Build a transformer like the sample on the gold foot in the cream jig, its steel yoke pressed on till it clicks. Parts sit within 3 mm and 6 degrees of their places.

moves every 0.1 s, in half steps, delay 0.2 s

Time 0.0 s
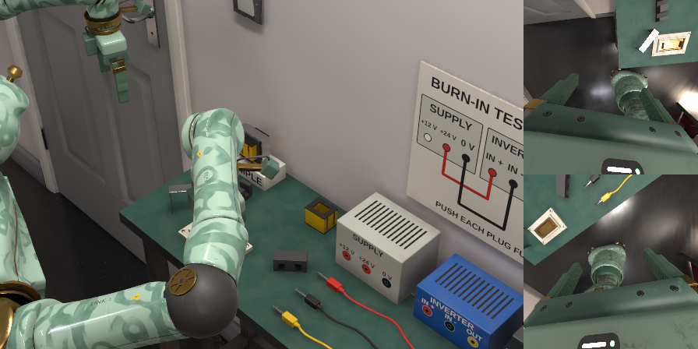C540 R475751501499600499541500409110e474703429 L419743607500600501542501409110e352709624

hold
B501500500
B504500500
R500500500 L500500500 B508499500
B513499500
B516499500
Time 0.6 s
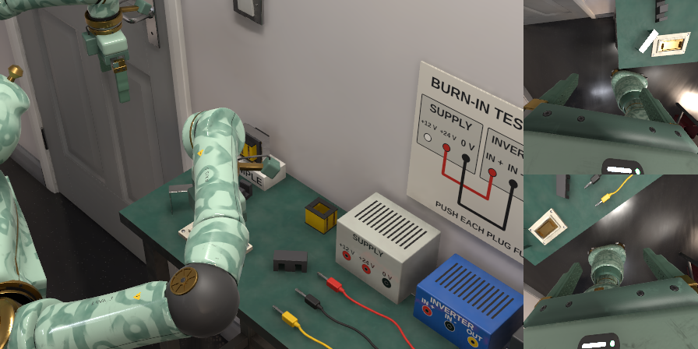C540 R476750501500600500541500409110e474703430 L419743607500600501542501409110e353709625

B519499499
B522499499
B523499500
B524498500
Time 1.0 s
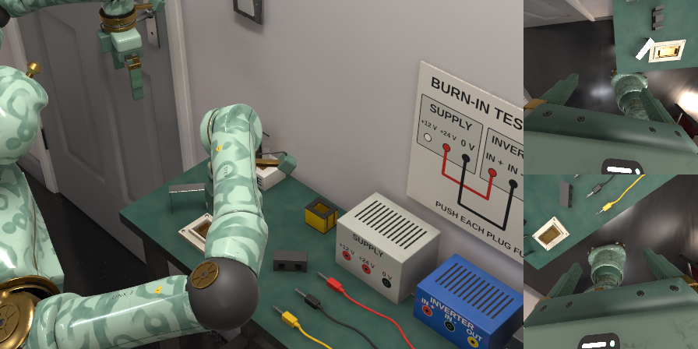C540 R483751504499600499541500409110e480703432 L426743610500600501542500409110e359709627

B524498500
B523499499
B520499499
B518499500
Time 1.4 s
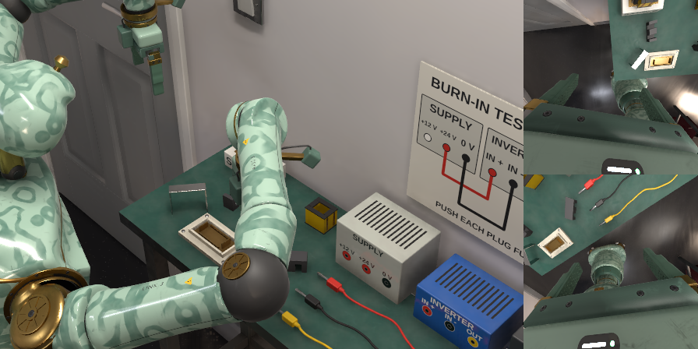C540 R492751507499600499541500409110e490703435 L436743613500600501542501409110e368709631

B515499500
L498498498 B511499500
B507500500
hold
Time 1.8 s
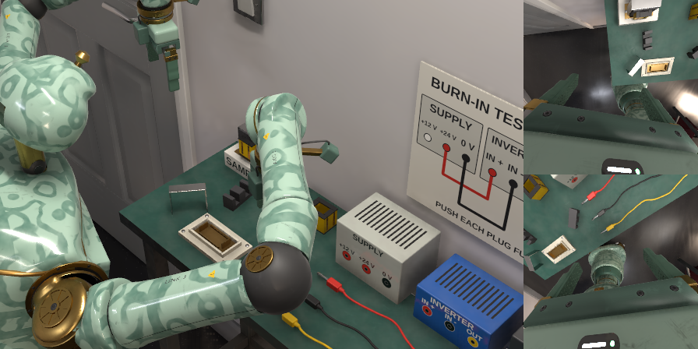C540 R499751510499600499541500409110e497703438 L443743616500600501541500409110e376709633

hold
hold
hold
hold
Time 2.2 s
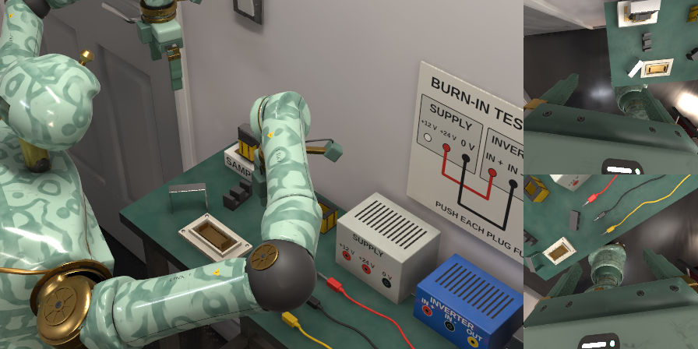C540 R500751510499600499541500409110e498703439 L444743616500600501541500409110e377709634

hold
R500498498 L502502498500498500460
R505500486500506500500 L515524489500494500460
R512500473500514500500 L532550477500488500460
R517500462500520500500 L547572468500482500479
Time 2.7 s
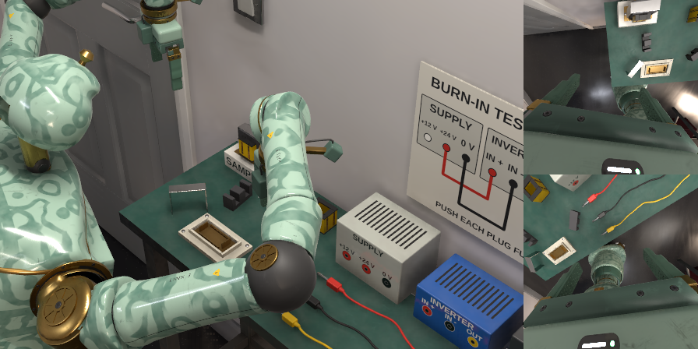C540 R500751510499600499541500409110e498703439 L444744616500600500543500409089e377709634

R518498458500522500500 L555582463500478500500
R518498456500524500500 L557590461500476498500
R520498456500524500500 L559590461500476498500
R520500454500524498500 L559590461498476498500
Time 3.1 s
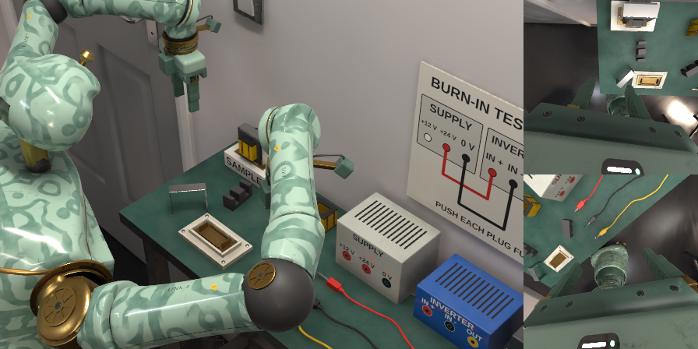C540 R504751502499600500527500404110e497704432 L454759610499600501554501416053e386712635

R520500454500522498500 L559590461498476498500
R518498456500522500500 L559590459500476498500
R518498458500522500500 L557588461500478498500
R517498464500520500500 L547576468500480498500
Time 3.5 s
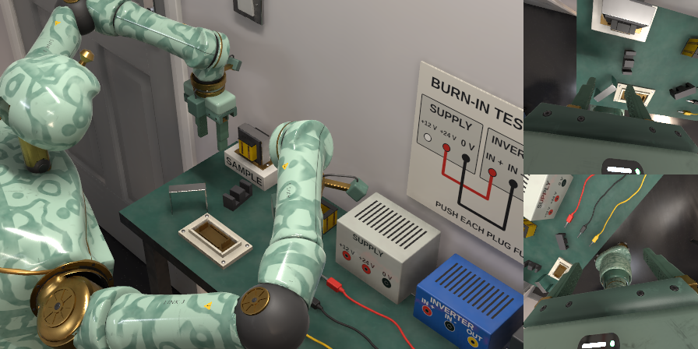C540 R508751493500600500510500401110e495706423 L467778602499600500568501427053e401717633

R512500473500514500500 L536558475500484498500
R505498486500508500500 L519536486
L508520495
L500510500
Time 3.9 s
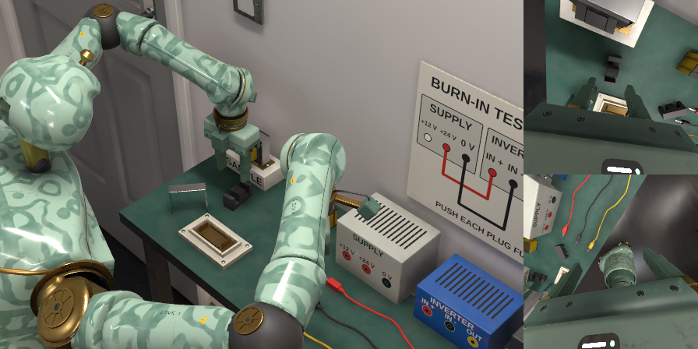C540 R511751486500600500498500400110e493708417 L476793595499600500577501436053e414723629

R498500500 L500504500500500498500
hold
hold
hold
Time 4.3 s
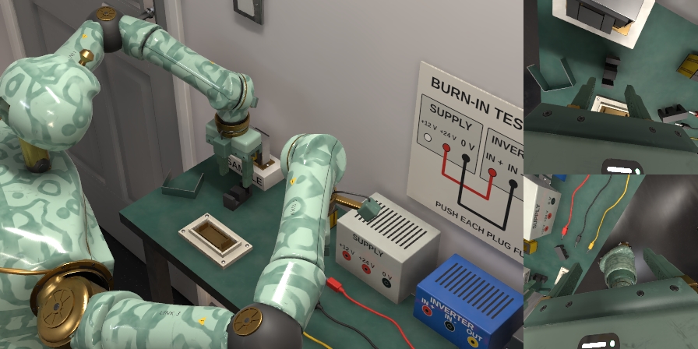C540 R511751486500600500497500400110e493708417 L477795595500600500577500437053e415725629

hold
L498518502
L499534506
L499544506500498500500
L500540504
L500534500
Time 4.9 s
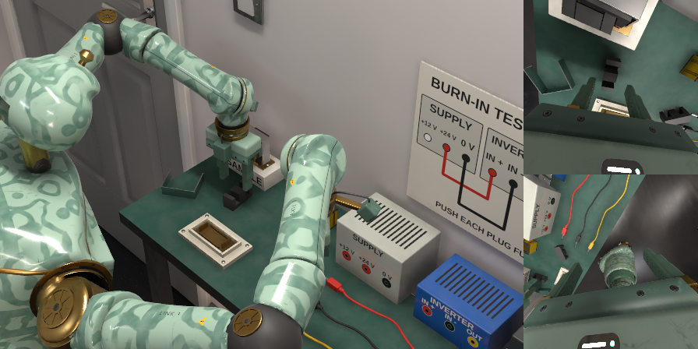C540 R511751486500600500497500400110e493708417 L477799596500600500577500436053e415727629

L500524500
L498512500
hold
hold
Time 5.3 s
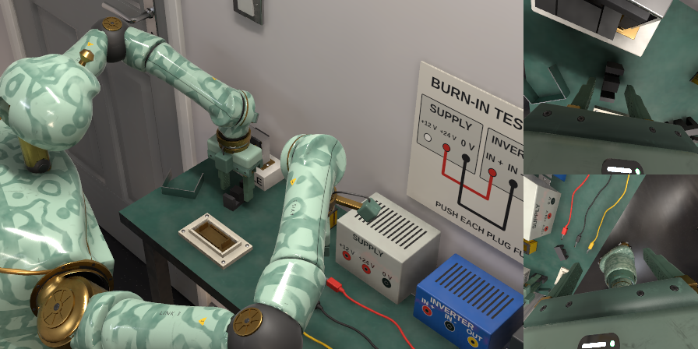C540 R511751486500600500497500400110e493708417 L477806596500600500578500437053e416731629

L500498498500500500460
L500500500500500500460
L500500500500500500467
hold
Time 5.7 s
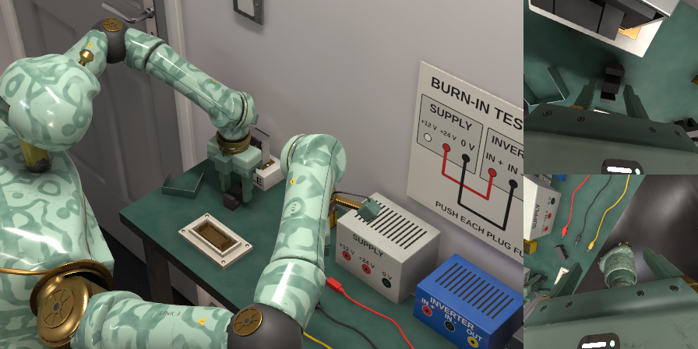C540 R511751486500600500497500400110e493708417 L477807596500600500578500437032e416731629

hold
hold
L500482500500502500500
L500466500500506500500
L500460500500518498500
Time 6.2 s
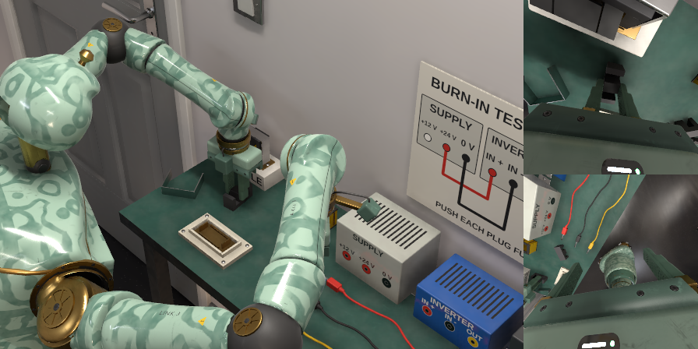C540 R511751486500600500497500400110e493708417 L477807596500600500578500437026e416731629

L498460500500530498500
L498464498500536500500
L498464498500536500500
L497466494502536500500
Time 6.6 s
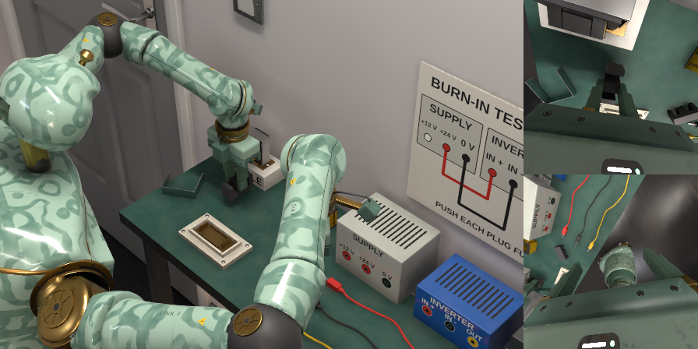C540 R511751486500600500497500400110e493708417 L477799596500600500567499426026e415728630

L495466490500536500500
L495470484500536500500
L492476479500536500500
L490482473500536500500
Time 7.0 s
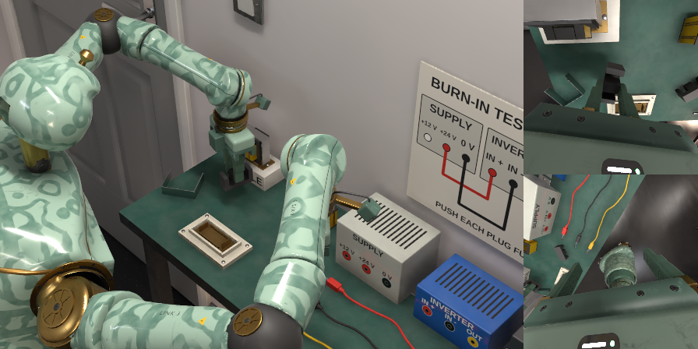C540 R511751486500600500497500400110e493708417 L476792595500600500545500411026e414726630

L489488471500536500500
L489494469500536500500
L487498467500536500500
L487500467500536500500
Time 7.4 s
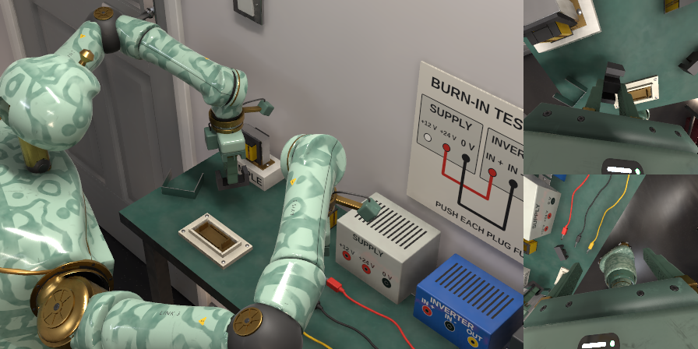C540 R511751486500600500497500400110e493708417 L474789589500600500520500402026e414725629

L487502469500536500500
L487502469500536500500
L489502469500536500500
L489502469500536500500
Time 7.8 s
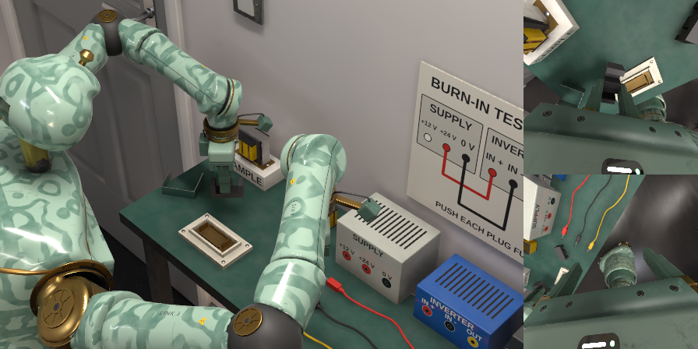C540 R511751486500600500497500400110e493708417 L472790583500600500493500400026e416726628

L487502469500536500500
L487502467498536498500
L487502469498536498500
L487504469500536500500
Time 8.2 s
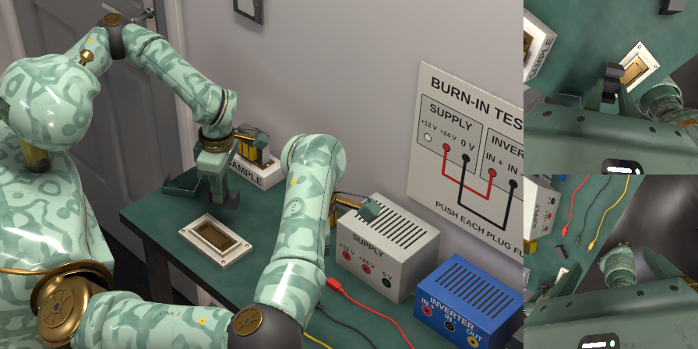C540 R511751486500600500497500400110e493708417 L470791576500600500467500406026e419728627

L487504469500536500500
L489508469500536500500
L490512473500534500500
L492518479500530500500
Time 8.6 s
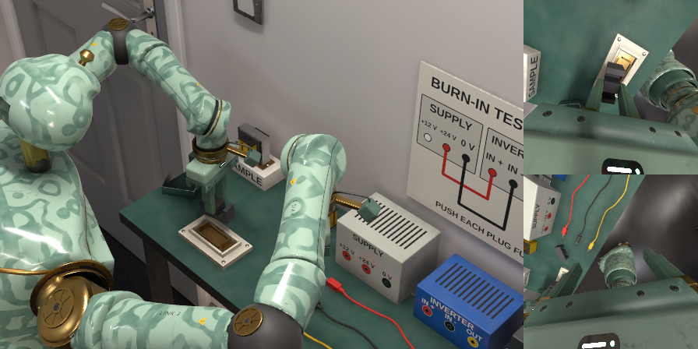C540 R511751486500600500497500400110e493708417 L467792570500600500443500418026e421730626

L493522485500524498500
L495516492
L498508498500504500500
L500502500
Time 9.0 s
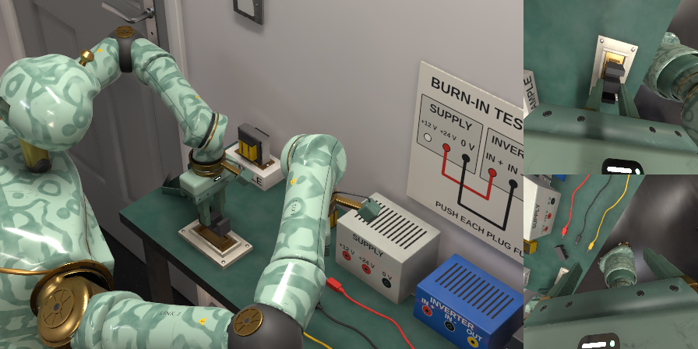C540 R511751486500600500497500400110e493708417 L466796566500600500428500431026e424734624

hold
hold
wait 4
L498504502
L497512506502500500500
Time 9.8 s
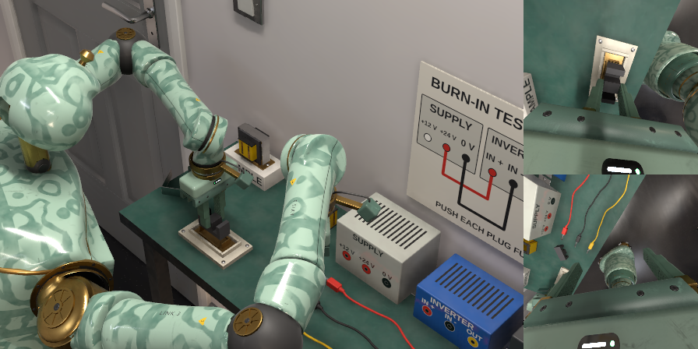C540 R511751486500600500497500400110e493708417 L466797566500600500427500431026e424735624

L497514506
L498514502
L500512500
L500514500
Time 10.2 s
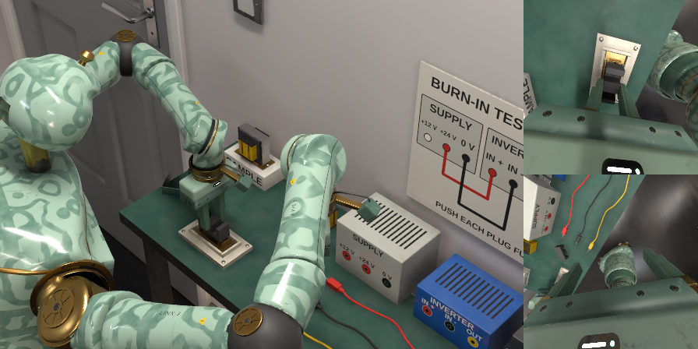C540 R511751486500600500497500400110e493708417 L466800567500600501427501432026e424736624

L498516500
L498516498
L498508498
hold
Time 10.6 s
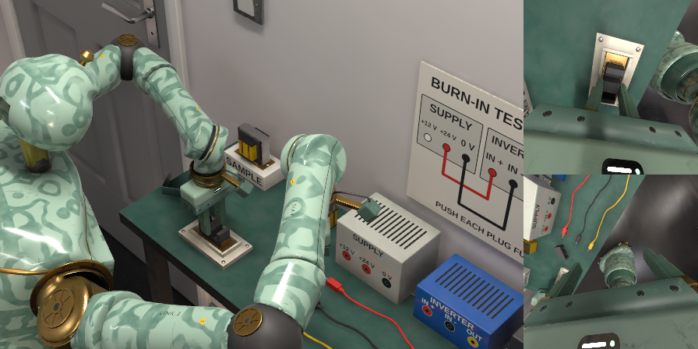C540 R511751486500600500497500400110e493708417 L466803567500600501427501432026e424738624

hold
L498504500500500500517
hold
hold
L500498498
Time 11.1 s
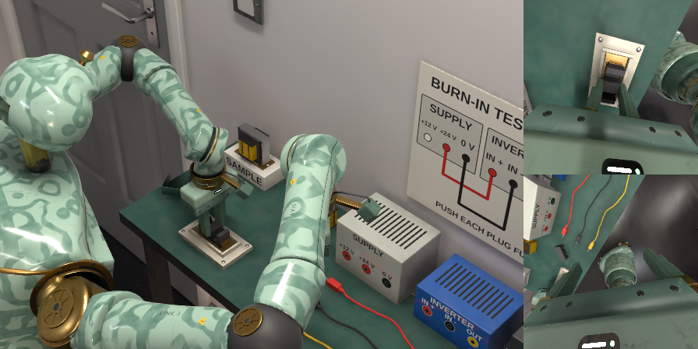C540 R511751486500600500497500400110e493708417 L466804567500600502427501432038e424739624

L502486500498498500500
L504464500
L510454503500490498536
L522460504500476498500
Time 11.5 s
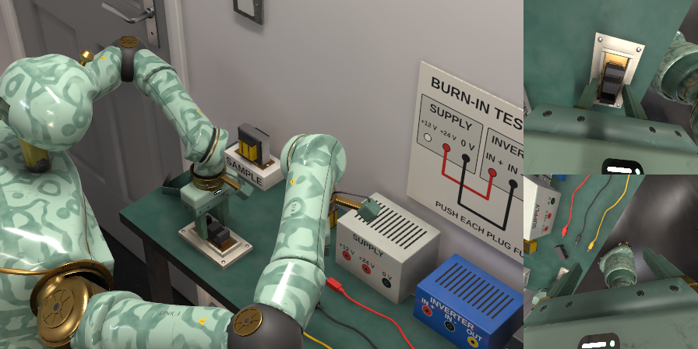C540 R511751486500600500497500400110e493708417 L466803567500600501427501431043e424739624

L533472505498466498500
L539484507498464498500
L541492508498464498500
L543496508498464498500
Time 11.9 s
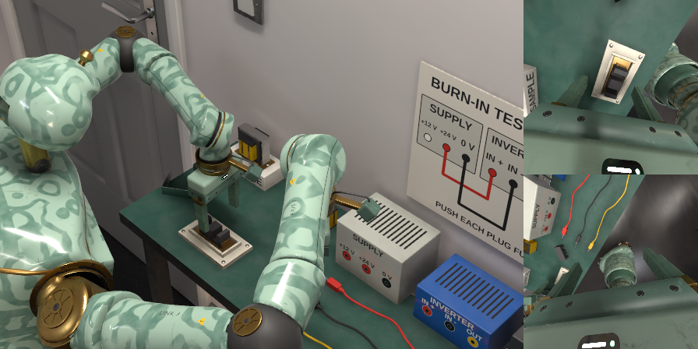C540 R511751486500600500497500400110e493708417 L470795568501600500439501421079e425733623

L545496508498464496500
L545496510500464496500
L545496510500462496500
L543498508500464496500
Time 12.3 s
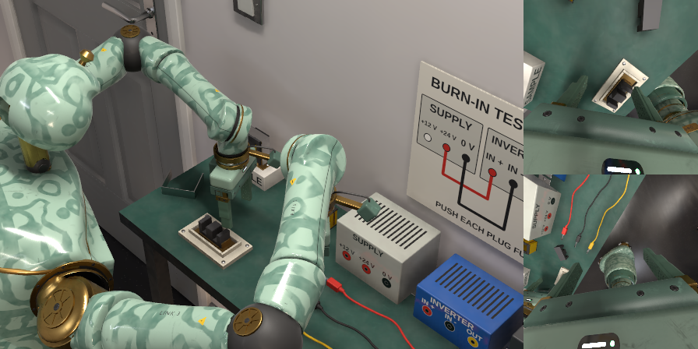C540 R511751486500600500497500400110e493708417 L479794569502600499462500408079e428731621

L543498508500464496500
L543496508500464496500
L545496510500464496500
L545496510500464496500
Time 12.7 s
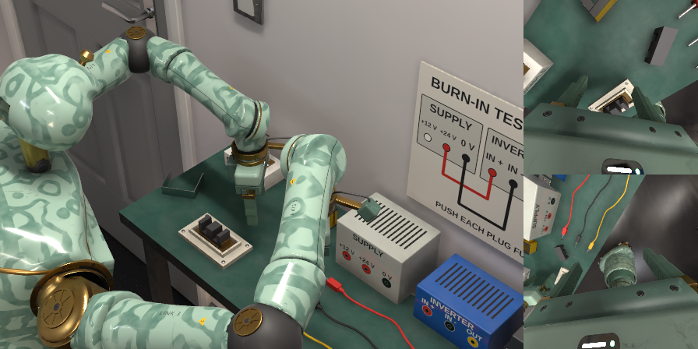C540 R511751486500600500497500400110e493708417 L489794571505600500488500401079e431730618

L543496510502464496500
L543496508502464496500
L543496508502464496500
L543498510502464496500
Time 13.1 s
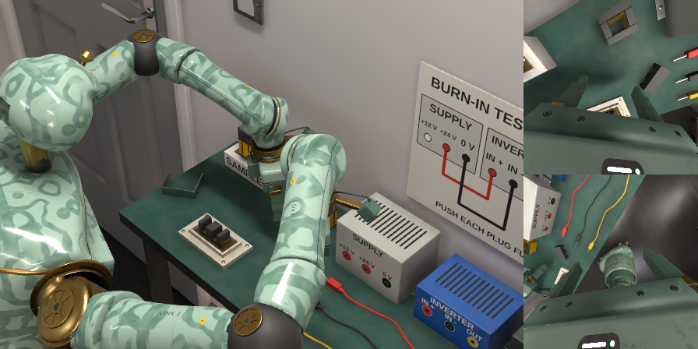C540 R511751486500600500497500400110e493708417 L498793574507600501515500401079e436729613

L543498510502464496500
L543496510502464496500
L543496508502464496500
L543498508502464496500
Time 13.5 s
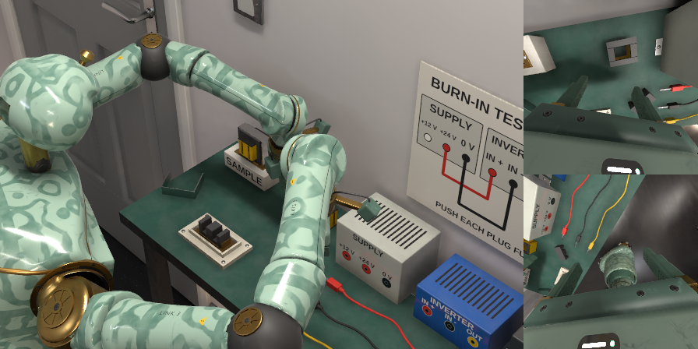C540 R511751486500600500497500400110e493708417 L508793576509600504540500409079e440728608

L541500508502464496500
L537504509502468498500
L527510508502476498500
L512512503502488498500
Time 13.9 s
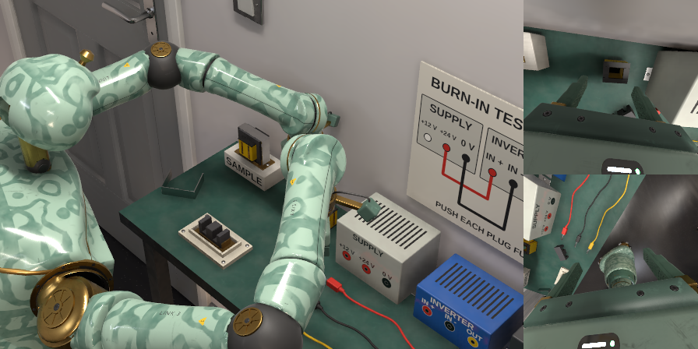C540 R511751486500600500497500400110e493708417 L517792577510599508563500423079e445729600

L502510500
L498506500
L498504500
hold
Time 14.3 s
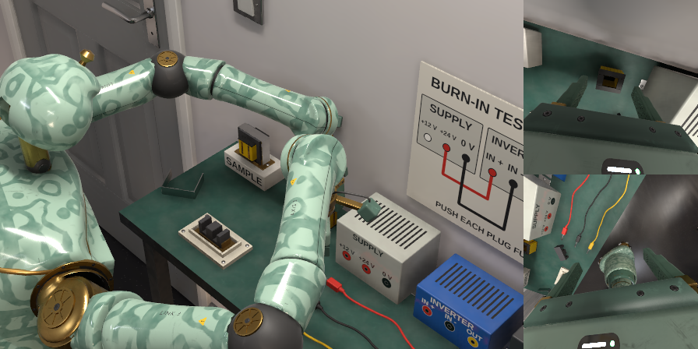C540 R511751486500600500497500400110e493708417 L521795578510599510572500430079e448731596

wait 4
L498498500
hold
hold
hold
L498520496
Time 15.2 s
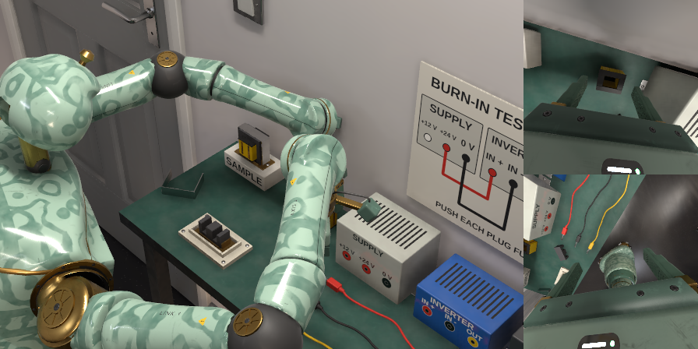C540 R511751486500600500497500400110e493708417 L521795579510599510571500430079e448731596

L498542496
L498546496
L500532500
L500516500
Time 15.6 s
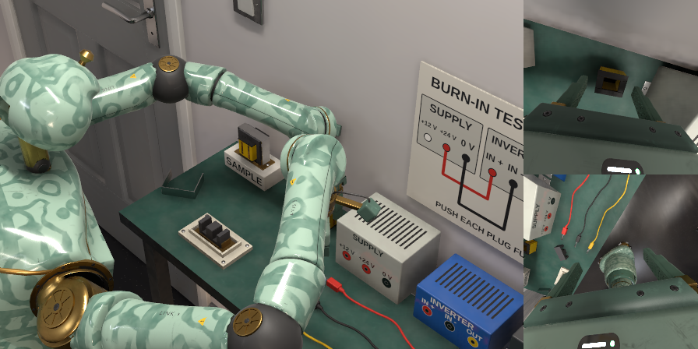C540 R511751486500600500497500400110e493708417 L520801578510599510571500430079e448733596

hold
hold
L498498498500500500460
L498498500500500500460
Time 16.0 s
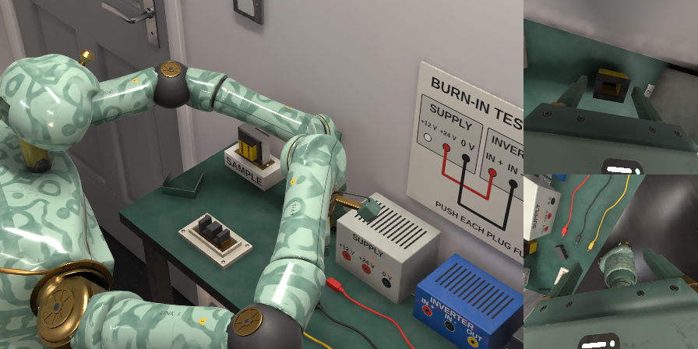C540 R511751486500600500497500400110e493708417 L521804578510599510571500430079e448736596

L498500500500500500460
L500500500500500500490
L500500500500500500490
L500500500500500500490
hold
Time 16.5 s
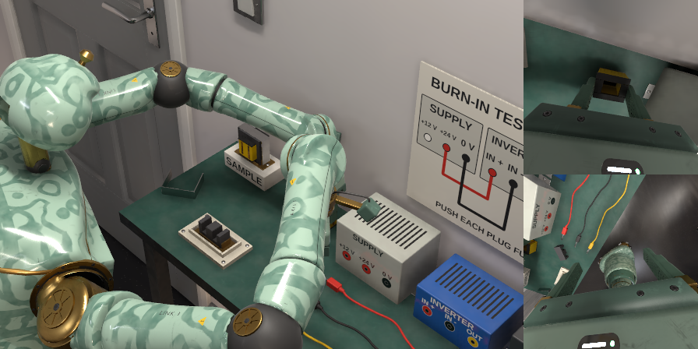C540 R511751486500600500497500400110e493708417 L520804578510599510571500430053e448736596

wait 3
L498480500500504500500
L496462498500508500500
L492450497500520498500
L484452495500530498500
L471460494500536500500
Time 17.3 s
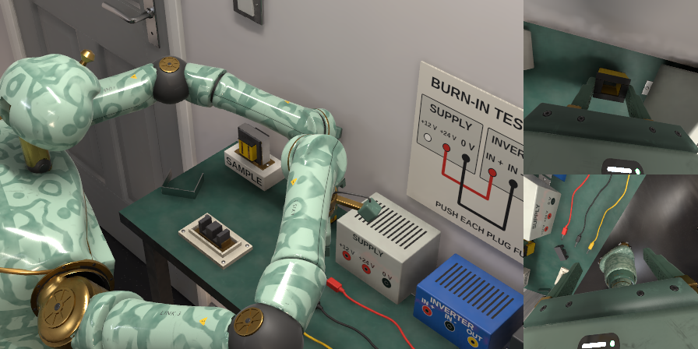C540 R511751486500600500497500400110e493708417 L520800578510599509568500427053e448734597

L463470493500536500500
L457480490500538500500
L453486490500538500500
L453490490500536500500
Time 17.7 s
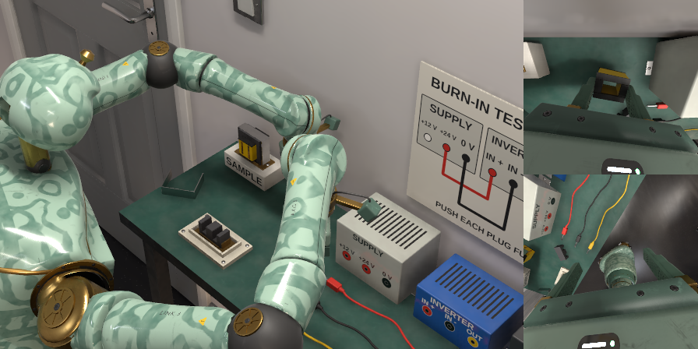C540 R511751486500600500497500400110e493708417 L514793577513599506547500412053e443730604

L453492490500536500500
L453494490500538500500
L451494490500538502500
L451494488500536502500
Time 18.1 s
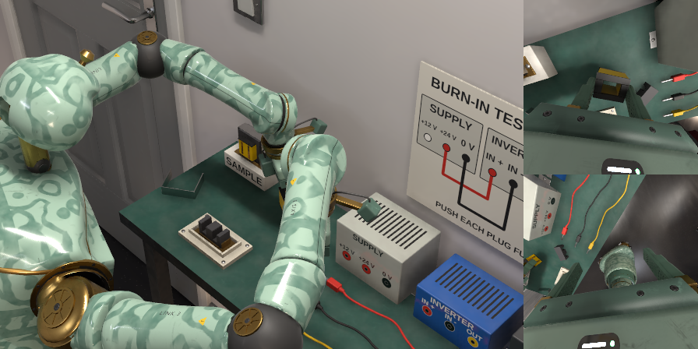C540 R511751486500600500497500400110e493708417 L504791574514599503521500402053e437729611

L451494488500536500500
L451494488500536500500
L453494490500538500500
L453494490500538500500
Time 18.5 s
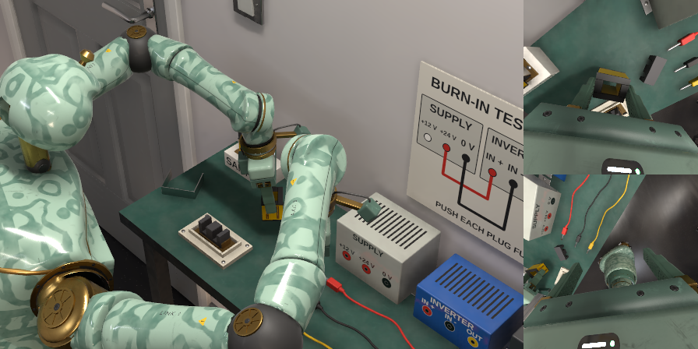C540 R511751486500600500497500400110e493708417 L494790572515599500494500400053e432730618

L451496490500536500500
L451494488500536502500
L451494488500536502500
L451494490500536500500
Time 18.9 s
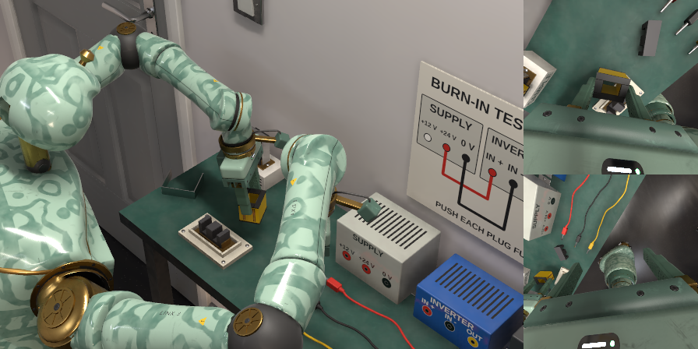C540 R511751486500600500497500400110e493708417 L484790570514599496468501405053e426731622

L451496490500538500500
L453496490498538500500
L453498490500536500500
L457504490500530500500
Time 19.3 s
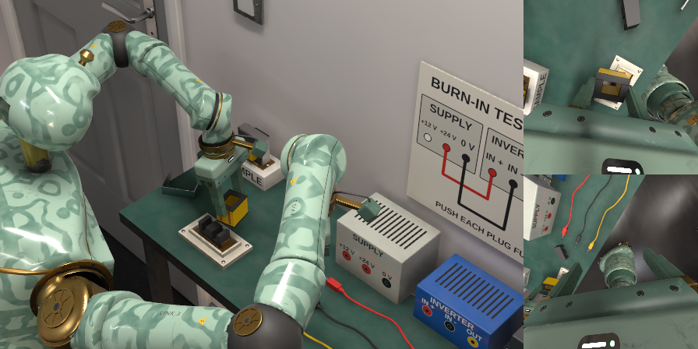C540 R511751486500600500497500400110e493708417 L474789568512599492443501418053e421732626

L465510491500524500500
L480510496
L492506499
hold
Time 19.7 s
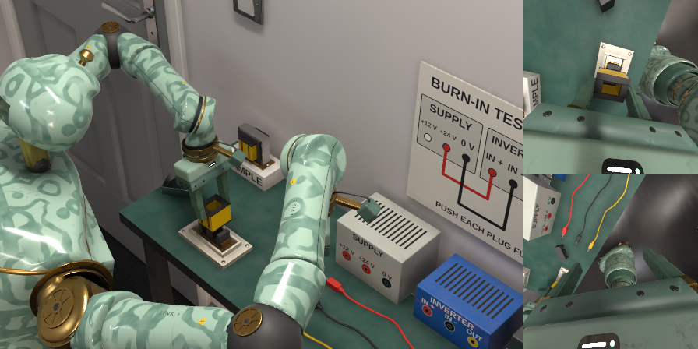C540 R511751486500600500497500400110e493708417 L466791566510599490427500431053e417734629

L500500500
hold
hold
hold
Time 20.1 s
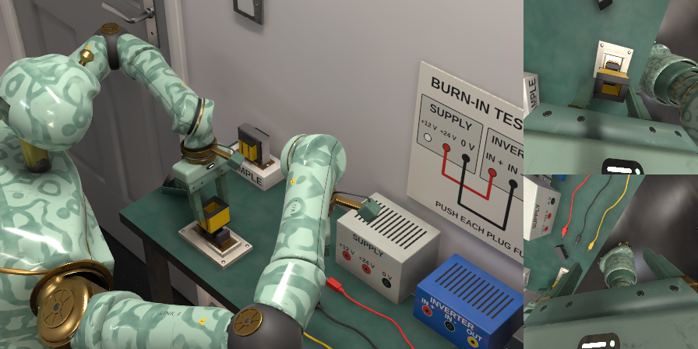C540 R511751486500600500497500400110e493708417 L466792566510599490427500431053e416735629

L498500498500502502500
L500504500502502502500
L500508500502500502500
L500510500
L498512500
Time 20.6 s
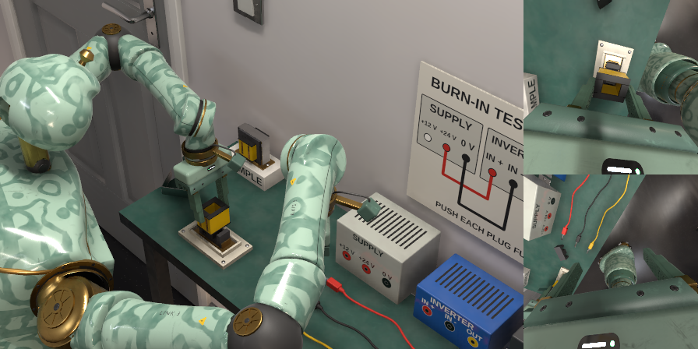C540 R511751486500600500497500400110e493708417 L466793566509599491427500432053e417735629

L498514500
L498518500
L498522500
L498518500
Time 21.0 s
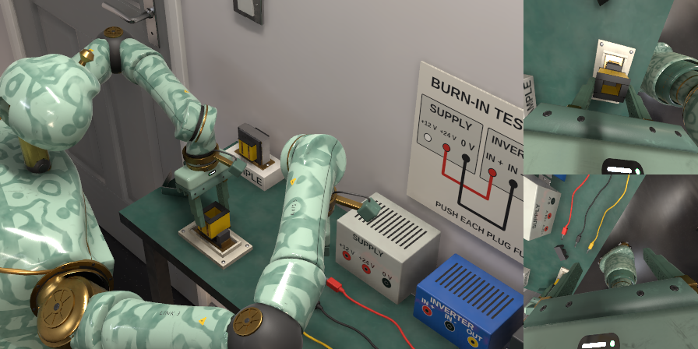C540 R511751486500600500497500400110e493708417 L466796566508599491427500431053e417737628

L500510500
L500504500
hold
hold
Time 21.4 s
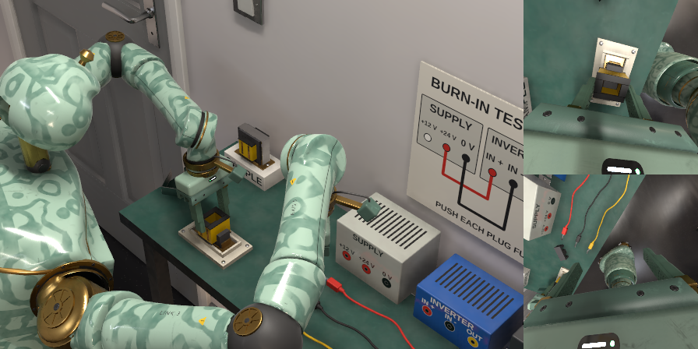C540 R511751486500600500497500400110e493708417 L466799566508599491427500431053e417739628

L500504500500500500516
hold
hold
L498498498
L498494498
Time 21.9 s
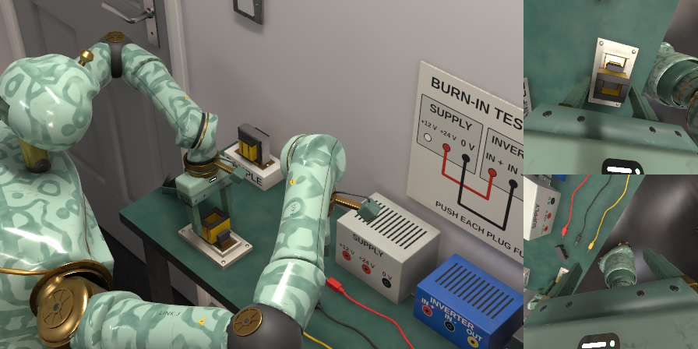C540 R511751486500600500497500400110e493708417 L466800567508599491427500431069e418739628

L502474498
L508454495500504500522
L521454488502516502500
L536468481502528502500
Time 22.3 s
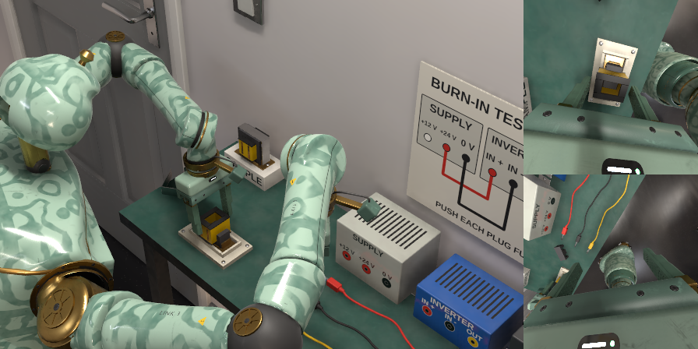C540 R511751486500600500497500400110e493708417 L466798566508599491427500431069e418738628

L548484476504534502500
L554496471504534502500
L554504471504534502500
L554506471504534502500
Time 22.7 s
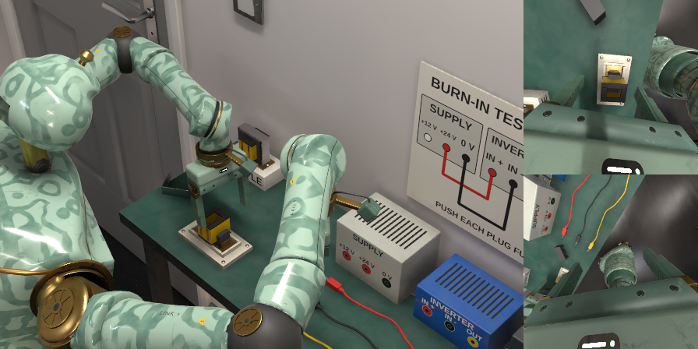C540 R511751486500600500497500400110e493708417 L473791563505600492417500445091e425734624

L554504473504534500500
L556504473504534500500
L554504471504534500500
L554506471506534499500
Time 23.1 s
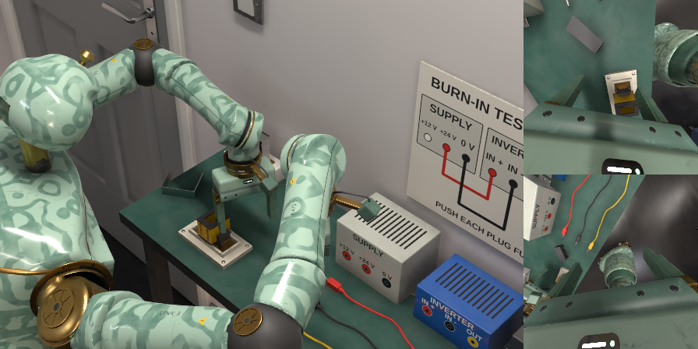C540 R511751486500600500497500400110e493708417 L485792557501600494405499468091e436736614

L556506473506534497500
L554510475506534497500
L544518480504532498500
L531524485504526498500
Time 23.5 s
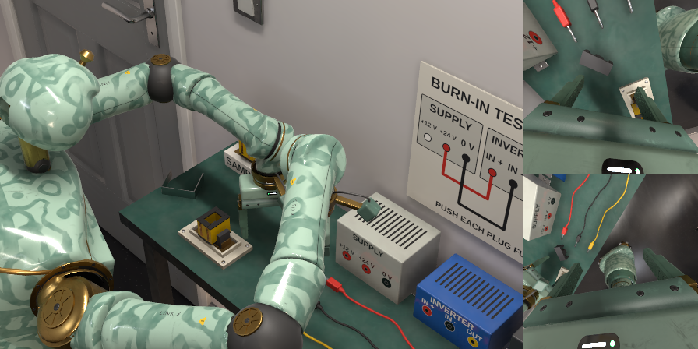C540 R511751486500600500497500400110e493708417 L497793551499600497400499492091e444738602

L515522493502514498500
L506516497
L502510500
L500506500
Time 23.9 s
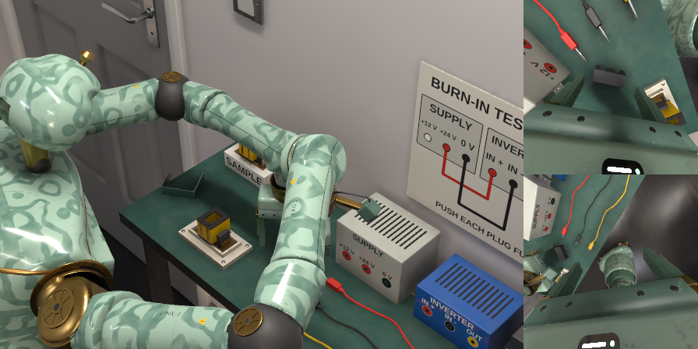C540 R511751486500600500497500400110e493708417 L504797548499600500401499511091e449742594

hold
L498500500
hold
hold
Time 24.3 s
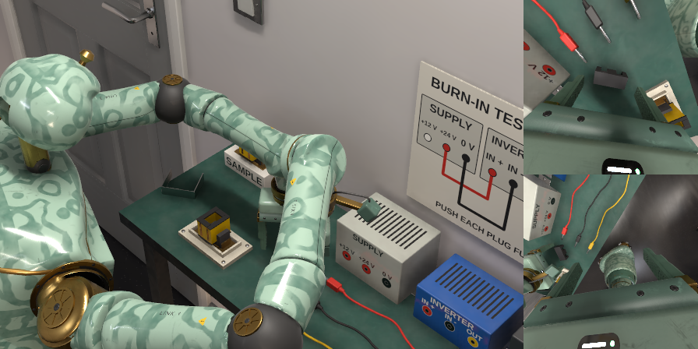C540 R511751486500600500497500400110e493708417 L504798548500600500401500511091e449744594

L498520502
L498542504
L498544504
L498532502
L498516500
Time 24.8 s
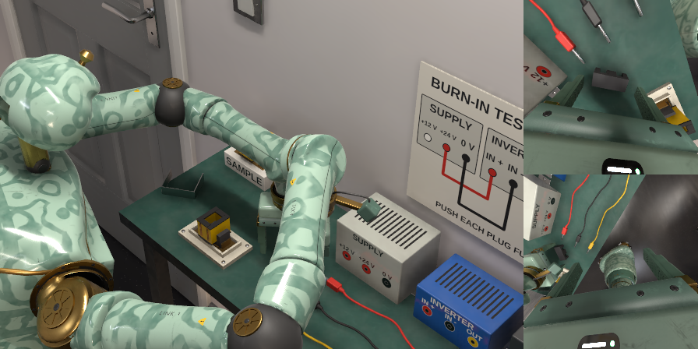C540 R511751486500600500497500400110e493708417 L504803548500600500401500511091e448746594

hold
hold
L500500498500500498460
L500500500500500498460
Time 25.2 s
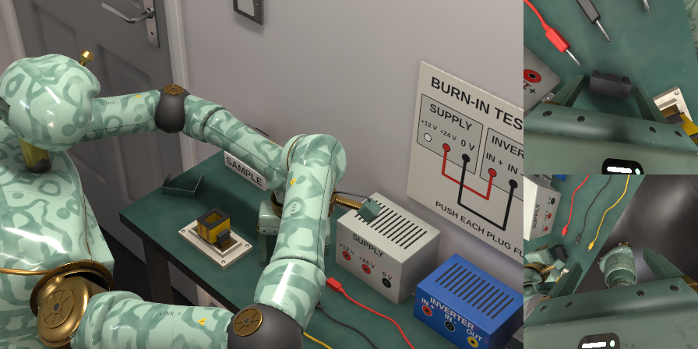C540 R511751486500600500497500400110e493708417 L504807548500600500401500511091e448749594

L498498500500500500460
L498498500502500500490
L498498500502500500490
L500498500500500500490
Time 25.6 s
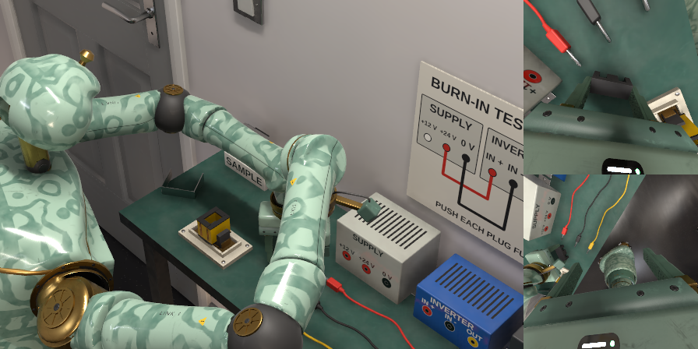C540 R511751486500600500497500400110e493708417 L504808548500600500401500511064e448749594

hold
hold
hold
hold
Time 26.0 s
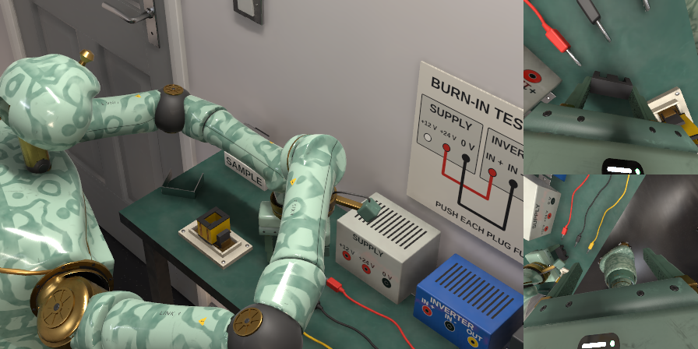C540 R511751486500600500497500400110e493708417 L504808548500600500401500511065e448749594

hold
L498478500500502500500
L496456500500506500500
L486436505500518500500
L473428512500528500500
L454438522500534500500
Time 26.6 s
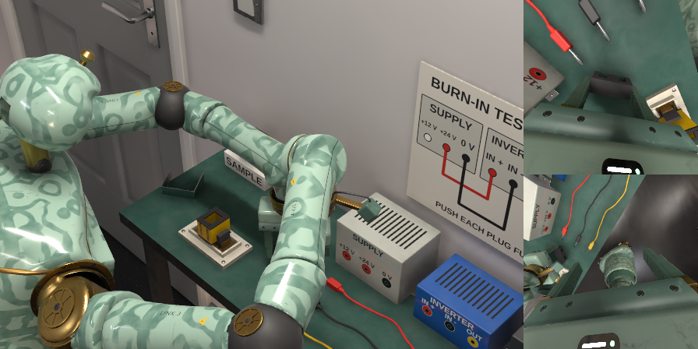C540 R511751486500600500497500400110e493708417 L504803548500600500401500513065e448747595

L436456530500534500500
L427470535500534502500
L423476537500536502500
L421478537500536502500
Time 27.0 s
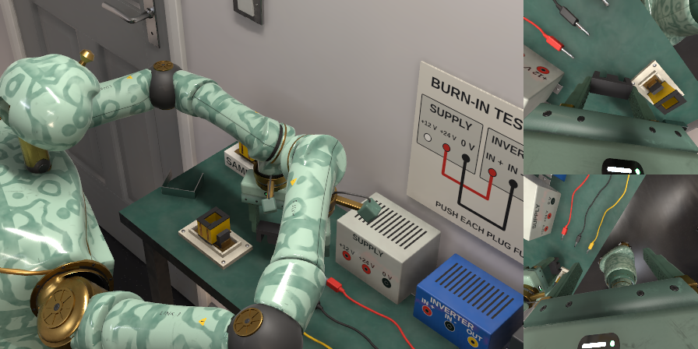C540 R511751486500600500497500400110e493708417 L495791553501600500406501534065e443740604

L421480537500534502500
L423482537500534502500
L425486535500534500500
L440502527500528500500
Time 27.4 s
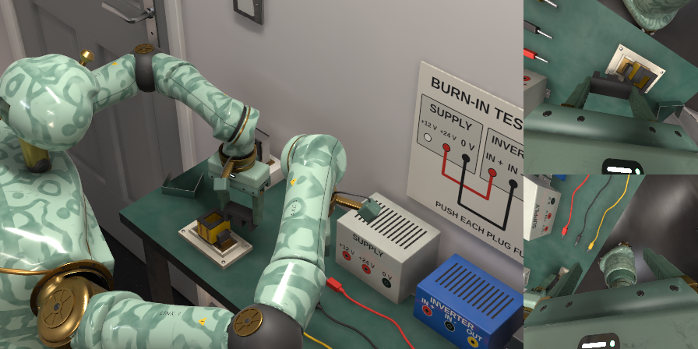C540 R511751486500600500497500400110e493708417 L479787560501600500417501556065e433739616

L457516518500520502500
L479518510
L492510503
L498504500
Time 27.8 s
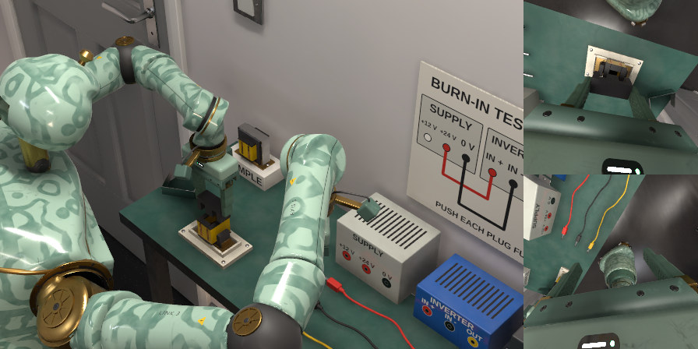C540 R511751486500600500497500400110e493708417 L466787566501600500430500572065e424740624

hold
hold
hold
hold
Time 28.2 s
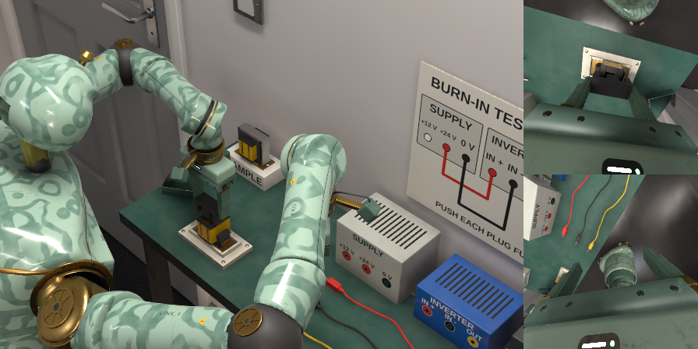C540 R511751486500600500497500400110e493708417 L466789567500600500431500573065e423742625

L502500498
L504504498
L504510500
L500512500
L498512500
L498514500
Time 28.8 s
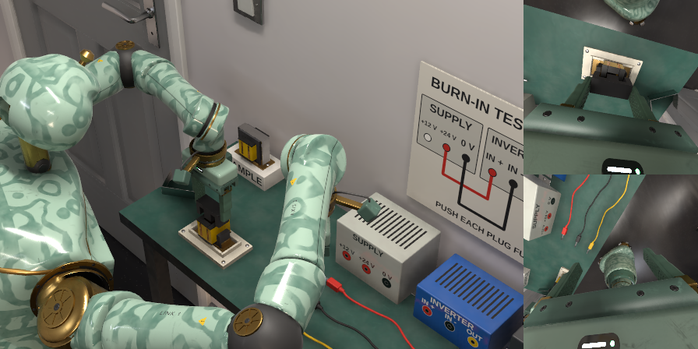C540 R511751486500600500497500400110e493708417 L466791567500600500431500573065e423743624

L500518498
L500520500
L498516500
L498510500
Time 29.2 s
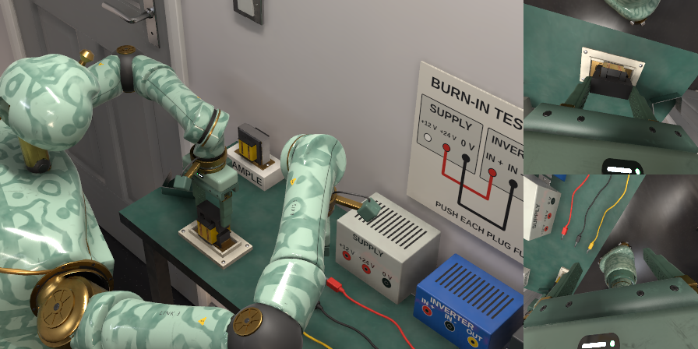C540 R511751486500600500497500400110e493708417 L467795566500600500431500573065e423745624

hold
L500502500
hold
hold
L500502500500502498516
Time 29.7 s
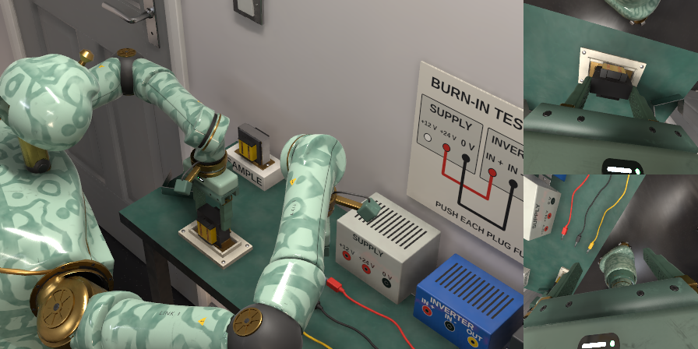C540 R511751486500600500497500400110e493708417 L466796567500600500431500573065e423747624

hold
L498502498500500500500
L498500498
L498486500
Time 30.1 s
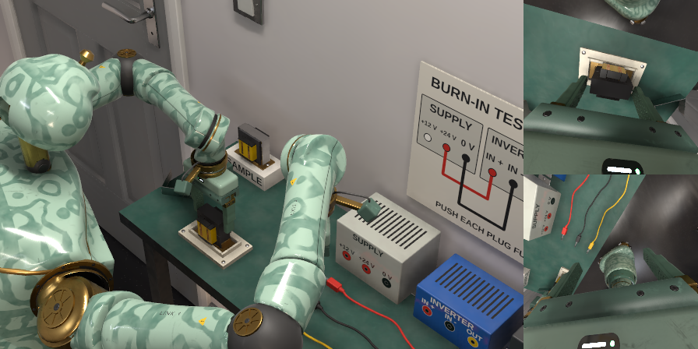C540 R511751486500600500497500400110e493708417 L467797567500600500432500573081e423747624

L498466504
L495456508500492500521
L487460515500478500500
L484472523500468500500
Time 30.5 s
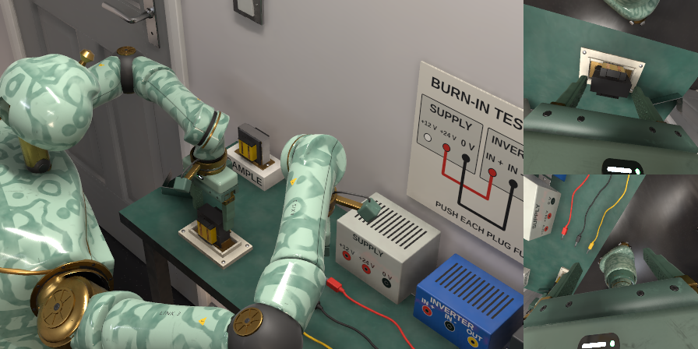C540 R511751486500600500497500400110e493708417 L466794567500600500432500573081e423745624

L481484532500466500500
L479492534500464500500
L477496536500464502500
L477498536500466502500
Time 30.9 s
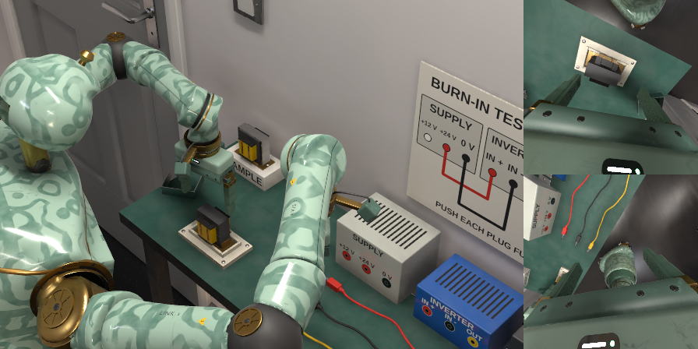C540 R511751486500600500497500400110e493708417 L463788572500600500419500558102e418739628

L477498536502466500500
L479498536502464500500
L479498534500464500500
L477498534500466502500
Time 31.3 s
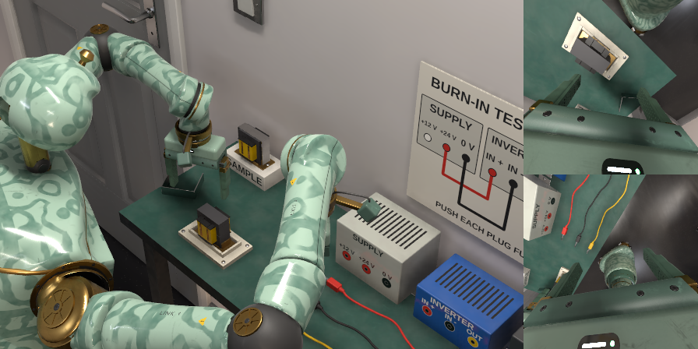C540 R511751486500600500497500400110e493708417 L459787579500600500406500535102e410737632

L477500536500466502500
L479502534500466500500
L481506532500468500500
L486508523500476500500
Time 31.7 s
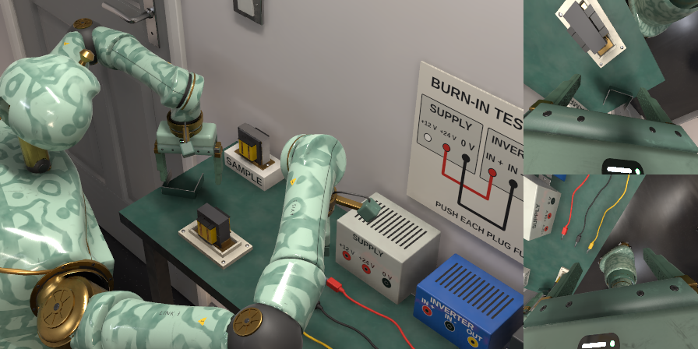C540 R511751486500600500497500400110e493708417 L454787587500600500400500510102e401735635

L493512511
L498510500
L500508498
hold
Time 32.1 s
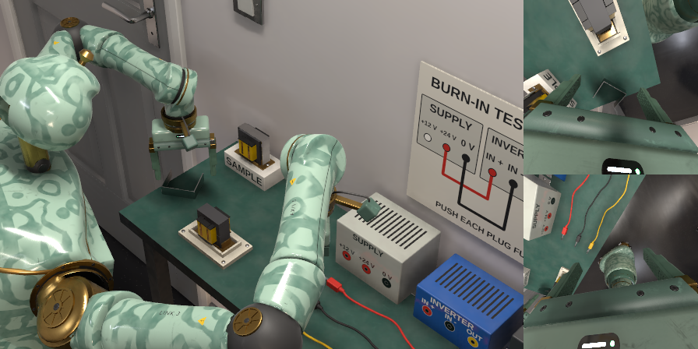C540 R511751486500600500497500400110e493708417 L451789591500600500400500492102e395736637

hold
hold
L495506510516506501496
L490514523530512501500
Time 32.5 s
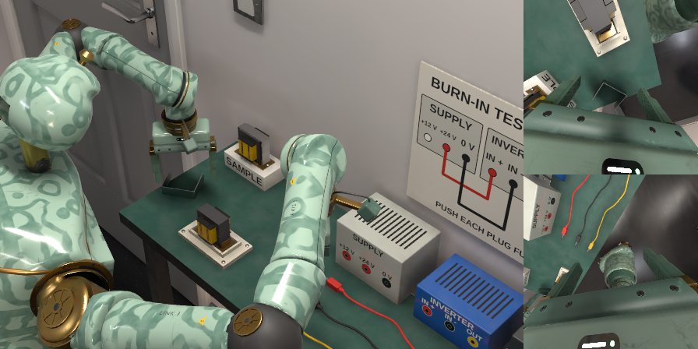C540 R511751486500600500497500400110e493708417 L451790591500600500400500493102e395736637

L489518529536516501500
L489518529536516501500
L488516527536516499500
L490514527536516497500
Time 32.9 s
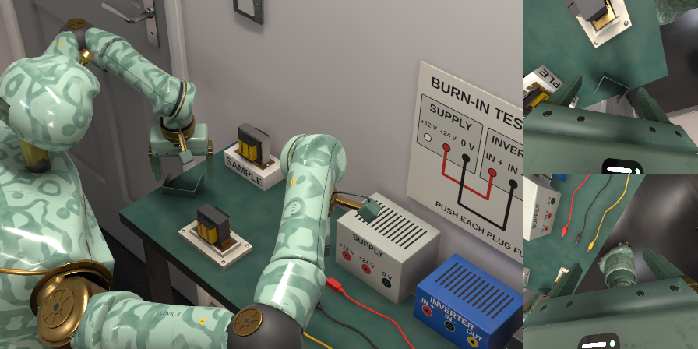C540 R511751486500600500497500400110e493708417 L450793595500599517400500500098e398736636

L490514527536516497500
L490514527536514497500
L490514525536514495500
L492516525536516493500
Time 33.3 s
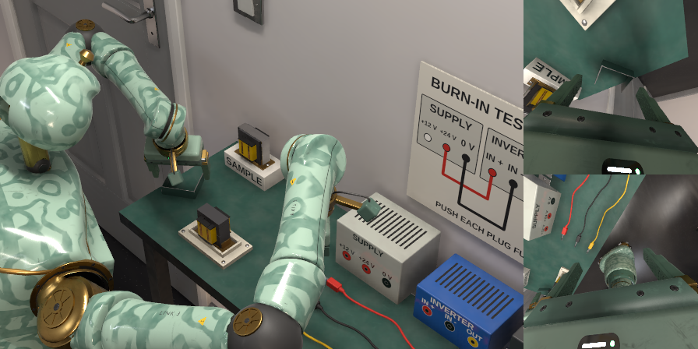C540 R511751486500600500497500400110e493708417 L448796601505591541401500512098e402736635

L494518521536516493500e523518492
L495520516534514493500
L497528512522508496500
L497536506
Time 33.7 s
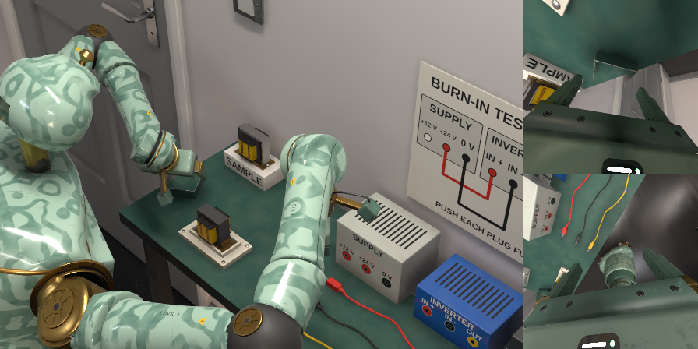C540 R511751486500600500497500400110e493708417 L447800606515577562403500523098e406738634

L496534502
L496528500
L498514500
L500504500
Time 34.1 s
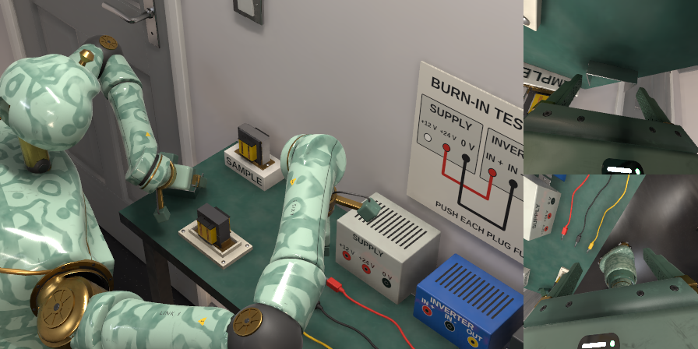C540 R511751486500600500497500400110e493708417 L446807608518570569403500526098e409743632

hold
L498500498500500500460
L498500498500500500460
L498500500500500500460
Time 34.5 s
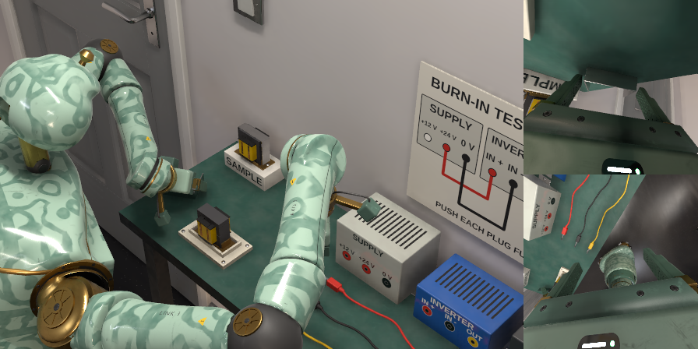C540 R511751486500600500497500400110e493708417 L446809608518570569403499526098e409745632

L500500500500500500490
L500500500500500500490
L500500500500500500490
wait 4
L500482500
L500466500496500500500
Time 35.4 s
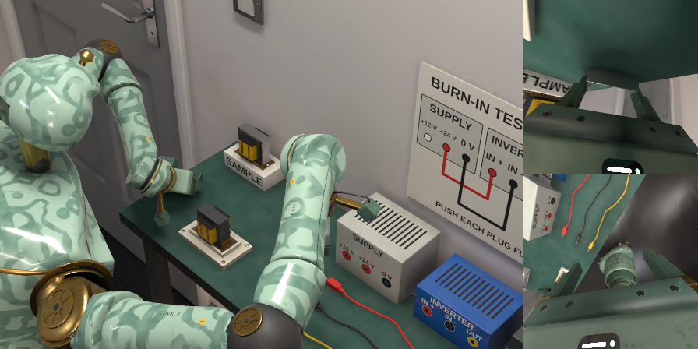C540 R511751486500600500497500400110e493708417 L446809608518570569403499526075e409745632

L498470496484500503500
L495484494472500506500
L497490494467500509500
L499492494465500509500
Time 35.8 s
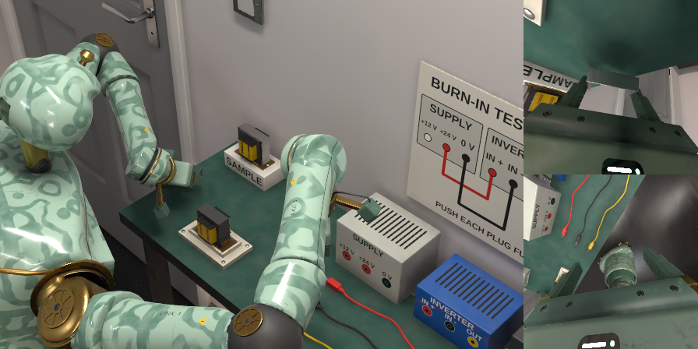C540 R511751486500600500497500400110e493708417 L446804608517574565403500526075e406742634

L499492492465500509500
L497490492465500509500
L497488490463500509500
L497488490463500509500
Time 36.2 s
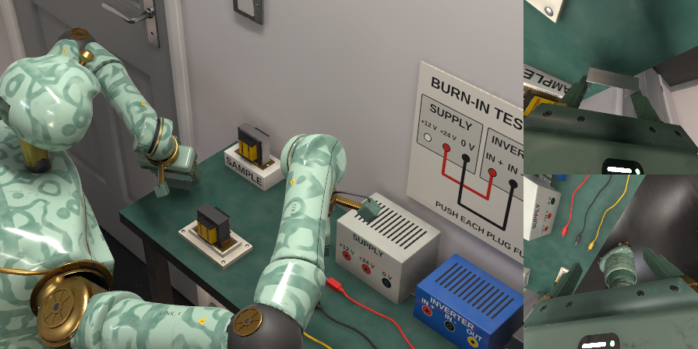C540 R511751486500600500497500400110e493708417 L446803606511589545403499526075e394741637

L497488490465500509500
L497488490465500509500
L497488488464500507500
L497488486465500509500
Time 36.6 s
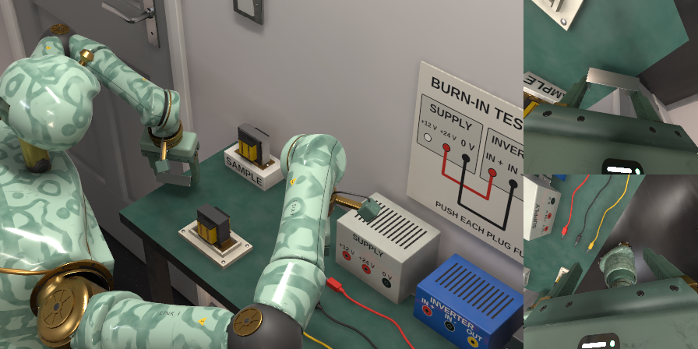C540 R511751486500600500497500400110e493708417 L445800605504598519404499526075e386740638

L495490484465500509500
L494492482465500509500
L494494480465500509500
L496496478465500509500
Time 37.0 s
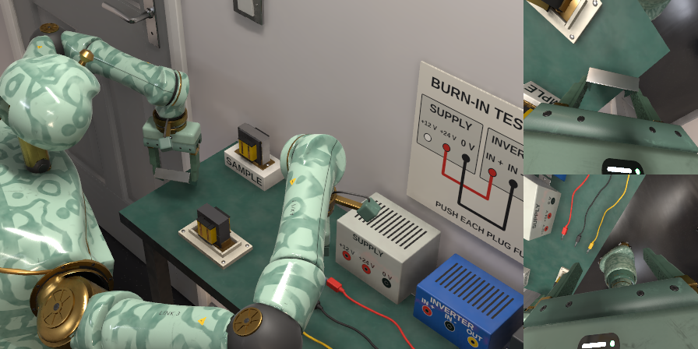C540 R511751486500600500497500400110e493708417 L444798602498600493404500527075e382740639

L496500480465500509500
L496502480465500509500
L496502482465500509500
L495504484465500509500
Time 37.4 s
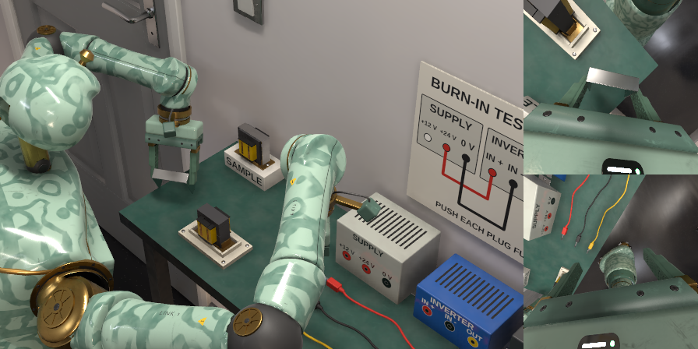C540 R511751486500600500497500400110e493708417 L444798597491594468404500527075e380741639

L495506486465500509500
L497506488465500509500
L497508490471500509500
L497512494478500506500
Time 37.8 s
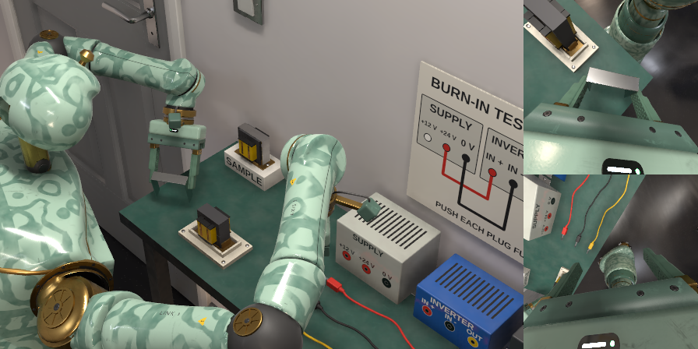C540 R511751486500600500497500400110e493708417 L443799594485582445404500527075e381744638

L498514496488498503500
L498516498
L498510498500500500500
hold
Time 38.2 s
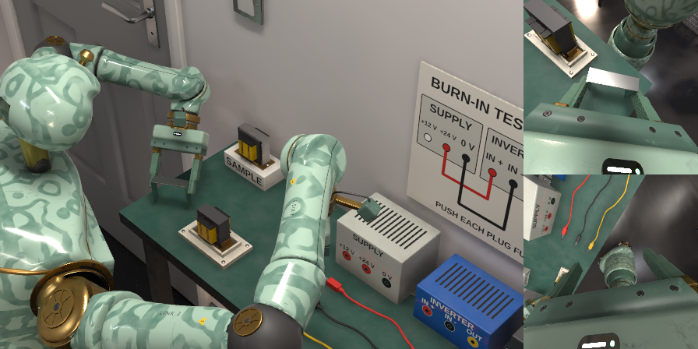C540 R511751486500600500497500400110e493708417 L442801593481571432404500527075e382747638

L500498500
hold
hold
hold
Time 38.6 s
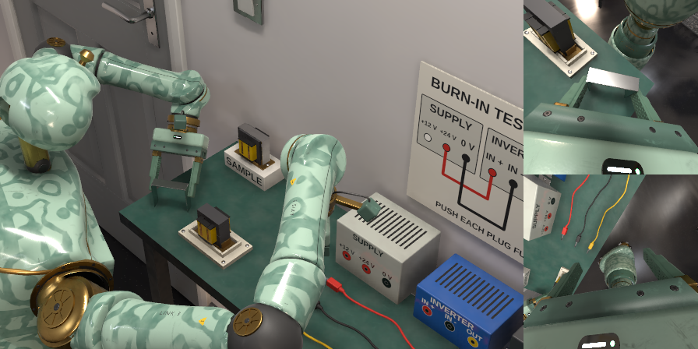C540 R511751486500600500497500400110e493708417 L442803593481571432404500527075e383748638

L498502500
L498504500
L500504500
L500500500500500500525
hold
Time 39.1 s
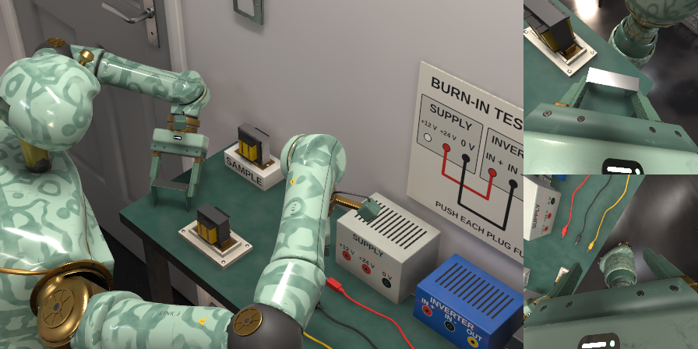C540 R511751486500600500497500400110e493708417 L442803593481571432404500527075e383748638

hold
hold
L500500498502500500500
L500500498514500497500
L500498498527500492500
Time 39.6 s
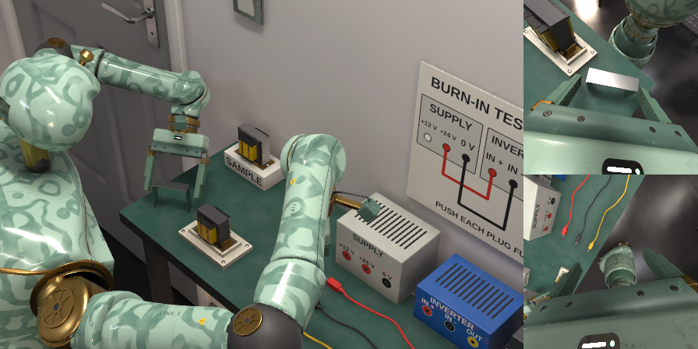C540 R511751486500600500497500400110e493708417 L442803593481571432404500527100e383748638

L498496498533500489500
L498498498535500491500
L500498500535500491500
L500496500533500491500
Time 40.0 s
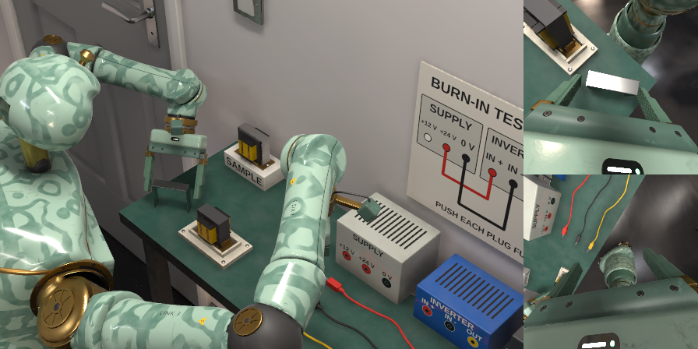C540 R511751486500600500497500400110e493708417 L442803592485581444404501527100e381746638

L498496498533500491500
L498496498535500491500
L498496500535502491500
L500494500533502491500
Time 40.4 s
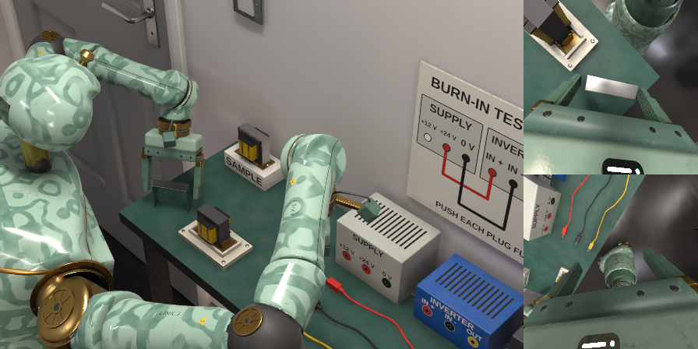C540 R511751486500600500497500400110e493708417 L442803592491594466404500526100e381744639

L500494500533500491500
L498494498531500491500
L498496498520500494500
hold
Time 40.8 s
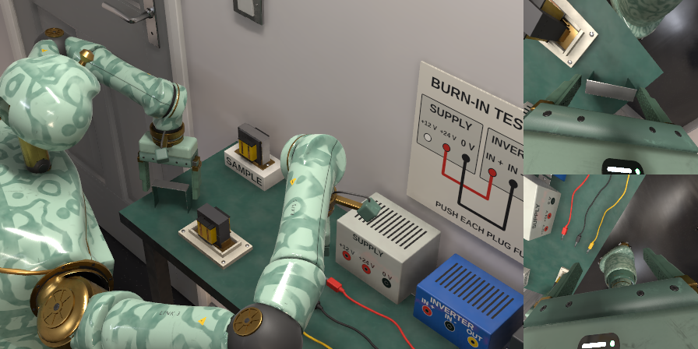C540 R511751486500600500497500400110e493708417 L442802593498600491404500527100e384742638

hold
L500498502
L498496504500498500460
L498496502500498500460
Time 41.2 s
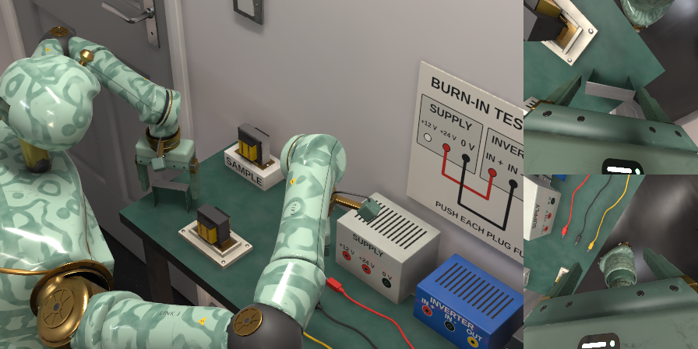C540 R511751486500600500497500400110e493708417 L442802593500600500404500527100e386742638

L498498500500500500460
L500500500500500500490
L500500500500500500490
L500500500500500500490
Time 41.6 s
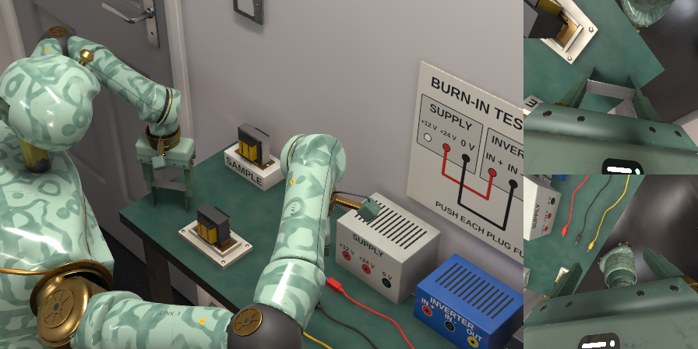C540 R511751486500600500497500400110e493708417 L442801593500600500404500526075e386742638

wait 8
L500480500500502500500
L500454498500506500500
L502426496502516500500
L507410489502528500500e518452498
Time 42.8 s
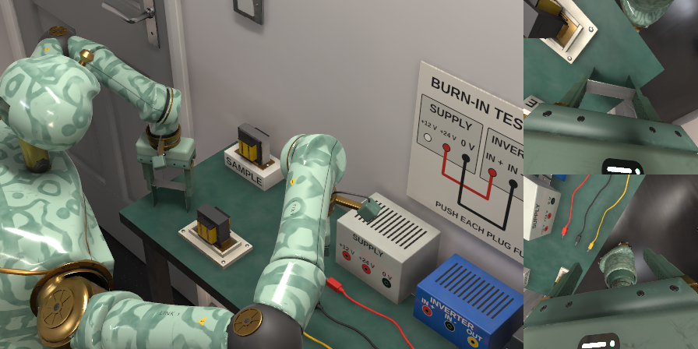C540 R511751486500600500497500400110e493708417 L442800593500600500404500527075e386741638

L526416472500534500500e545450492
L546434450498534502500
L560458432500532502500
L568476426500532500500
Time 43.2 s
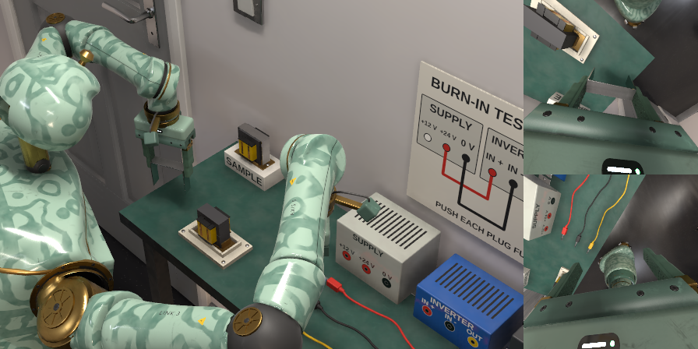C540 R511751486500600500497500400110e493708417 L445783590501600500410500543075e390732638

L570484424500534498500
L566490426498532498500
L551506441498524498500
L533520461498516498500
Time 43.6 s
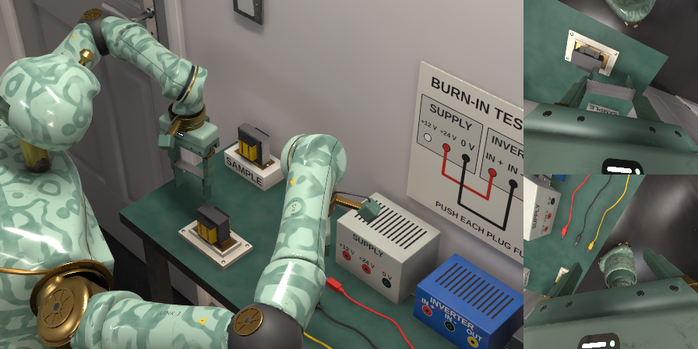C540 R511751486500600500497500400110e493708417 L458777576499600501422499563075e413727630

R498498500 L515520483500508498500
L504512496500504498500
L500504500
hold
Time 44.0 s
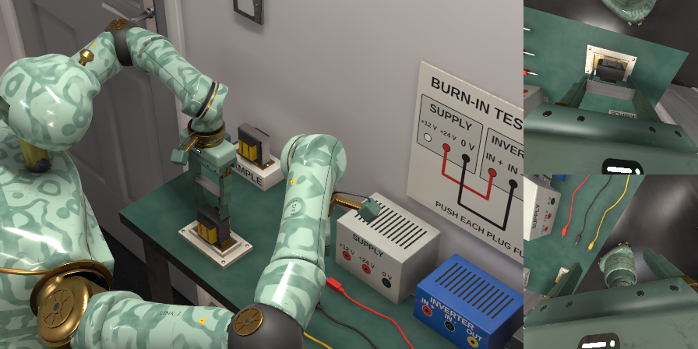C540 R511751486500600500497500400110e493708417 L466780567499600501432499573075e423730624

hold
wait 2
L500500498
L500504496
L500514498
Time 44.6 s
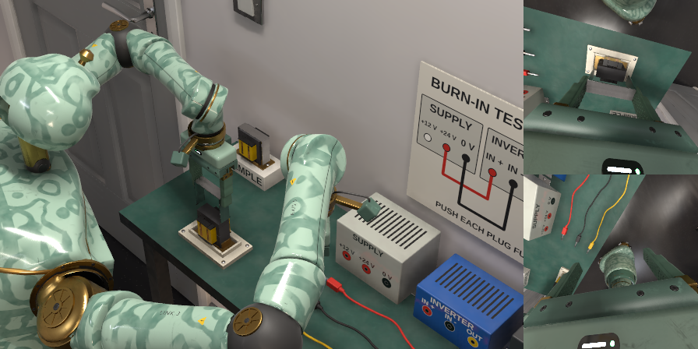C540 R511751486500600500497500400110e493708417 L467780567500600500432500573075e423731624

L498528498
L498538500
L498542500
L498540500
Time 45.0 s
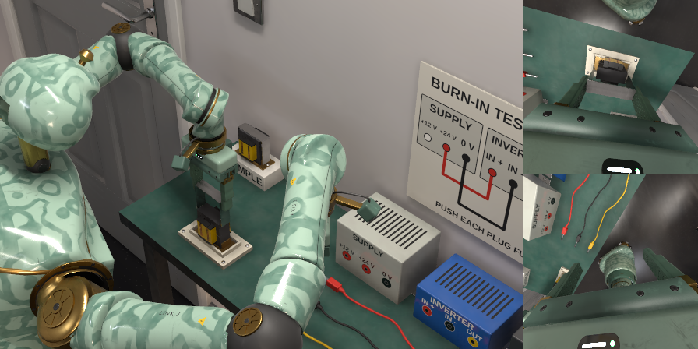C540 R511751486500600500497500400110e493708417 L467783566500600500432499573075e424733624

L498536500
L500528500500498498500
L500520500
L498518498
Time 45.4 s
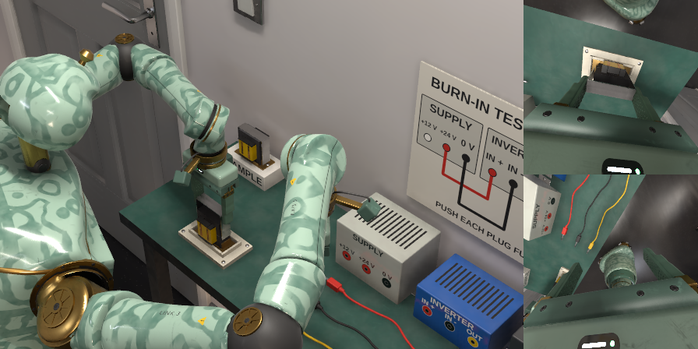C540 R511751486500600500497500400110e493708417 L467792567499600500432499573075e424739624

L498516498
L498510500
hold
hold
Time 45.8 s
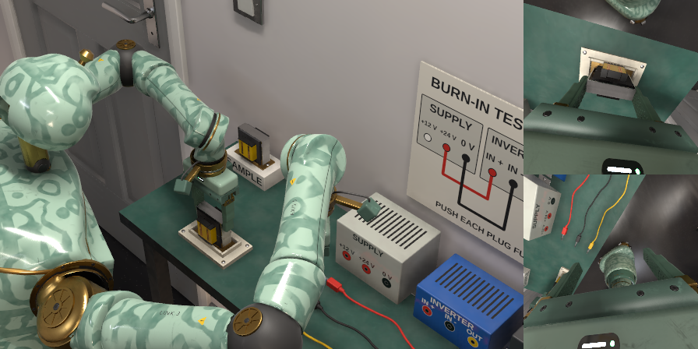C540 R511751486500600500497500400110e493708417 L467796566500600500431500573075e423742624

hold
L500506500
L500512500
L500518500
L500522500
L498524500
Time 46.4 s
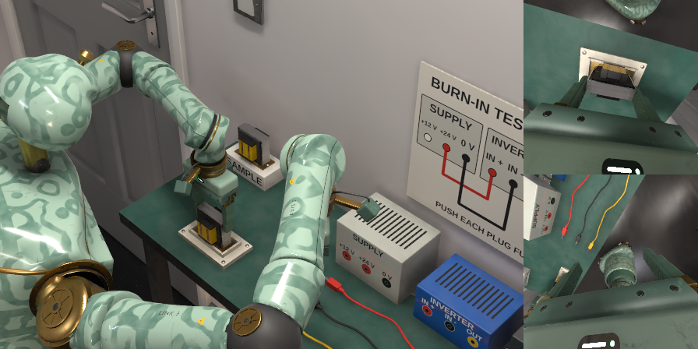C540 R511751486500600500497500400110e493707417 L467797566500600500431500573075e423742624

L498526502
hold
hold
L500510500
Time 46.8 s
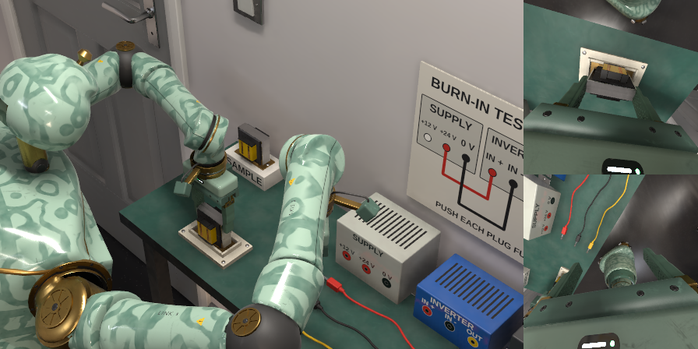C540 R511751486500600500497500400110e493708417 L467797566501600501431500573076e423743624

L500498500
L500492500
L498486500
L498484500
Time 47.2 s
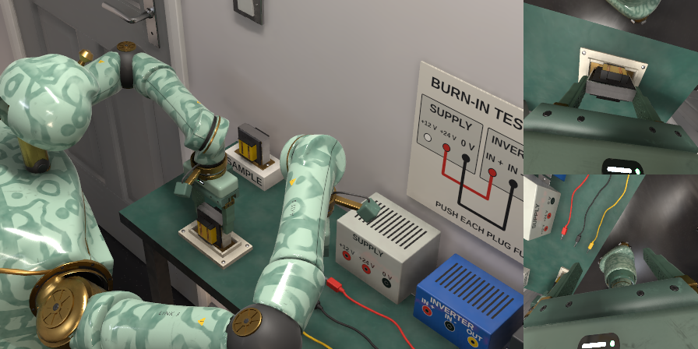C540 R511751486500600500497500400110e493708417 L467798566500600501431500573075e423743624

hold
hold
hold
hold
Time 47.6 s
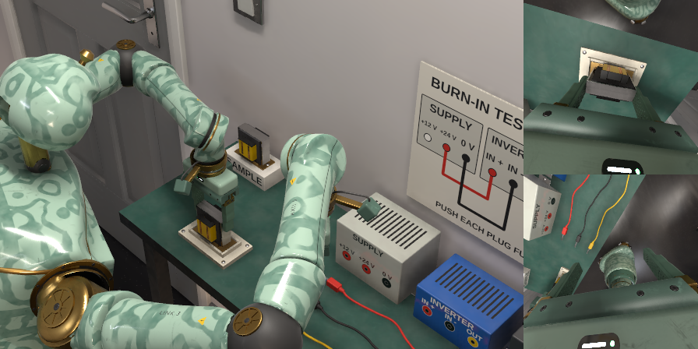C540 R511751486500600500497500400110e493707417 L467796567500600500431500573075e423742624

L500502498
L500508498500500500517
L498506500
hold
hold
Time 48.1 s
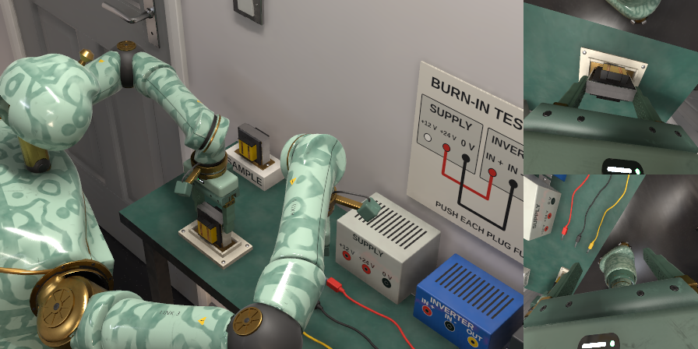C540 R511751486500600500497500400110e493707417 L467797566500600500431500573090e423743624

L498496500
L498474500
L496448498
L484424497
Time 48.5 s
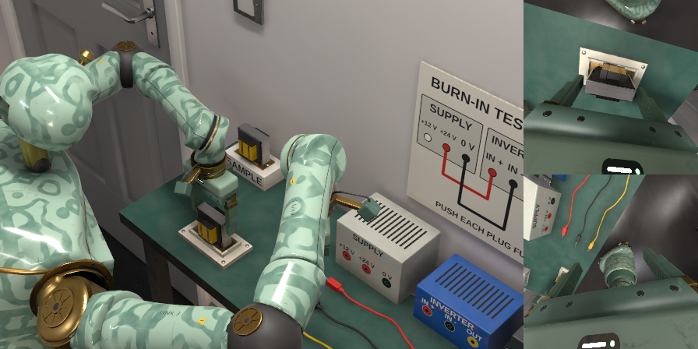C540 R511751486500600500497500400110e493708417 L467797567500600500431500573092e423743624

L470416497
L464428497
L468448499
L480472500
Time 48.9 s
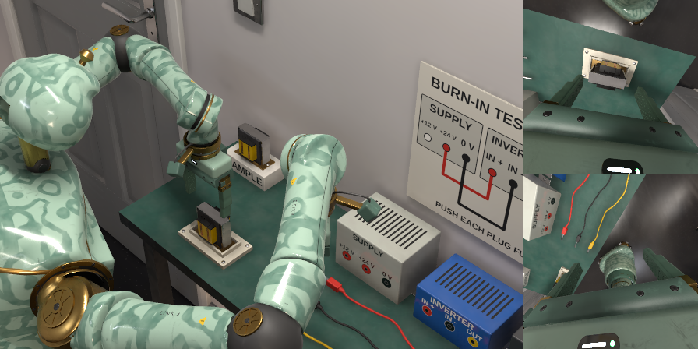C540 R511751486500600500497500400110e493708417 L463783566501600500431500573092e422732625

hold
hold
hold
hold
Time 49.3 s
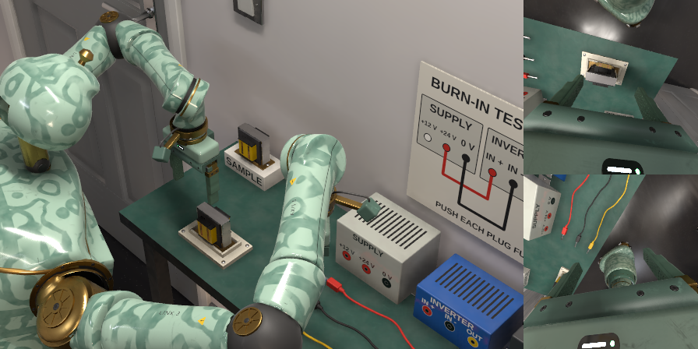C540 R511751486500600500497500400110e493708417 L459776566501600500431500573092e419727626

hold
hold
hold
hold
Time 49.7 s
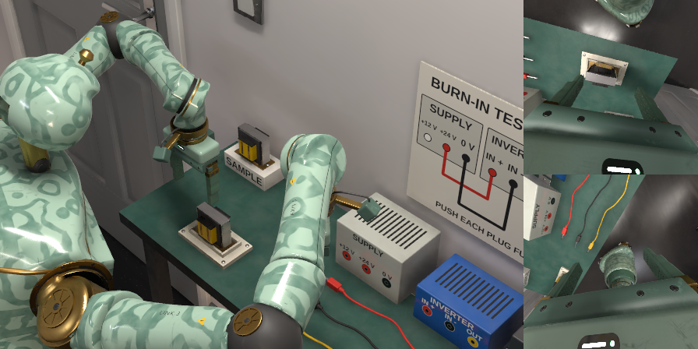C540 R511751486500600500497500400110e493708417 L459777566500600500431500573092e420727626

hold
hold
hold
hold
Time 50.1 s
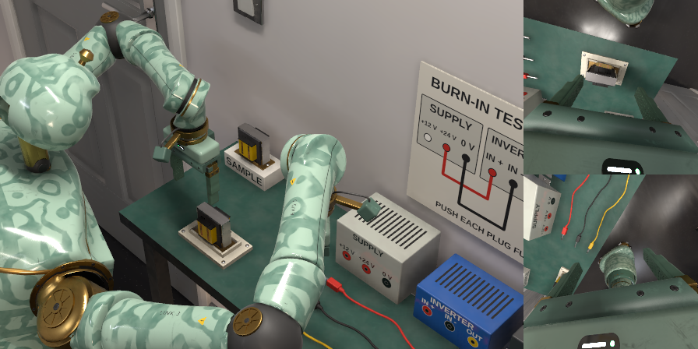C540 R511751486500600500497500400110e493708417 L459777566500600500431500573092e420727626

done
